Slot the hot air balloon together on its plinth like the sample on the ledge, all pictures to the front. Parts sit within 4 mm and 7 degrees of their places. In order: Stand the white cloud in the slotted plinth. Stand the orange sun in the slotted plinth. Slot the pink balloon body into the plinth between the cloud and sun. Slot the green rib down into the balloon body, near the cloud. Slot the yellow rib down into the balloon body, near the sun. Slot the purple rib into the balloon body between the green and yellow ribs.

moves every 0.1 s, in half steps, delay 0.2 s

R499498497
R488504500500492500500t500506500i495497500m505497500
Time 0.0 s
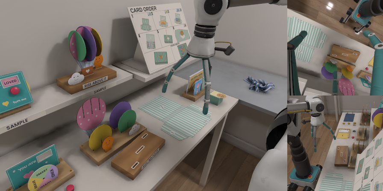C530 R546586405500600500427500431175t500404700i583548700m417548700e634502410

R470514508500480500500t500512500i490494500m510494500
R455522513500456500500t500512500i490494500m510494500
R449526516500430500500t500511500i491495500m509495500
R450524517500408500500t500511500i490495500m510495500e457526537
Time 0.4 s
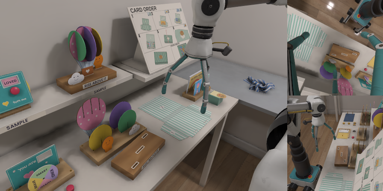C530 R543587406500600500432500427161t500413700i575543700m425543700e632502410

R454522515499396502500t500511500i490495500m510495500e461534539
R457520514499392502500t500511500i491495500m509495500e463536539
R459520515499390502500t500511500i491494500m509494500
R460520513499390502500t500511500i491494500m509494500
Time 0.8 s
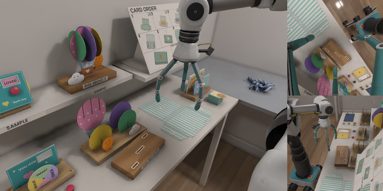C530 R535591409500600499476499403134t500427700i563537700m437537700e623504415

R460520513500390500500t500511500i490494500m510494500
R458520512500390500500t500511500i490494500m510494500e460530528
R458520512500390500500t500511500i490494500m510494500e459532527
R458520512500390500500t500511500i490494500m510494500e459534527
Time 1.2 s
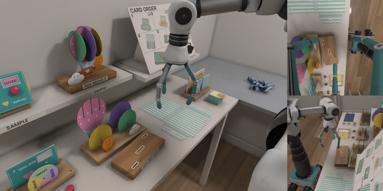C530 R528595412501600498538498407106t500441700i552530700m448530700e616508420

R458522512500390500500t500512500i490494500m510494500
R458520512500390500500t500512500i490494500m510494500
R460522513500390500500t500512500i489494500m511494500
R460522513500390500500t500512500i489494500m511494500e461532519
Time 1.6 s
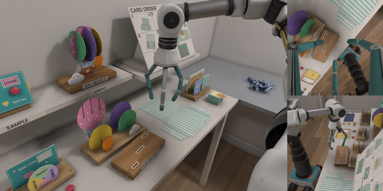C530 R521599415502600499585498447077t500456700i540522700m460523700e608512424

R460522513500390500500t500513500i489494500m511494500e461534519
R461522512500390500500t500513500i489494500m511494500e459536518
R459522511500390500500t500506500i495497500m505497500e463532515
R461526512500390500500t500504500i495497500m505497500e464532514
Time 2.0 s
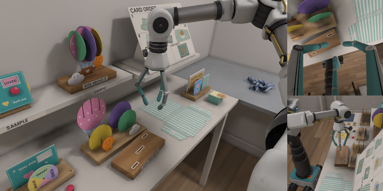C530 R515603418503600500600497507046t500472700i526515700m474515700e601516427

R461526512500390500500t500504499i496498499m504498499e467532513
R463528511500390500500t500508498i491495497m509495497e470532512
R464528509503390499500t500502499i497499499m503498499e471530511
R466530510502390501500t500497501i501500501m499500501e475532511
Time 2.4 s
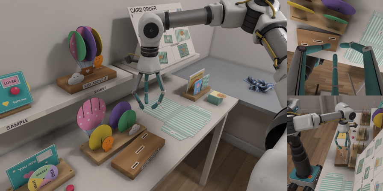C530 R508607420503600502576497565030t500480699i519511699m481511699e594521429

R467532508502390501500e477536512
R469534510502390501500i502501501e480536511
R470534508502390501500e482534510
R475538506502390501500e485520505
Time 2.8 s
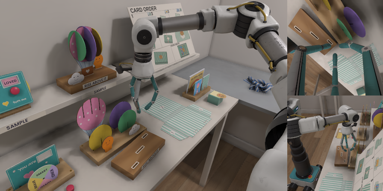C530 R502613422501600503524496597029t500479700i518510700m482510700e589526431

R478540506502390501500e486516504
R481548505502390501500e491524507
R485560503502394501500e492532509
R491570499500416500500e487528506
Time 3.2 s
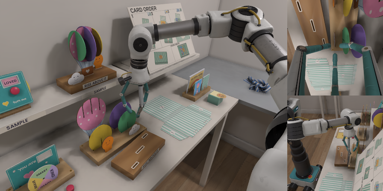C530 R498619424498600504462495593030t500479700i519511700m482510700e586529432

R498574496500446500500e486520504
R502568492e490524506
R504558493e494524506
R504538493
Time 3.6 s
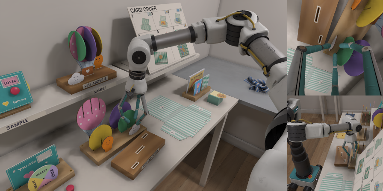C530 R496631424497600503426495567030t500479700i519511700m482510700e584533432

R503520495
R500506496
hold
hold
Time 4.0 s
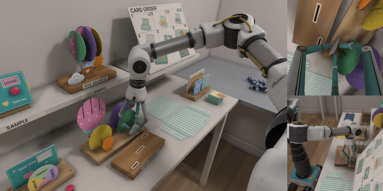C530 R497638424496600503425495565030t500479700i519511700m482510700e583536433

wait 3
R500496496
hold
hold
R499496497
hold
hold
Rt500504500i497498500m503498500
Rt500506500i495497500m505498500
Rt500506500m505498500
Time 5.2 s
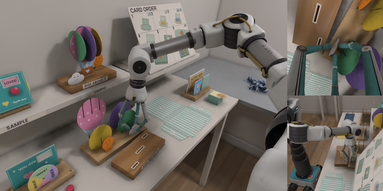C530 R497638423496600503425495566030t500479700i519511700m482510700e583536433

Rt500506500i495498500m505498500
Rt500506500i495498500m505497500
Rt500506500i496497500
Rt500506500i496497500m505497500
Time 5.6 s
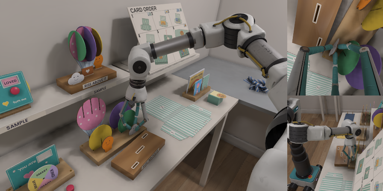C530 R497637423496600503425495566016t500487700i513508700m488508700e583536433

Rt500506500i496497500m505497500
Rt500501500i495497500
Rt500500499i495497499m505496499
Ri495496499m505496499
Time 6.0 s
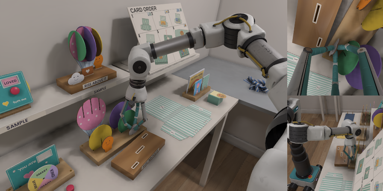C530 R497637423496600503425495566005t500492701i508505700m493505700e583536433

Rt500511496i492495496m508495496
Rt500521493i480488490m520488490
Rt500530487i469482481m531481481
R499494497t500529486i468480480m532480480
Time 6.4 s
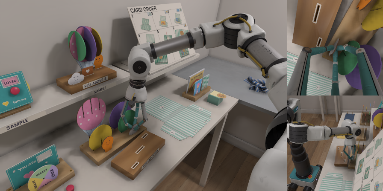C530 R497638423496600503425495566001t500492700i505504700m495504700e583536433

R499480497t500528487
R498464499i469480481m531480481
R498458499
R498460499
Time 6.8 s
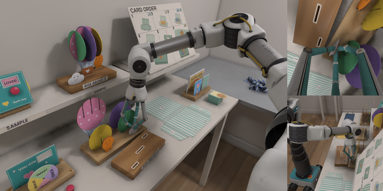C530 R497636423497600503425495566000t500495699i504504699m497504699e583535433

R499474497
R499484497
hold
hold
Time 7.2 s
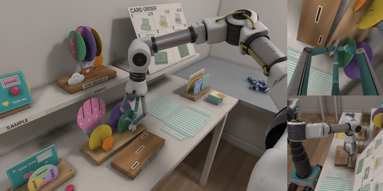C530 R497631424496600503425495566000t500495699i504504699m497504699e584533432

hold
R501486494
R504474486
R508470467
R515476446e513488498
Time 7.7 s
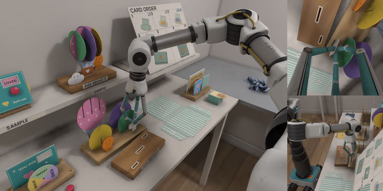C530 R497630424496600503425495566000t500495699i504504699m497504699e584532432

R521490424e508490498
R525504415e501496498
R522508423e503494499
R518506438e498498499
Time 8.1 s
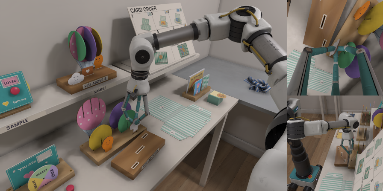C530 R499627417496600503425495566000t500495699i504504699m497504699e585529431

R511502462
R507500481
hold
hold
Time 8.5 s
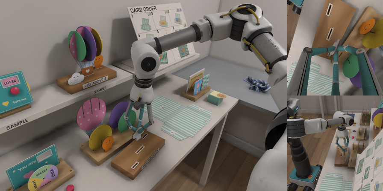C530 R502628406496600503425495566000t500495699i504504699m497504699e585528431

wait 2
R501498498 B500500501
R504498500 B500500502
R507498504500502500500 B499501504
R512498507 B499501506
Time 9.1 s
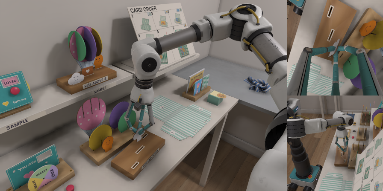C530 R502628405496600503425495566000t500495699i504504699m497504699e585528431

R513496510502504501500 B499501508
R516496512502504501500 B499501510
R520498517500506500500 B498502511
R524498518500506500500 B498502513
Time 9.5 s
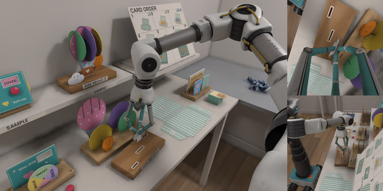C530 R502628405496600503424495565000t500495699i504504699m497504699e584528431

R528498520500508500500 B498502514
R531498522501508498500 B498502516
R533498527501508498500 B498503517
R537498528501508498500 B498503518
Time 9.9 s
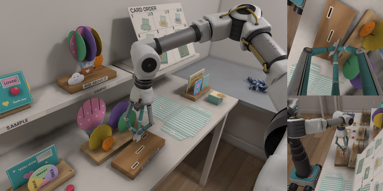C530 R502628405496600503424495565000t500495699i504504699m497504699e584528431

R537498531500510500500e554514511 B497503519
R539496531500510500500e558518512 B497503521
R542496534500512500500 B497503522
R543498536500512500500 B497503523
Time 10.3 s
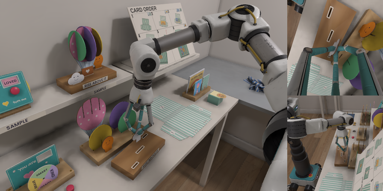C530 R501628405496600503424495565000t500495699i504504699m497504699e584529431

R545498536501512498500 B497503523
R548498537501512498500 B497503524
R549498539501512498500 B497503524
R548498539500512500500 B496504525
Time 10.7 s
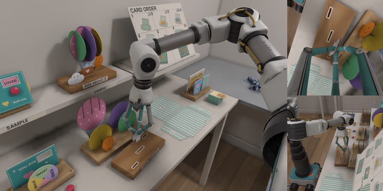C530 R501628405496600503424495565000t500495699i504504699m497504699e584531432

R550496540500512500500 B496504525
R551496540500514500500 B497504526
R551496539501514499500e572528509 B497503525
R550500540501514499500 B497503525
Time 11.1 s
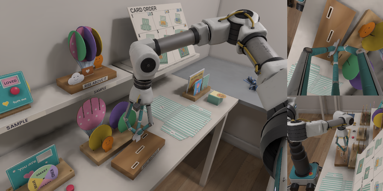C530 R501628405496600503424495565000t500495699i504504699m497504699e584533432

R551498540500512500500 B496504525
R549498539500512500500 B496504525
R547498539500512500500 B497504524
R547496537502512499500 B497503524
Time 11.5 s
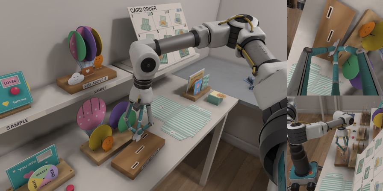C530 R501628405496600503424495565000t500495699i504504699m497504699e585537432

R546498537502512499500 B497503523
R544498534502512499500 B497503522
R544498532500510500500 B497503521
R540498530500510500500 B497503520
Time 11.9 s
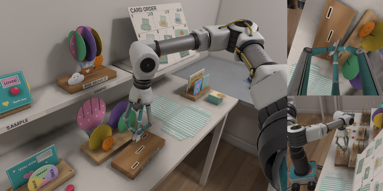C530 R501628405497600503424495565000t500495699i504504699m497504699e586540432

R539496531500510500500 B497503519
R537496528502510499500 B498502517
R532498527502508499500 B498502516
R530498524502508499500 B498502515
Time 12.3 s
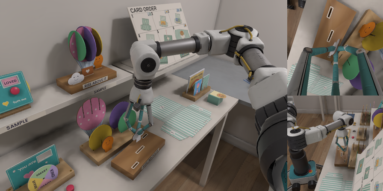C530 R501628405496600503424495565000t500495699i504504699m497504699e588546431

R527498521500508500500 B498502514
R525496517 B499502512
R523498514500506500500 B499502510
R519498512 B499501508
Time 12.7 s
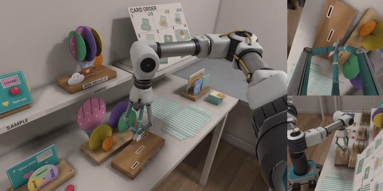C530 R502628405497600503424495565000t500495699i504504699m497504699e588549431

R515496510 B499501506
R511496507501502502500 B499501505
R507498505
B500500502
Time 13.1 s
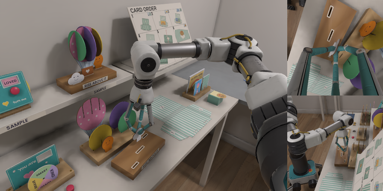C530 R502628405497600503424495565000t500495699i504504699m497504699e589552430

hold
hold
hold
hold
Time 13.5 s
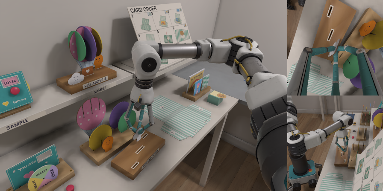C530 R502628406496600503424495565000t500495699i504504699m497504699e589554430

R499480494499500498500
R494462490497498495500
R482450476491496489500
R470452459485494481500
R459466440481492474500
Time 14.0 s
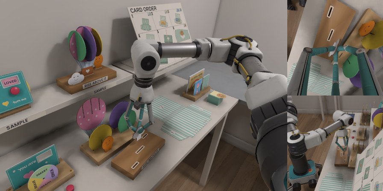C530 R502626405497600503424496565000t500495699i504504699m497504699e588553430

R454482427476492470500
R458508421475490468500
R466528423475490468500
R480548433479490471500
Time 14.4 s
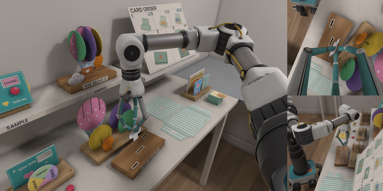C530 R497620397510599493422512561000t500495699i504504699m497504699e574541429

R495556446482494476500e418496482
R505554460488496484500
R513544474
R513528486e496504500
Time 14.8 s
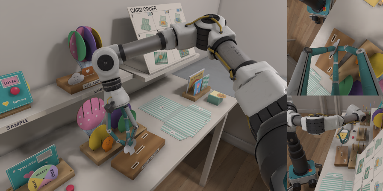C530 R494626385528594482423534554000t500495699i504504699m497504699e555536426

Re503498501
hold
hold
hold
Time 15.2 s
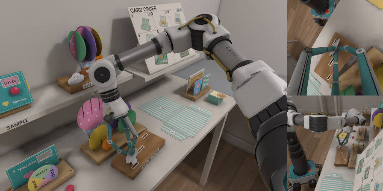C530 R495632381532593480424538553000t500495699i504504699m497504699e552536425

R503500496
R503504496
R504506495
R504506495
R503504496
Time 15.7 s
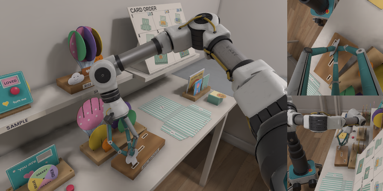C530 R495632381532593480424538553000t500495699i504504699m497504699e552536425

R499502498
R497502499
R497500499502500503500
R506498494507500512500
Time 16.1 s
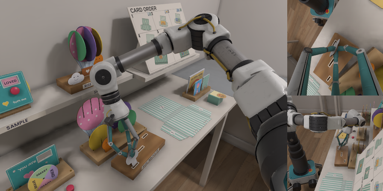C530 R496634381532593480424538553000t500495699i504505699m497505699e552536425

R513494490515500522500
R520490486519500530500
R522490483523500533500
R522492483523500533500
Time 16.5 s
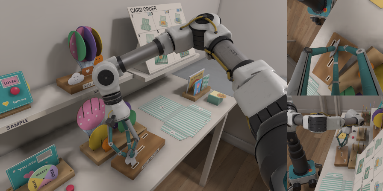C530 R496634381527595483422532554000t500495699i504505699m497505699e554536425

R522496483523500533500
R521498481523500533500e557512511
R521498481523500533500e549518509
R517498486516500523500e535516505
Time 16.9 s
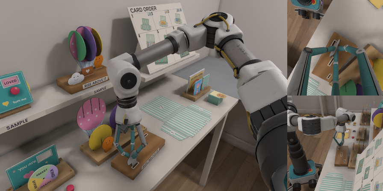C530 R498634380508600496418509557000t500495699i504505699m497505699e564535427

hold
hold
R501498497
hold
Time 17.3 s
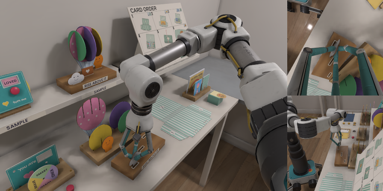C530 R500634378493600506418491557000t500495699i504505699m497505699e570536428

hold
R501490497
R499484498
R496484500496500493500
R493490504492500486500
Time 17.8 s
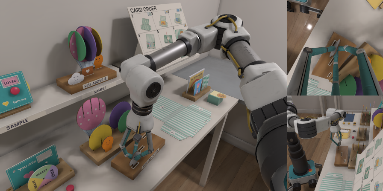C530 R500633378493600505418491557000t500495699i504505699m497505699e570536428

R488498507484500477500
R483502510480500468500
R481504511475500464500
R479504512474500462500
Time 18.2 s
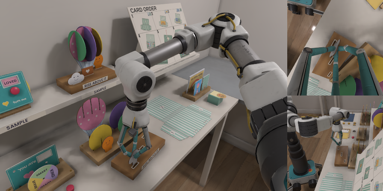C530 R499632379502600500418502557000t500495699i504505699m497505699e568535427

R481504511475500464500
R483504510478502469500
R485502506482502476500
R489502504487500482500
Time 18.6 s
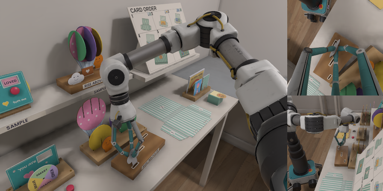C530 R497633380524596486421527555000t500495699i504505699m497505699e558534426

hold
R497498499497500495500
hold
hold
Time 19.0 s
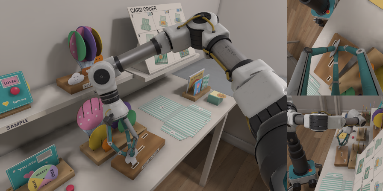C530 R495633381533592479425539553000t500495699i504505699m497505699e551535424

hold
R504502495
R507506496
R509510495
R505508497
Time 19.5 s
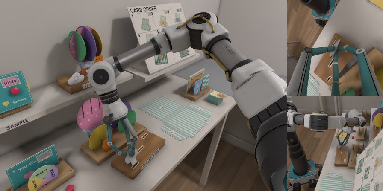C530 R496633381533592478425540553000t500495699i504505699m497505699e550535424

hold
R499502498
R497502499
R497500499503500501500
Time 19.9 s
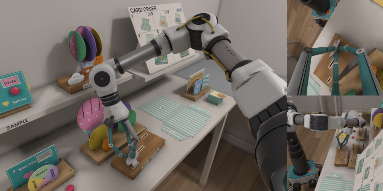C530 R496635381533592478425540553000t500495699i504505699m497505699e551536424

R504498495508500509500
R511494491516500521500e544500512
R518492487521500529500
R522492485523500533500
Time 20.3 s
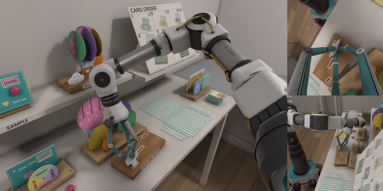C530 R496635381530594482423535554000t500495698i504505699m497505699e552535425

R521494484524500535500
R521496484524498535500
R522498483524498535500
R521500484520500532500
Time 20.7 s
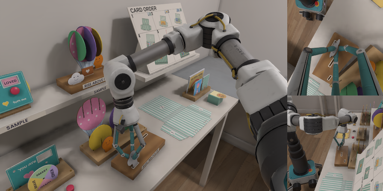C530 R498635380513599493419515557000t500495698i504505699m497505699e560535426

R515500487515500522500
hold
hold
R501500497501500502500
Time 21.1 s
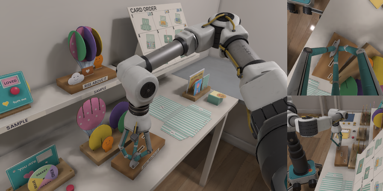C530 R500635378497600504418495557000t500495698i504505699m497505699e568535427

hold
hold
hold
R503506496501500502500
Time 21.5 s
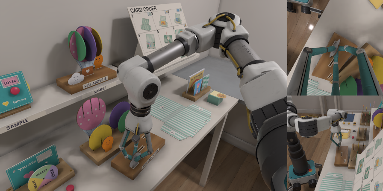C530 R500635378496600505418494557000t500495698i504505699m497505699e568535427

R504514495503500505500
R504518495
R505520497503502505500
R503518498503502505500
R503516498
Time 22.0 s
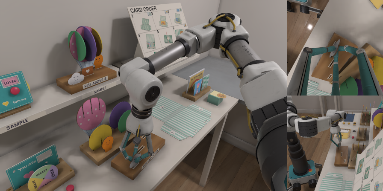C530 R500636378494600506418492557000t500495698i504505699m497505699e569535428

R503510498502500503500
hold
R501506497
hold
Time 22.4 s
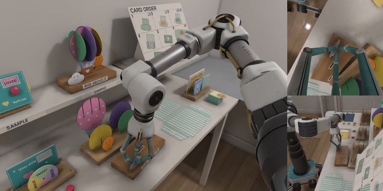C530 R500638378491599507419489558000t500495698i504505699m497505699e569536428

hold
R502504499t500520492i476484487m524484487
R502502499t500507498i492494497m508494497
R502500499t500499500i501500500m499500500
Rt500499500i501500500m499500500
R501498497t500498500i501500500m499500500
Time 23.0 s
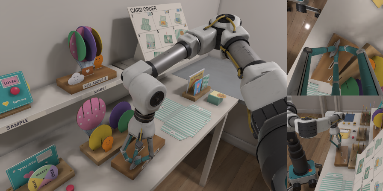C530 R500638378491599507419488557000t500495698i504506699m496506699e569536428

R501492497t500498499i501500499m499500499
R501476497t500494500i505502500m494502500
R501456497t500488501i511504500m487505500
R497440499t500488501i512504500m487505500
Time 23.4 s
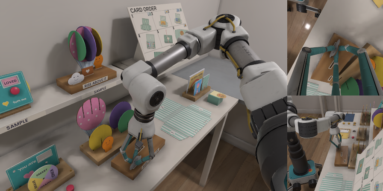C530 R500638378491599507419489557005t500492698i506507699m494507699e569536428

R492430502i508503500m492503500e522496499
R477426513499504498500i503501500m498500500e512494498
R459426525498506497500
R439434542497508495500
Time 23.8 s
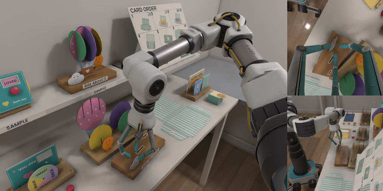C530 R499629379491599507419488557030t500479699i518511699m481512699e572534428

R419444555497508495500
R407464564498510497500
R402482567496510497500
R413506561496508497500
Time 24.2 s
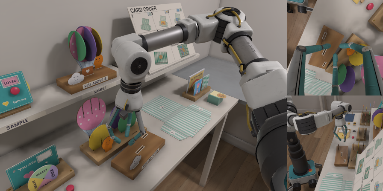C530 R489619386494600506421492561030t500479699i518511699m482511699e569530426

R429522549497506499500e451510495
R453538531
R475546516500502500500
R491554505
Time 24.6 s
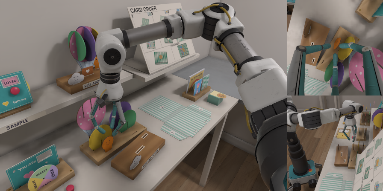C530 R475620396496600503424495565030t500479699i518511699m482511699e560528424

R501556497
R504552495
R506542494
R504524495
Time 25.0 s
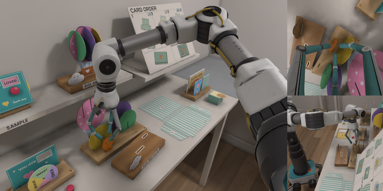C530 R473629397497600503424495565030t500479699i518511699m482511699e556530424

hold
hold
R501498497
hold
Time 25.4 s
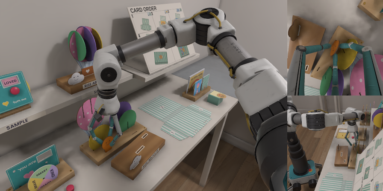C530 R473633397497600503424495565030t500479699i518511699m482511699e555532424

hold
Rt500504500i496497500m504497500
hold
Rm504497500
Rt500504500i496498500m504498500
Ri496498500m504498500
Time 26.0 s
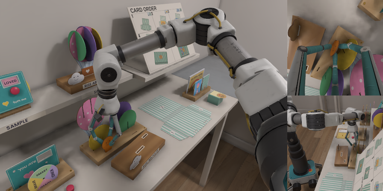C530 R473634397496600503424495565022t500482699i515509699m485509699e555532424

Rt500504500i496498500m504498500
Rt500504500i496498500m504497500
Rt500504500i496498500m504497500
Rt500504500i496498500m504498500
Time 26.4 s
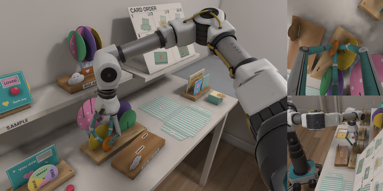C530 R473634397496600503424495565012t500487699i511506699m490506699e555532424

Rt500504500i496497500m505498500
Rt500500501i496497500m505498500
Rt500499500i496497500m500499500
Rt500505498i494496497m506496497
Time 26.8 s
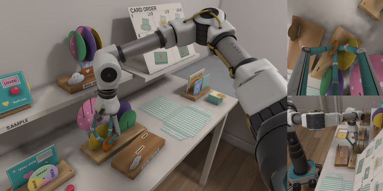C530 R473634397496600503424495565003t500490699i507504700m494504700e555532424

Rt500516494i482490491m518489491
Rt500525489i471483483m530483483
Rt500527488i468481481m533481480
R501490497
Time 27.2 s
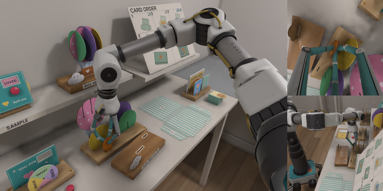C530 R473634397496600503424495565000t500492699i504503699m496503699e555532424

R501474497m532481481
R499462498
R500458500
R502466499
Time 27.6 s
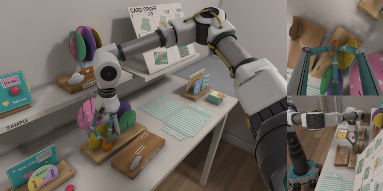C530 R473632397496600503424495565000t500493698i504503699m497503699e555531424

R501478497
hold
hold
hold
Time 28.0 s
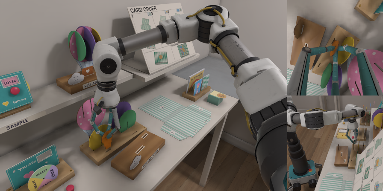C530 R473627397496600503424495565000t500493698i504503699m497503699e556530424

R505482502
R512464505499500498500
R529448518494498494500
R546442533489496488500
R564450553484494479500e555532520
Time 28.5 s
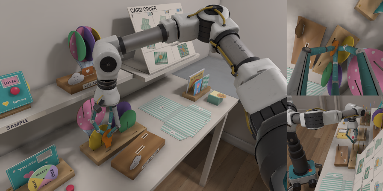C530 R474625397497600503424495565000t500493698i504503699m497503699e557529424

R575460568480492477500e552538519
R581478578481490474500
R578496582481490474500
R575518580483490473500
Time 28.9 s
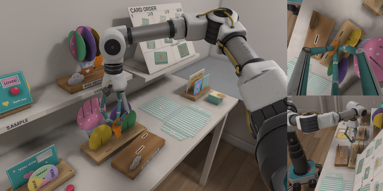C530 R483617404506600495423507563000t500493698i504503699m497503699e566532426

R564536572484490475500
R552548556485492478500
R539552536491494484500
R528548514
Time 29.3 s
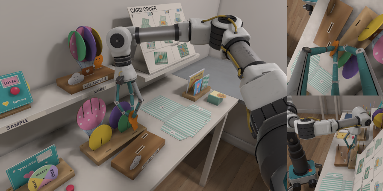C530 R496618417520597485422525557000t500493698i504503699m497503699e571537428

R521540500
R513526495500500500500
hold
R503502496
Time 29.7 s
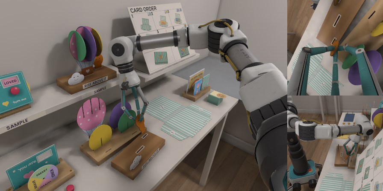C530 R502627422527594481422533553000t500493698i504503699m497503699e570540429

hold
hold
R503500496
R504504495
R504506495
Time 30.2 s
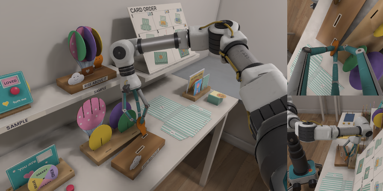C530 R503628421527594481422533553000t500493698i504503699m497503699e571541429

R504506495
hold
R499502498
R497500499
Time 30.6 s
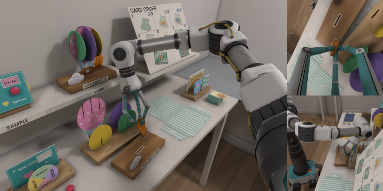C530 R503630421527594481422533553000t500493698i504503699m497503699e571541429

hold
R506496494507500508500
R515494489514500517500
R523490484519500526500
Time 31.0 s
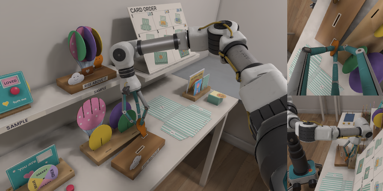C530 R503630421527594481422533553000t500493698i504503699m497503699e570541429

R524490482521500529500
R523492480519500530500
R523496480519500530500
R525496479519500530500
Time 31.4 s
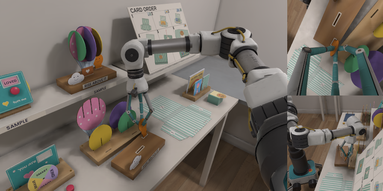C530 R505630420511599493418514556000t500493698i504503699m497503699e586549430

R523498480520500528500
R517498486514500520500
hold
hold
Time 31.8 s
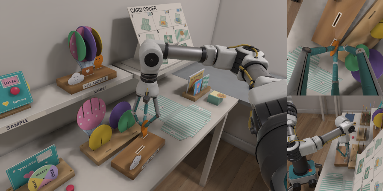C530 R508629418496600502418496557000t500493698i504503699m497503699e597561429

hold
hold
R503506496501500502500
R503514496
R503520496
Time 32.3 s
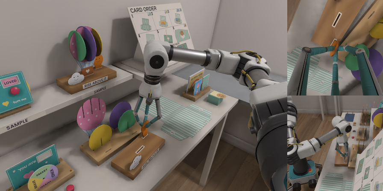C530 R508629418494600504418492557000t500493698i504503699m497503699e600567428

R503518498501500502500e514512497
R502516496
R502512496499500503500
R502508496
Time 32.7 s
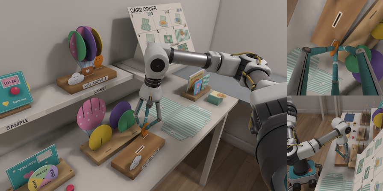C530 R508632418493600505418491557000t500493698i504503699m497503699e601568428

hold
hold
hold
Rt500512495i484490492m517490492
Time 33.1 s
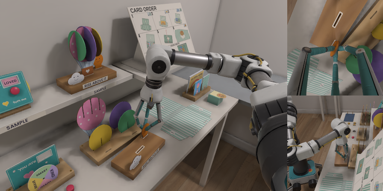C530 R508633417491600504418490557000t500494698i503503699m497503699e602569428

R501502497t500500501i500500501m500500501
R501500497t500499500i501500500m499500500
R501498497t500498500i501500500m499500500
R501494497t500498499i501500499m499500499
R501490497t500498499i502501499m498501499
R501472497t500490501i509504500m491504500
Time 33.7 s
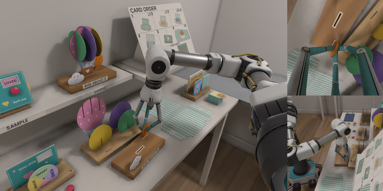C530 R508634417492600504418491557003t500491698i506505699m494505700e602569428

R499450498t500488501i512506500m488506500
R497426499t500491502
R492406498t500497501
R476392498502504499500
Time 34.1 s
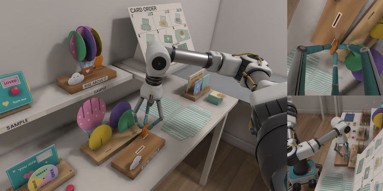C530 R508629417491600504418491557024t500480699i515509699m485510699e602569428

R454382496502506499500m499500500
R433382494502508499500
R415388495
R402398493501506502500e412374490
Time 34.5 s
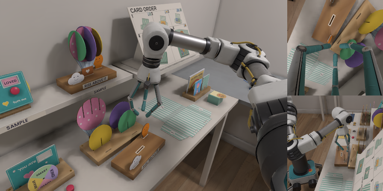C530 R504612418492600505419491558030t500479699i518511699m482511699e596559429

R392408492501508502500e403386483
R382422491501508502500e392398476
R377434489501508502500e387412470
R374452488501506502500
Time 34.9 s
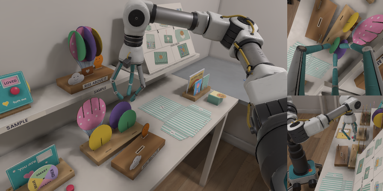C530 R487595417492600506422491561030t500479699i518511699m481511699e582537428

R380470487501506502500
R402492489
R426514491501504502500
R458536491
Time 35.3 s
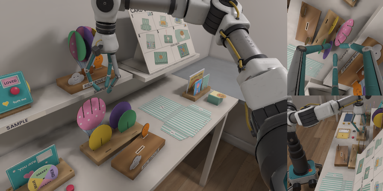C530 R467588416493600506424491564030t500479699i518511699m481511699e563523422

R483554494
R498562492
R503562494
R505554493e502528512
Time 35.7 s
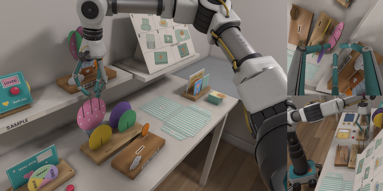C530 R459594415493600506425491565030t500479699i518511699m481511699e554521420

R506542494e500528512
R504526495e502518508
Re500510504
hold
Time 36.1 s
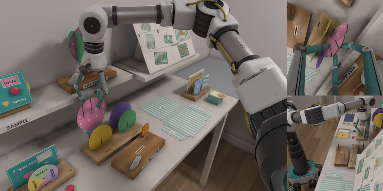C530 R460603414493600506425490565030t500479699i518511699m481511699e554525421

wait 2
Rt500503500i499499500m502499500
Rt500505500i497498500m504498500
Rt500505500
Rt500505500i497498500m504498500
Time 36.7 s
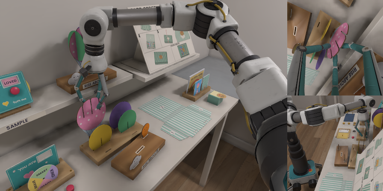C530 R460604414492600506425490565028t500480700i518511699m482511699e554526422

Rt500505500i497498500m504498500
Rt500505500m503498500
Rt500505500i497498500m503497500
Rt500505500i497498500m503497500
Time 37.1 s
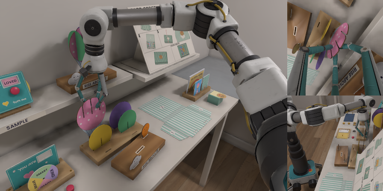C530 R460604414492600506425490565018t500486699i514509699m487508699e554526422

Rt500505500m504498500
Rt500501500i497498500m504498500
Ri497498501m504498500
Rm504497500
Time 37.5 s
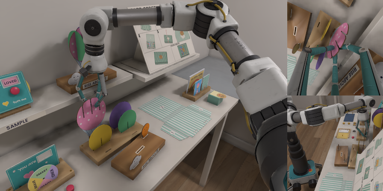C530 R460604414492600506425490565009t500492700i511506699m490506699e554526422

Ri496498500m504497500
Ri495497500m505496500
Ri495497500
Ri499499499m502498499
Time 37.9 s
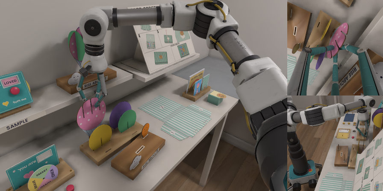C530 R460604414492600506425490565005t500491700i508505700m494505700e554526422

Rt500512496i488492494m513491493
Rt500522491i476485486m526485485
R503494496t500529486i467480480m534480479
R501482497t500527487
R501466497i468481481
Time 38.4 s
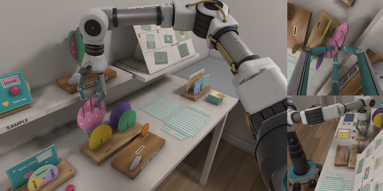C530 R460604414492600506425490565000t500492699i505503699m497503699e554526422

R499458498
R499458498
R502470499
hold
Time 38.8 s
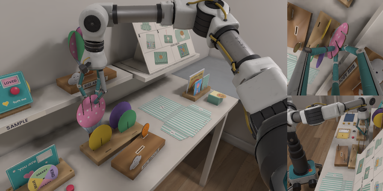C530 R460601414492600506425490565000t500494698i504504699m497504699e554524421

hold
hold
hold
R501474497
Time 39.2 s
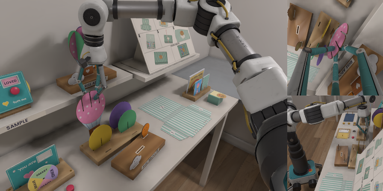C530 R460597414492600506425490565000t500494698i504504699m497504699e554523421

R504448500
R515412506
R527394512499500498500e518480495
R540398519496498493500
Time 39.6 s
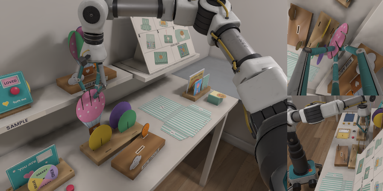C530 R460595415492600506425490565000t500494698i504504699m497504699e554522420

R549418523490496487500
R556452521487496485500
R562482516483496482500
R567518508481494479500
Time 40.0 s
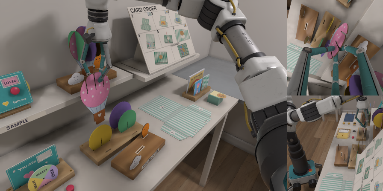C530 R465579417495600504424494565000t500494698i504504699m497504699e557518419

R569548500479494475500
R565574489477492472500
R558590481476492470500
R551594476478494473500
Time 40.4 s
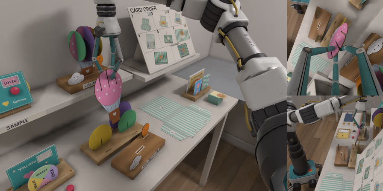C530 R476580419506600494422509562000t500494698i504504699m497504699e560521421

R543592474481494479500e494548517
R535576476488498486500e504542516
R528558480e508536514
R517532486
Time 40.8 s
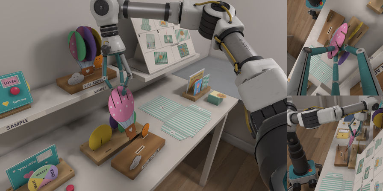C530 R486595415522596482423528557000t500494698i504504699m497504699e560528424

hold
hold
hold
hold
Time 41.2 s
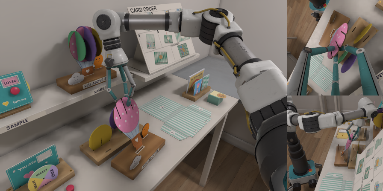C530 R490602413525595479424533556000t500494698i504504699m497504699e561532426

R503500496500498500500
R503504496
R504506495
R504506495
R503504496
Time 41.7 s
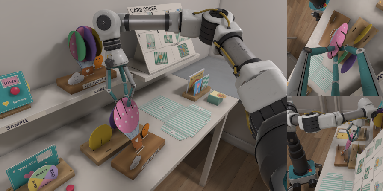C530 R490603413525595479423533555000t500494698i504504699m497504699e561532426

R499502498
R497502502
R500500500
R516492488506500510500
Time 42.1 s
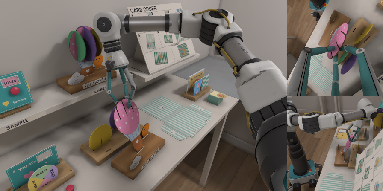C530 R490604413525595479423533555000t500494698i504504699m497504699e561532426

R535482473515500522500
R553476463519500530500
R559474458521500534500
R560480457523500533500
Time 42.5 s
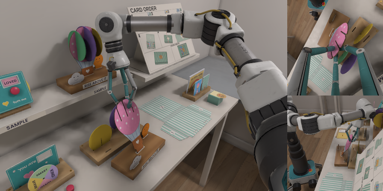C530 R491604412521596482422528556000t500494698i504504699m497504699e566533427

R560484455523500533500
R561490454523500533500
R560494455520500532500
R541498467516500523500
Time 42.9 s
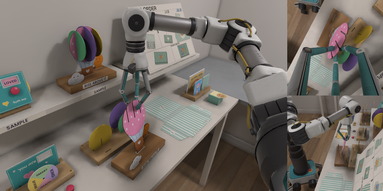C530 R499601406502600495419504558000t500494698i504504699m497504699e584541429

hold
R507498492
hold
hold
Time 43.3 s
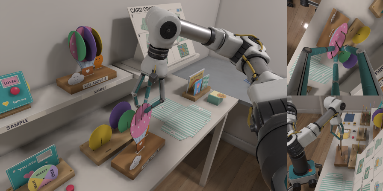C530 R506600402486599505419486558000t500494698i504504699m497504699e594553429

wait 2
R503506496
R503514496501500502500
R504518495
R502518496
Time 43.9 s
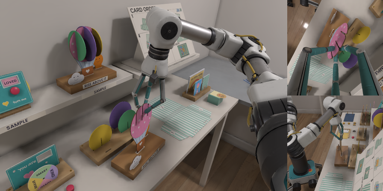C530 R506600401487599505419486558000t500494698i504504699m497504699e594553429

R502516496501500502500
R502514496
R503510496
hold
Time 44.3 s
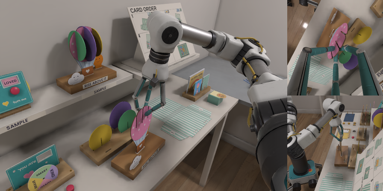C530 R507603401486599506420485558000t500494698i504504699m497504699e595556429

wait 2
R501502497t500512495i483489492m517489491
Rt500499500i500500501m500500501
R501500497i501500500m499500500
R501498497t500499500i501500500m499500500
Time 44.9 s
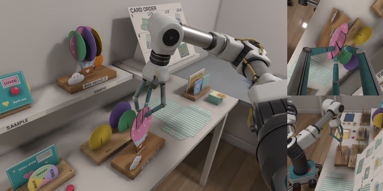C530 R507604401485599506420485558000t500494697i504505699m497505699e596557429

Rt500499500i501500499m499500499
R501490497t500498500i502501499m498501499
R501472497t500490501i508503500m489505500
R501452497t500484501i511505500m484506499
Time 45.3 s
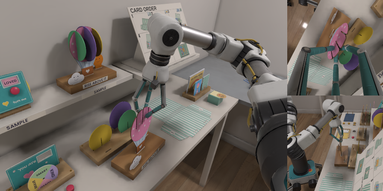C530 R507604401486599506420485558004t500492698i507506699m495506700e596557429

R499434498t500488501m489504500
R499426498t500496501i505502500
R492432507502502499500
R486444520m500499500
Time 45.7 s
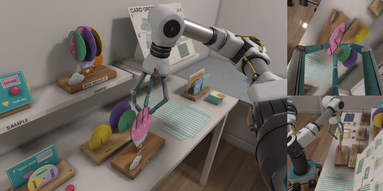C530 R507596401485599506420485558031t500477699i518511699m481512699e594552429

R469466543503504494500
R454488565506504490500e468462500
R441516582508506486500
R433542593509506483500
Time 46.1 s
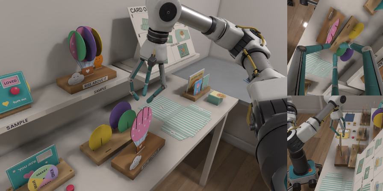C530 R504589406487599507420486559030t500478700i518511699m481511699e592547429

R436566594511508482500
R441584586511508482500
R452600570510508485500
R464610555510506485500
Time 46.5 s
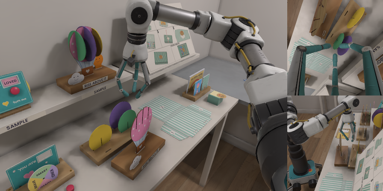C530 R493596421498599511421491561030t500479700i518511699m481511699e583538429

R481610531508504489500
R493600513
R503578501e490526506
R507558496e501524506
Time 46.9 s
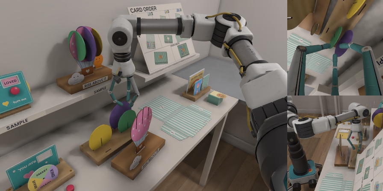C530 R488614431507599516423496564030t500479700i518511699m481511699e572535428

R506534494e503520505
R502514496e502514503
Re501508502
hold
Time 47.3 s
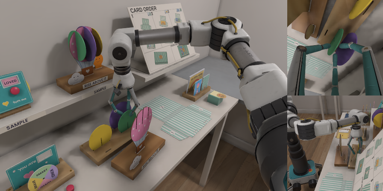C530 R489624431507598516423495564030t500479700i518511699m481511699e571538428

hold
hold
Rt500505500i496497500m504498500
hold
Rt500505500m504498500
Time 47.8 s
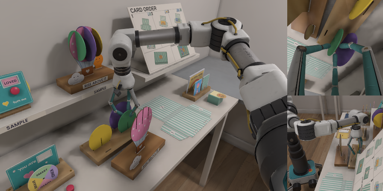C530 R489624431507598516423495564030t500479700i518511699m481511699e571538429

Rt500505500i496498500m504498500
Rt500505500i496498500m504498500
Rt500505500i496498500m504498500
Rt500505500i496498500m504498500
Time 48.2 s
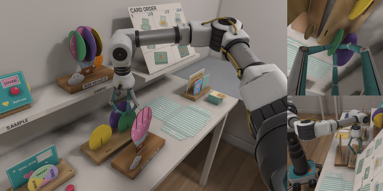C530 R489624431507598516423495564019t500485700i514508699m485508699e571538429

Rt500505500i496498500m504498500
Rt500505500i496498500m504498500
Rt500500499i496497500m504498500
Rt500500499i496497500m504497500
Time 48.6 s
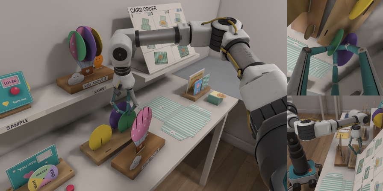C530 R489624431507598516423495564007t500491700i509505699m490506699e571538429

Ri495496500m499500500
Rt500505499i495497498m504497498
Rt500513496i487491493m513492494
Rt500520492i478486488m523486489
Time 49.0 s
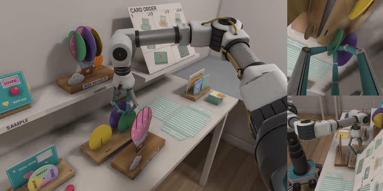C530 R489624431507598516423495564003t500490700i505504700m494504700e571538429

Rt500521491i477485487m523486488
R501488497t500521491m524486487
R499474498t500520492i476485487
R499462498m523485488
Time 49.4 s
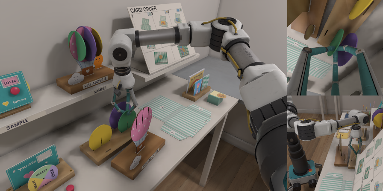C530 R489624431507598516423495564000t500493699i503504699m496504699e571538429

R499458498
R502464499
hold
R501488497
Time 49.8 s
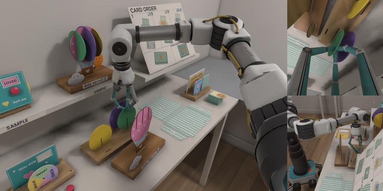C530 R488619431507598516423495564000t500493699i503504699m496504698e571537428

hold
hold
hold
R503472496500504500500
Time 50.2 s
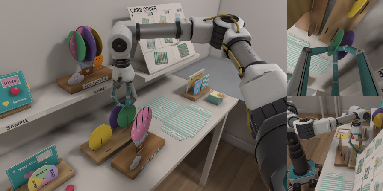C530 R488617431507598516423495564000t500493699i503504699m496504698e571536428

R502444495500512500500
R503412489501530502500
R505394481501548502500e492470491
R508384473501560502500
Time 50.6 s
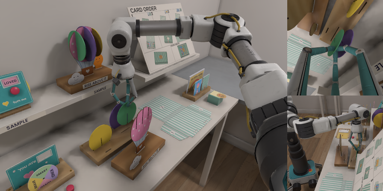C530 R488612431508598516425495566000t500493699i503504699m496504698e572535428

R511384466501568502500
R512386456501570502500
R516390447501572502500
R518396439501572502500e498444476
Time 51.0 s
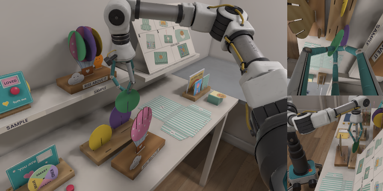C530 R490594426511599513452494587000t500493699i503504699m496504698e570529426

R522400433501572502500e506426467
R524408424501572502500e512414456
R525414419501572502500e516422459
R528426411501572502500e517440465
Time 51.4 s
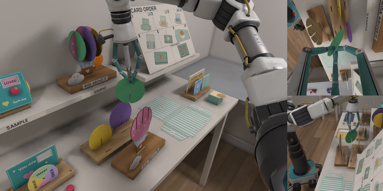C530 R493576415514599507496493600000t500493699i503504699m496504698e571515420

R528438406501570502500
R528458406500564500500
R526478412500556500500
R520506429500542500500
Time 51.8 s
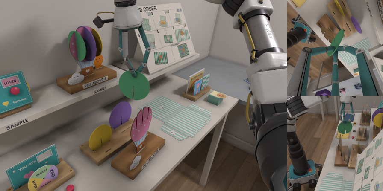C530 R497566402515599503531492595000t500493699i503504699m496504698e573507415

R514526448500528500500
R508540470
R506544485
R502532495498502501500
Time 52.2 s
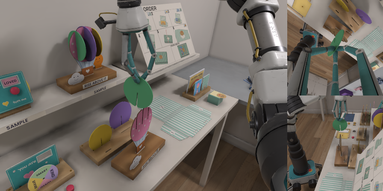C530 R500567391515599500552492585000t500493699i503504699m496504698e575504413

hold
hold
hold
hold
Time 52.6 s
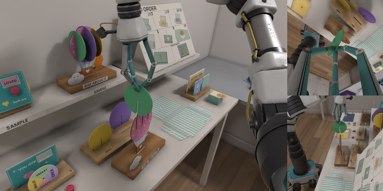C530 R500572390515599499553493584000t500493699i503504699m496504698e575506414

R503504496
R502512495
R502520495
R501522497
R501522497
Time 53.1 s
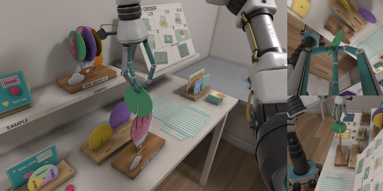C530 R500574390515599499553493584000t500493699i503504699m496504698e575506414

R501518497
R499516498
R498514501
R497510502
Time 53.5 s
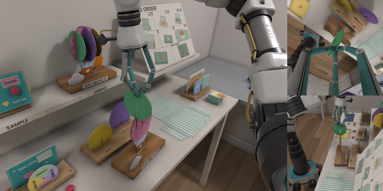C530 R500577390515599499553493584000t500493698i503504699m496504698e575507415

hold
hold
hold
R499504498499500498500
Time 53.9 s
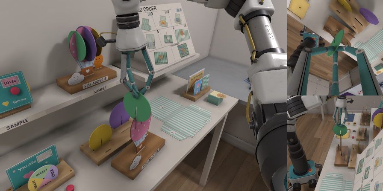C530 R499579390515599499553493584000t500493698i503504699m496504698e574508415

R497508499497500495500
R497514499
R499518498
R501516497
hold
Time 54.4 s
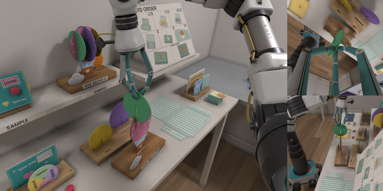C530 R499580390517598497553493585000t500493698i503504699m496504698e572508415

hold
hold
hold
R502508499
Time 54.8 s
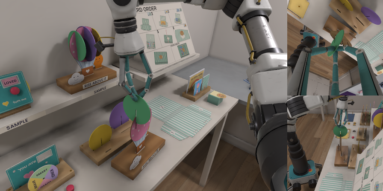C530 R499581390517598497553493585000t500493698i503504699m496504698e572508416

R500518500499500498500
R502532499
R501540497
R501542497
R501540497
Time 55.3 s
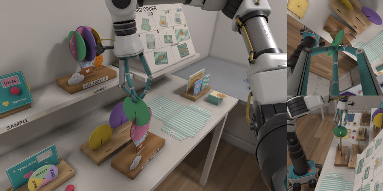C530 R499584390518598497553493585000t500494698i503504699m496504698e572509416

R503538498
R505534497
R505530497
R505524497
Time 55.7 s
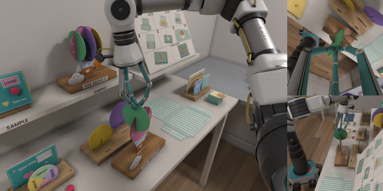C530 R499590390518598497553493585000t500493698i503504699m496504698e571511417

hold
Ri477485487
hold
hold
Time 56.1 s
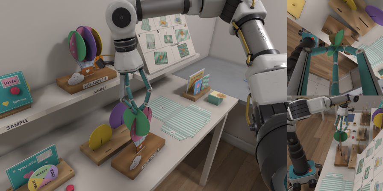C530 R499594390518598497553493585000t500493698i503504699m496504698e571512418

Rt500515494i482488491m518489491
R503498496t500505498i494496497m506496497
Rt500499500i501500500m499500500
R503496496t500499500i501501500m499501500
R501494497t500499500i501501500m499501500
R501492497t500498500i502501500m498501500
R499488498t500494500i506503500m496502500
R497484499500502500500t500493500i508503500m495502500
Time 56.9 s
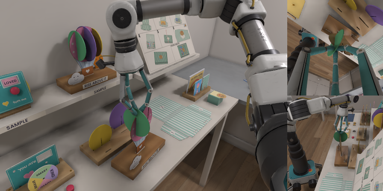C530 R499594390518598497553493585004t500491699i505505699m493505699e571512418

R490488506497502495500t500496500i506502500m495502500
R481496511493502488500
R471510518490502483500m498500501
R465520520488504479500
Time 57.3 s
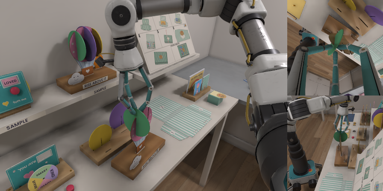C530 R499592391519598496553493584017t500484699i512508699m489507699e570511418

R469522518490504483500i501499500
R477520513492502486500t500500501
R488512507
R497506502
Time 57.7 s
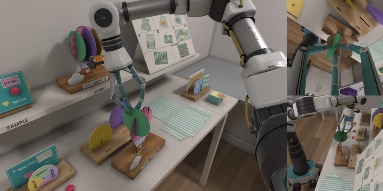C530 R494595394529595490554493584018t500485699i513508699m486508700e560511416

hold
hold
hold
Rt500506500i496498500m505497500
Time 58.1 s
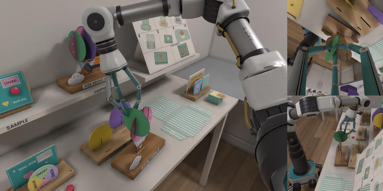C530 R493597395532594488554492584018t500485700i513507699m487508700e557512416

hold
Rt500506500i496498500m505497500
Rt500506500i496498500m505497500
Rt500506500i496498500m505497500
Rt500501499i496497500m506497499
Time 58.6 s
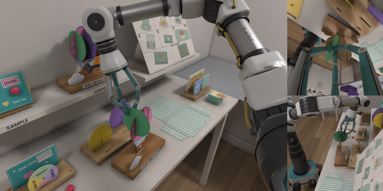C530 R493597395532594488554492584007t500491700i509505699m491505700e557512416

Ri495496500m501499499
Ri495496500
Rt500510497i493496496m508494496
Rt500520493i482489490m522487490
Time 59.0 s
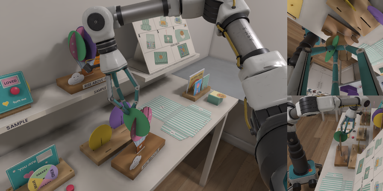C530 R493597395532594488554492584003t500490700i506504700m494504700e557512416

Rt500529488i471482482m533480482
Rt500529486i468480480m533478480
R501504497t500528487m533479480
R503516496
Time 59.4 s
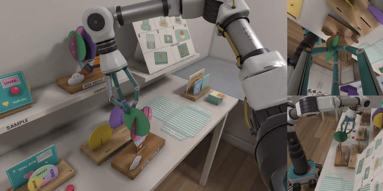C530 R493597395532594488554492584000t500494699i505504699m497504699e557512416

R503528496502500499500t500527488e492520509
R503538496i469480481
R503540498501498497500
R503536498
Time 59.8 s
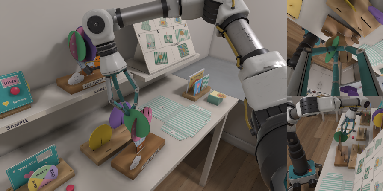C530 R492599394532594488554492584000t500495699i504504699m497504699e556513416

R505526497
R503516498
hold
hold
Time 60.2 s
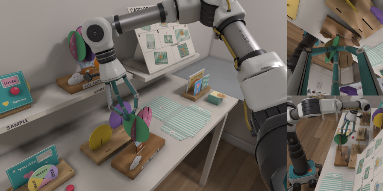C530 R492604394533594488553492584000t500495699i504504699m497504699e555515417

hold
R503502498t500514495i484489492m517489492
R503500498t500499500i500500501m500500501
Ri501500500m499500500
R503498496t500499500i501500500m499500500
Rt500499500i501500499m499500499
R501492497t500498499i502501499m498501499
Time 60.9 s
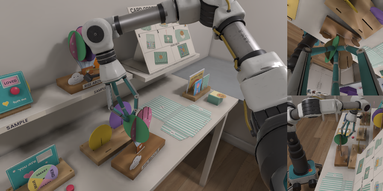C530 R492605395533594488553492584003t500492699i506506700m495506700e555515417

R497476502t500491500i508503500m491504500
R488458507t500486500i513506500m486506500
R479440512501496502500t500490501i510504500m489504500
R469430515501490502500i505502500
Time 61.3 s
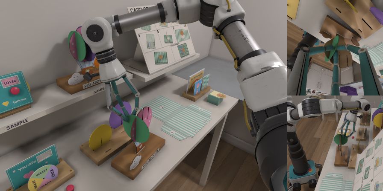C530 R492603395533594488553492584014t500486699i511508699m490508699e555515417

R463434516502472503500
R455446514503454505500
R448468513501440506500
R443488514502434508500
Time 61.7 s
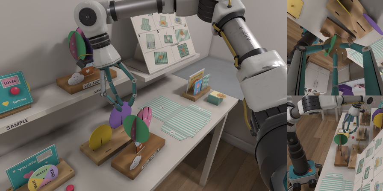C530 R487593398533594492546492589030t500479700i518511699m482511699e552511414

R442510512500432509500
R446526510500430509500
R454536508498430508500
R459544505498430508500
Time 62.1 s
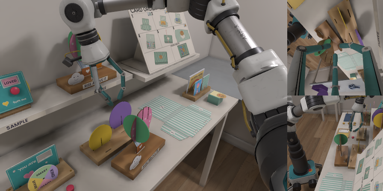C530 R477591401529596504511493599030t500479700i518511699m482511699e545509410

R465548504498430508500
R470552503496430509500
R474556503495430507500e498536522
R479560503495432507500
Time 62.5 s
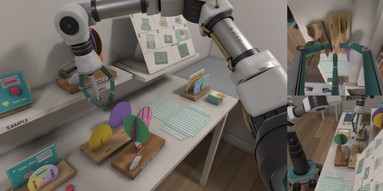C530 R470599403522597513471494596030t500479700i518511699m482511699e541511409

R484564500494432506500
R489566497494436506500
R497570495496450505500
R502572495497468504500
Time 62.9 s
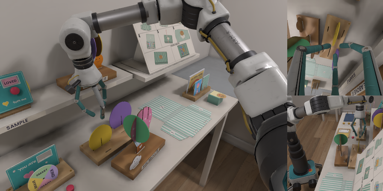C530 R465610404513598516437495577030t500479700i518511699m482511699e541516413

R503564494
R505550493498494501500
R503530494
hold
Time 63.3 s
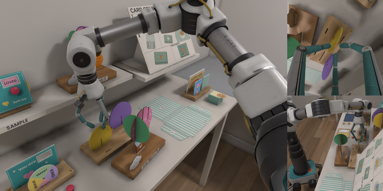C530 R465621404508598517424495564030t500479700i518511699m482511699e541521415

hold
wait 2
Rt500505500i496498500m503498500
hold
Rt500505500i496497500m503498500
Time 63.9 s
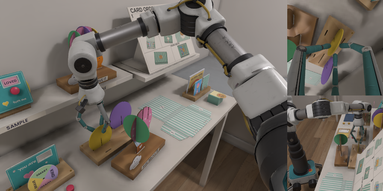C530 R465624403508598516424495564030t500479700i518511699m482511699e540522416

Rt500505500i496497500m503498500
Rt500505500i496497500m503498500
Rt500505500i496498500m503498500
Rt500505500i496498500m504498500
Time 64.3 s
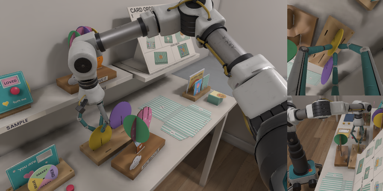C530 R465624403508598516424495564019t500485700i514508699m485509699e540522416

Rt500505500i496498500m503498500
Rt500505500i496498500m504498500
Rt500500499i496497500m503498500
Ri495497499m504498500
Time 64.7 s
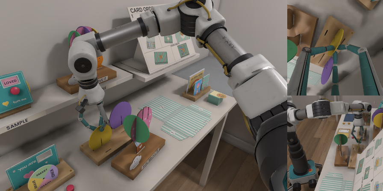C530 R465624403508598516424495564008t500491700i509505700m489506699e540522416

Ri495496499m504497500
Ri499499500m504497500
Rt500499500m504497500
Rt500503499i496497498m504498498
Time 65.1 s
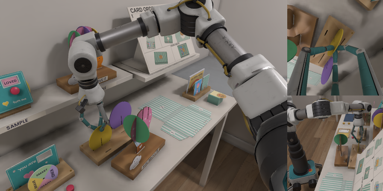C530 R465624403508598516424495564003t500490699i505503700m493504700e540522416

Rt500511496i486491493m513492493
Rt500519493i476486488m521487489
Rt500520492i474485486m524486487
R502488499
R502474499
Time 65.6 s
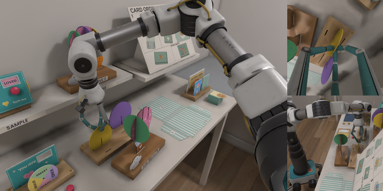C530 R465624403508598516424495564000t500491699i504502699m496502699e540522416

R502462499
R501458497
R501464497
hold
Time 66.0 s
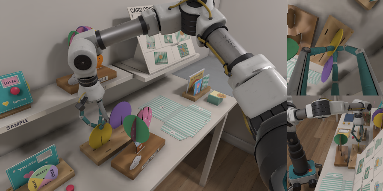C530 R465622404508598516424495564000t500492698i504502699m496503699e541521415

hold
hold
hold
R502474499500502500500e505504504
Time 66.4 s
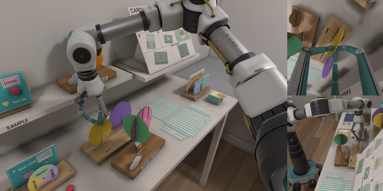C530 R465617404508598516424495564000t500492698i504502699m496503699e542520415

R503450498500508500500
R508420498501524502500
R516402496501540502500
R525392495501554502500
R533392497501560502500
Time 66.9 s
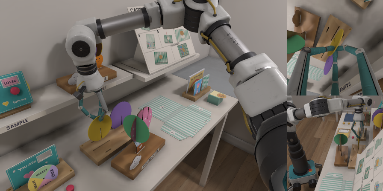C530 R465611404508598516427495568000t500492698i504502699m496502699e543518415

R540394498501564502500
R549398498499566503500
R556402498501566502500e550480504
R564406499501566502500
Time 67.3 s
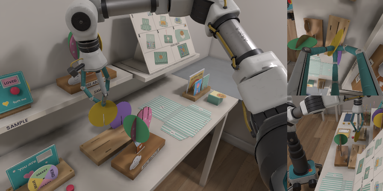C530 R470594404511599513452494587000t500492698i504502699m496502699e549512413

R569412500501564502500
R575418499501564502500
R582424499503564501500
R590430500503566501500
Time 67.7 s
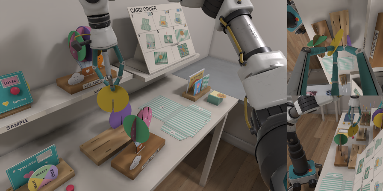C530 R480579404514599508488494599000t500492698i504502699m496502699e558508413

R593442502503564501500e586494502
R596454503503562501500e591488495
R591472502502554499500e588486489
R579490501502546499500e582490491
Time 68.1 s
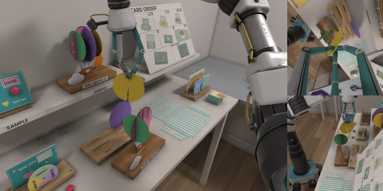C530 R494567404514599504525493597000t500492698i504502699m496502699e571506414

R561514502500532500500e563498494
R542532501500520500500e547510501
R523542501500510500500
R511540499
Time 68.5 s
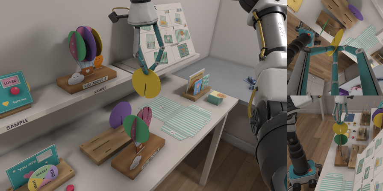C530 R507565404515599500550492586000t500492698i504502699m496502699e585504412

R503528498
hold
hold
hold
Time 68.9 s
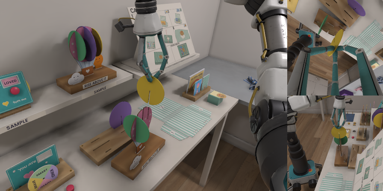C530 R510572405515599500554492584000t500492698i504502699m496502699e588506413

hold
R501504497
R501512497
R501520497
R501522497
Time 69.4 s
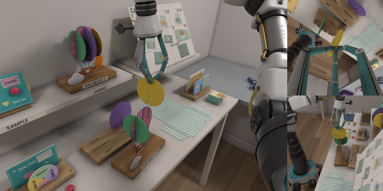C530 R510573405515599500554492584000t500492698i504502699m496502699e588506414

R501520497
R501518497
R499516498
R496514500
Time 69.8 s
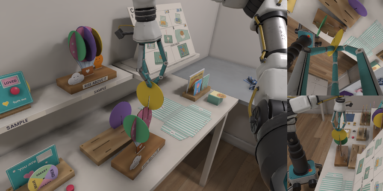C530 R510577405515599500554492584000t500492698i504502699m496502698e588508415

hold
hold
hold
hold
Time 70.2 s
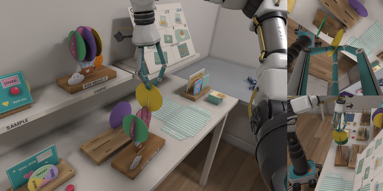C530 R509579405515599500554492584000t500492698i503502699m496502698e588508415

R498504501498502497500
R495508503496502493500
R495514503
R498518501
R502514499499500498500
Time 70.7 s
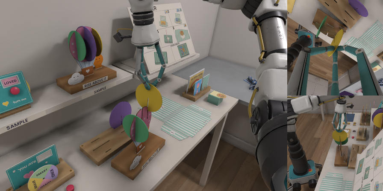C530 R509579406516599499554492584000t500492698i503502699m496503698e586508415

R503510498
hold
hold
hold
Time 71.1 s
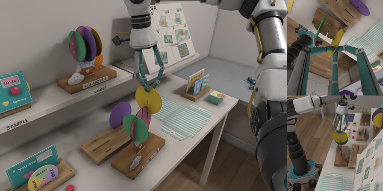C530 R509581406518598497555492583000t500492698i503502699m496503698e585508415

hold
R501508497499500498500
R501518497
R501530497
R502538499499500498500
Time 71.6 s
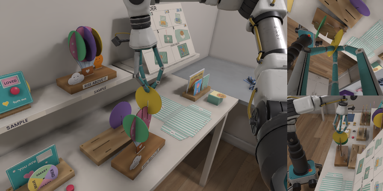C530 R509582406518598497554492584000t500492698i503502699m496503698e585509416

R503542498
R503540498
R504536495501500502500
R505530493
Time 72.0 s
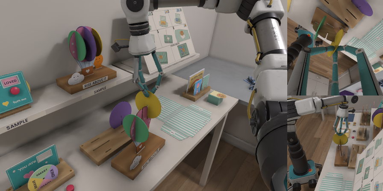C530 R509587406519598497554492584000t500492698i503502699m496503698e584510417

R507524492502502503500
R506520494
hold
hold
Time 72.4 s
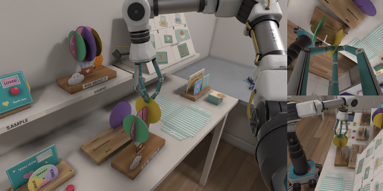C530 R509592405518598497555492583000t500492698i503503699m496503698e584512418

R503502496
hold
hold
Rt500509497i487492495m512493495
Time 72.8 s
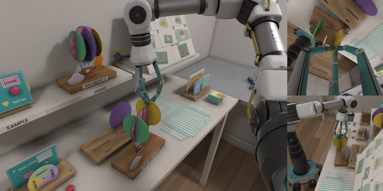C530 R509594405518598497555492583000t500492698i503503699m496503698e585513418

R501498497t500501500i500500501m500500501
R501496497t500499500i501500500m499500500
Rt500498500i501500500m499500500
R501494497t500498500i501500499m499500499
R501492497t500498499i502501499m498501499
R501486497t500494500i507504499m494503499
R497484499499500498500t500495501i508504500m494503501
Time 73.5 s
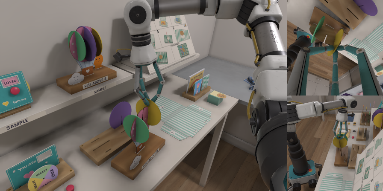C530 R510594405518598497555492583004t500489699i506504700m494504699e585513418

R490488506496500493500t500497501i506503501
R479496512492500486500t500500501m498501501
R469510518489500481500
R463520521488502479500i500499500m499500500
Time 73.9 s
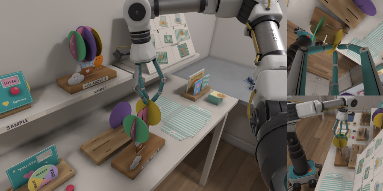C530 R509592406519598496555493583017t500484699i513508699m488507699e584512418

R469524518489502481500
R477522513492500486500
R487512505
hold
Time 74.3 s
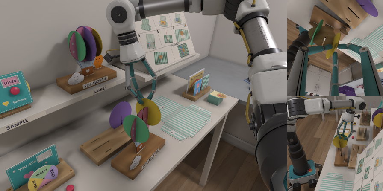C530 R504594409530595490555492583018t500485700i514508700m487507700e571510417

R501500497500500500500
R501498497
hold
hold
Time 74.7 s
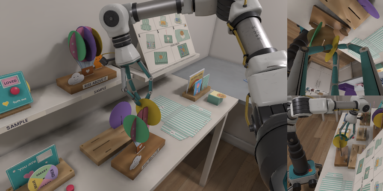C530 R503596410533594488554492584018t500485700i514508700m487507700e567510416

Rt500505500i495498500m505497500
hold
Rt500505500i495497500m505497500
Rt500505500i495497500m505497500
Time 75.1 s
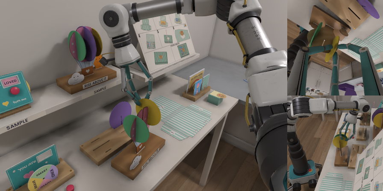C530 R503596410533594488554492583013t500487700i511507700m489506700e567510416

Rt500505500i495497500m505497500
Rt500501500i495497500m505497500
Rt500506498i494496497m506495497
Rt500516493i482489491m518488490
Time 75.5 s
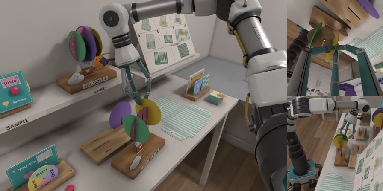C530 R503596410533594488554492583003t500491700i506504700m494505701e567510416

Rt500526488i472483483m529482482
Rt500528486i469481481m532480480
R503502496t500527488i468481481m532480481
R503510496
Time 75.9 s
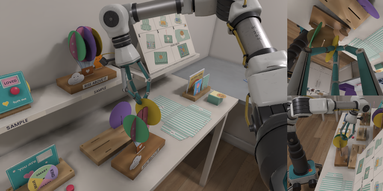C530 R503596410533594488554492583000t500493699i504503699m496503699e567510416

R503520496
R503528496500498500500
R503534498t500525489
R504534495
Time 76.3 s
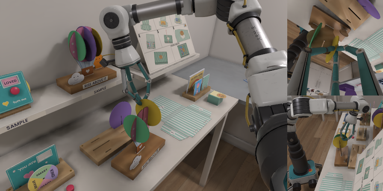C530 R503598409533594488554492583000t500494698i504504699m497504699e567511417

R505530497
R504526495
R503520498
R503512496500498500500
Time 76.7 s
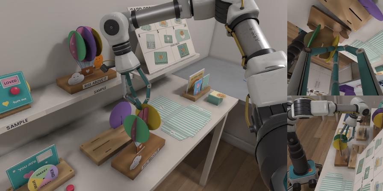C530 R503603409533594488554492584000t500494698i504504699m497504699e566512417

hold
hold
hold
Rt500513495i484490492m517489492
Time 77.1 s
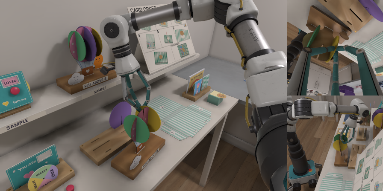C530 R503604409533594488553492584000t500494698i504504699m497504699e566513418

R502500499t500500501i500500501m500500501
Rt500499500i501500500m499500500
R502498499t500498500i501500500m499500500
Rt500498499i501500499m499500499
R501492497t500498499i502501499m498501499
R496476500t500491500i508504500m491504500
R487456505t500487501i512505500m488505500
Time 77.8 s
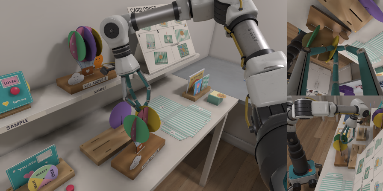C530 R503604410533594488553492584004t500491699i506505699m494505700e566513418

R477438513501496502500t500490501
R471428518501488502500t500496501
R465430524504470503500
R464442530506450503500
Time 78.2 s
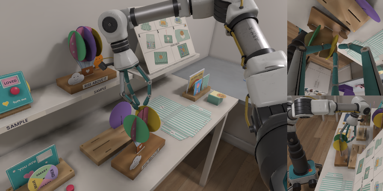C530 R501599411533594489553492585027t500479699i516510699m483510699e565511417

R461462536507436505500
R463478539507430505500
R465496543507428508500
R466510545507428508500
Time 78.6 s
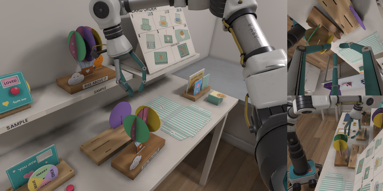C530 R495590416533594498532490594029t500478700i518510699m482511699e560507413

R470522545505428509500
R472530544505428509500
R475538542503428510500
R479544537503428510500
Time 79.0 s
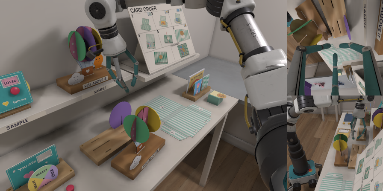C530 R488591425526596514492488599029t500478700i518510699m482511699e558507413

R482548533501428511500
R484550529501428511500
R488556527500430512500
R492562523499436510500
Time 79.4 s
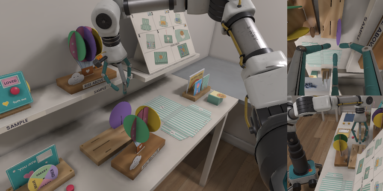C530 R484598433513596523454485588029t500478700i518510699m482511699e562511416

R496570514499454507500
R501574506499472503500
R503566498
R506552494
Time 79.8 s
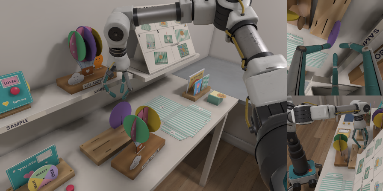C530 R481608437499597525427482565029t500478700i518510699m482511699e569519422

R506530494
hold
hold
hold
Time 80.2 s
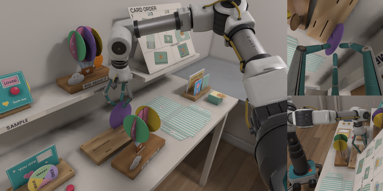C530 R481618437498597525423482561029t500478700i518510699m482511699e569523423

hold
Rt500505500i497498500m504497500
hold
Rt500505500i497498501m504498500
Rt500505500i497498501m504498500
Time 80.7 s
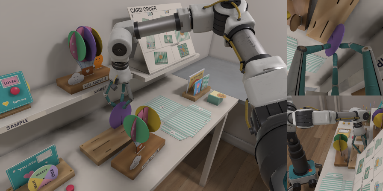C530 R481619437497597525423482561025t500481700i517510699m484509699e569523423

Rt500505500i496498500m504498500
Rt500505500i495497500m504498500
Rt500505500i495497500m504498500
Rt500505500i495498500m504498500
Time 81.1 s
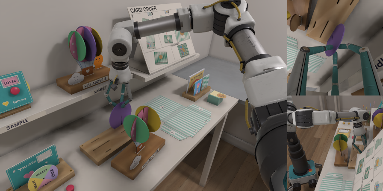C530 R481619437497597525423482562014t500488700i513507700m489507699e569523423

Rt500505500i495497500m504497500
Rt500501500i495497500m504497500
Ri495496500m505497500
Rt500500499i495496499m505496499
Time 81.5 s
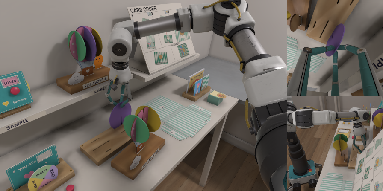C530 R481619437497597525423482562005t500492700i508505700m492505700e569523423

Rt500510496i491494495m509494495
R501498497t500518493i482489490m517489490
Rt500524490i474485485m525485486
hold
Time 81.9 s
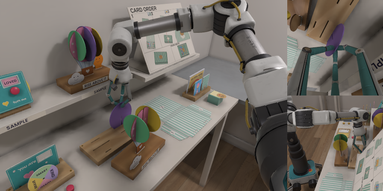C530 R481619437497597525423482562001t500491699i505503700m495503699e569523423

R501488497
R501472497i477484487
R499460498501500502500
R499456498e510500501
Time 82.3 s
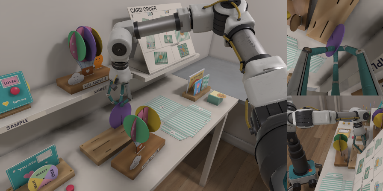C530 R481618437498597525423482562000t500494698i503504699m497504699e569523423

R499464498
hold
hold
hold
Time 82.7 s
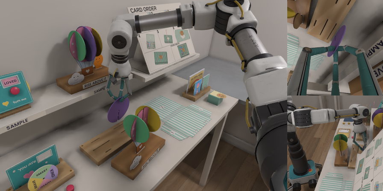C530 R481612438497597525423482561000t500494698i503504699m497504699e570522423

hold
R503474496500502500500
R503448494500508500500
R505416488499524498500
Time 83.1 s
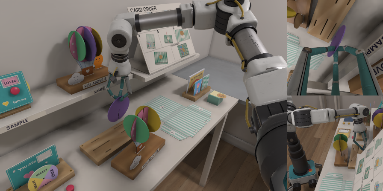C530 R481612438497597525423482562000t500494698i503504699m497504698e570522423

R508398482497542499500
R513388474496556497500
R518388467495564498500
R523392459495566498500
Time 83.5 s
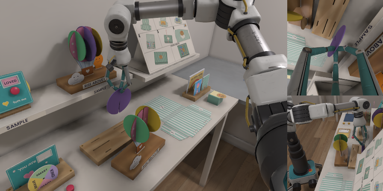C530 R482599436501597524433483572000t500494698i503504699m497504698e570517421

R525396454496566500500
R531400448496566500500
R533404445496566500500
R539408439496568500500e511468478
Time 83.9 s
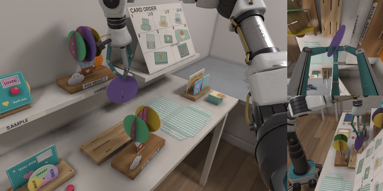C530 R486582430509598519464485592000t500494698i503504699m497504698e568508415

R541414433496568500500e514472480
R545420429496568500500
R547426425494566501500
R552436420495566503500
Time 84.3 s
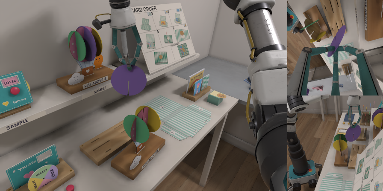C530 R492567419515598512502488599000t500494698i503504699m497504698e570502411

R553448419495564503500
R553468422497556502500
R548486430498546501500
R535510444498534501500
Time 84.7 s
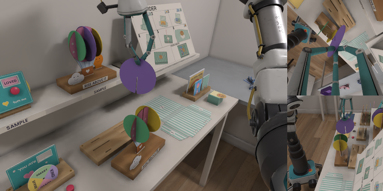C530 R500557406516599503538491592000t500494698i503504699m497504698e577497408

R525528458498522501500
R514540476
R507542487
R502530495499502498500
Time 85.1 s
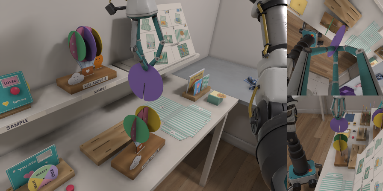C530 R506559397515599500555492583000t500494698i503504699m498504698e583497407

hold
hold
hold
hold
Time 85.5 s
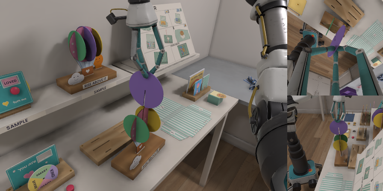C530 R506564397516599499556492582000t500494698i503504699m497504698e583499408

R502504499499500503500m522485488
R502512499
R502520499
R501522497498500501500
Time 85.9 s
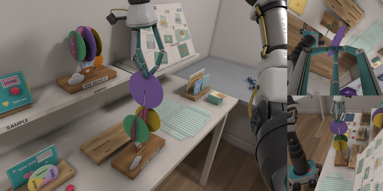C530 R506565397516599499556492582000t500494698i503504699m497504698e583499409

R501520497
R501518497
R499514498
R496512500
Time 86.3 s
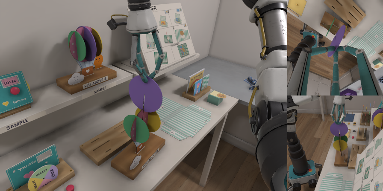C530 R506569397515599498556493582000t500494698i503504699m497504698e584501410

R496510500
hold
hold
hold
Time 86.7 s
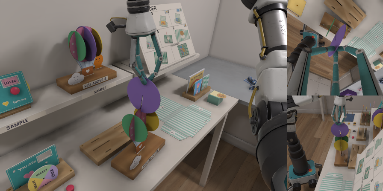C530 R505570397515599498556494582000t500494698i503504699m497504698e583501411

R494504501498500497500
R489508504496500493500
R489514504496502493500
R494518501
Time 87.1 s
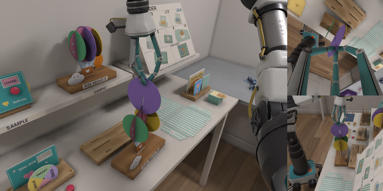C530 R505571397516599497556494583000t500494698i503504699m497504698e583501411

hold
R503508498
hold
hold
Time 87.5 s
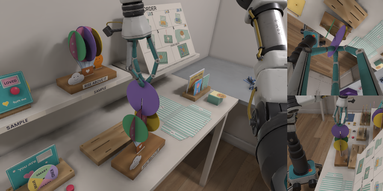C530 R504573398518598495557493582000t500494698i503504699m497504698e580501411

hold
R500508500499500498500
R498518501498500497500
R497528499
R499538498
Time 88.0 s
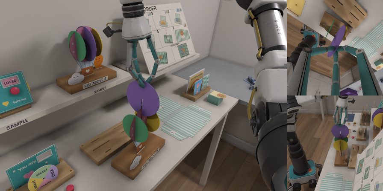C530 R504573398518598495557494582000t500494698i503504699m497504698e579502411

R503542496
R503544498
R503542498
R503542498
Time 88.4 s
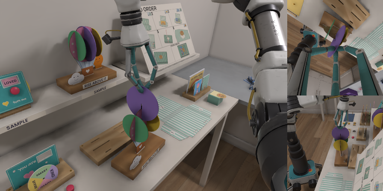C530 R503579398520598494557493582000t500494698i503504699m497504698e578503412

R504540495
R506540494
R506540494501500502500
R508540493
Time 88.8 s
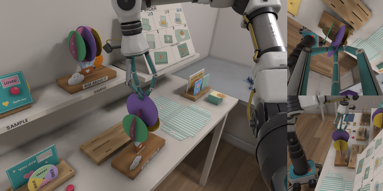C530 R504585398520598494557493582000t500494698i503504699m497504698e578505414

R508534493502500503500
R506526494
hold
hold
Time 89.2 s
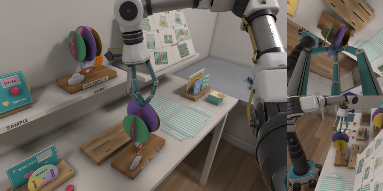C530 R504591397518598495557494582000t500494698i503504699m497504698e578507415

hold
hold
R502500499t500516494i482488491m517488491
R502496499t500505498i494496497m505496497
Rt500499500i501500500m499500500
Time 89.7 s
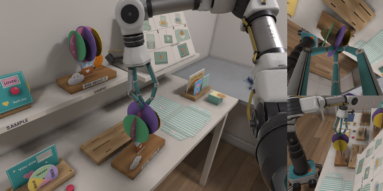C530 R505593397518598495557494582000t500493698i503504699m497504698e579508416

R501494497502500499500t500499500i501500500m499500500
R501494497t500499500i502501500m498501500
R501492497t500498500i502501500m498501500
R501488497t500495500i506503500m495503500
R497482499499500498500t500493500i507502500m494502500
R490484506496498493500t500495501m494501501
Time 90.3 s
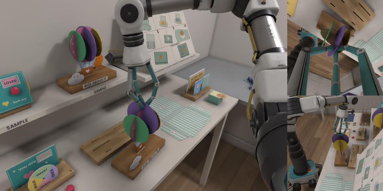C530 R505592397519598496557493582004t500491699i506506699m494506699e578508415

R479492512493498488500t500499501
R469506518491496484500
R463518521490498483500m499500500
R468520516491498484500
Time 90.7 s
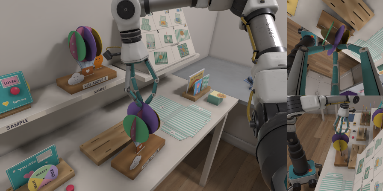C530 R503590398521597494556493583017t500484700i513508699m488507699e575506415

R477518513493498488500t500499500
R488512507
R497504502
hold
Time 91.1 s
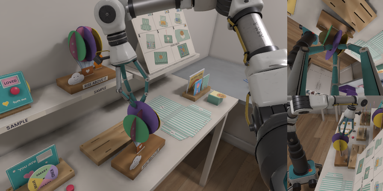C530 R498593401531595489554492584017t500485700i513508699m487507699e564506414

R501498497502500499500
hold
hold
R503496496500500500500
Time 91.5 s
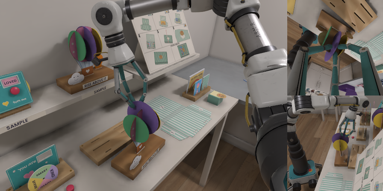C530 R498594402532594489553492584018t500484700i513508699m487507699e562507413

R503496496t500506500i496497500m504498500
hold
Rt500506500i496497500m504498500
Rt500506500i496498500m504497500
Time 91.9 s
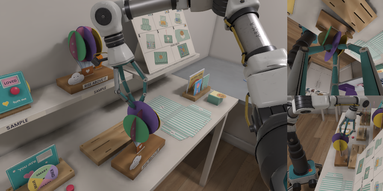C530 R498594402532594489553491584016t500485700i512507699m488507699e562506413

Rt500506500i496498500m504497500
Rt500501500i499500500m504497500
Rm505496500
Rt500508497i492494497m508495497
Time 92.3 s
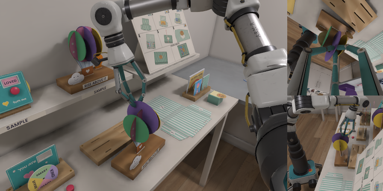C530 R498594402532594489553491584005t500492700i508505700m492505700e562506413

Rt500520492i480487490m519488490
Rt500529487i469481483m529482482
R503504496t500530486i468480481m531480480
R503516498
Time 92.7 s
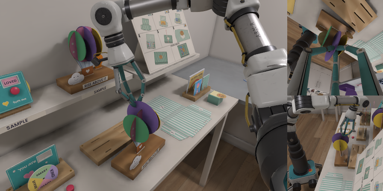C530 R498594402532594489553491584000t500493700i505504699m496504700e562506413

R503528498t500528487
R503538498499500498500
R503540498
R503534498
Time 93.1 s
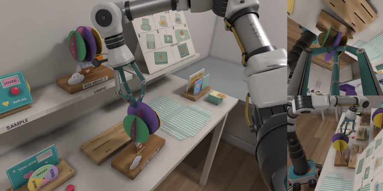C530 R498595402532594489553492584000t500495699i504505698m497505699e562507414

R503524498500502500500
hold
R503508498
R503508498500500500500
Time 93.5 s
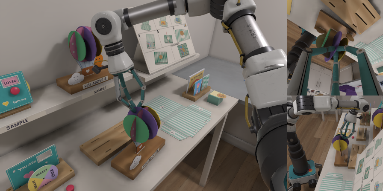C530 R498601402533594488554492584000t500495699i504505698m497505699e561509415

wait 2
R503504498t500514494i484489492m516489492
R503502498t500499500i500500501m500500501
R503500498i501500500m499500500
R503498498t500499500i501500500m499500500
R503494496t500499500i501500499m499500499
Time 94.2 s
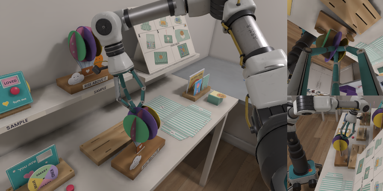C530 R498601402533594488554492584001t500494698i505506699m495506700e561509415

R501490497t500498499i502501499m498501499
R496476500t500491500i508503500m492503500
R488460507t500485500i512505500m488505500
R481440511501500502500t500489501i510503501m490504500
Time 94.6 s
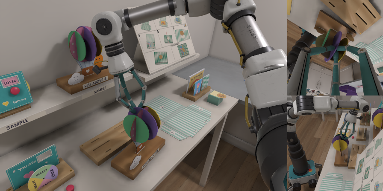C530 R498600402533594488554492584006t500491698i507507698m493507699e561509415

R476428514503500505500m494502500
R476414514506498515500
R478406515510498526500i501500500
R483398514512498534500
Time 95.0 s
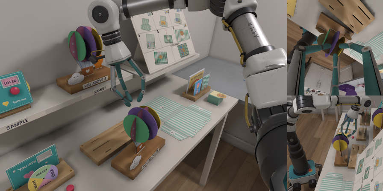C530 R494591404531594489554492584029t500479699i518511699m482511699e560506413

R486398512513498539500
R489404509513498536500
R491412508511498533500
R493428504508500523500
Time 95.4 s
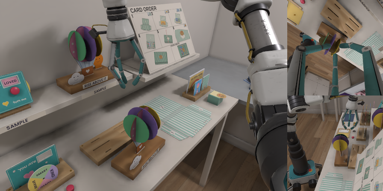C530 R490576407513599495554497584030t500479699i518511699m482511699e569503411

R495444503505500513500
R497466499
hold
R501492497
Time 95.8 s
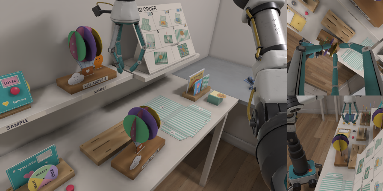C530 R488564409500600500554500584030t500479699i518511699m482511699e577501411

hold
hold
hold
hold
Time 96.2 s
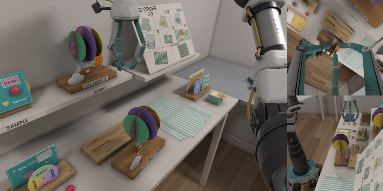C530 R487563409500600500554500584030t500479699i518511699m482511699e577500410

hold
hold
hold
hold
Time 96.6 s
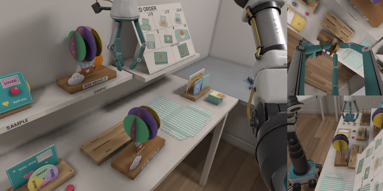C530 R487563409500600500554500584030t500479699i518511699m482511699e577500410

hold
hold
hold
hold
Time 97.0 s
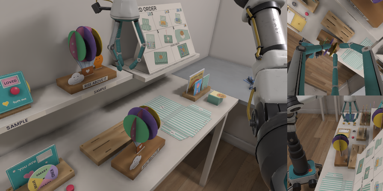C530 R487563409500600500554500584030t500479699i518511699m482511699e577500410

done
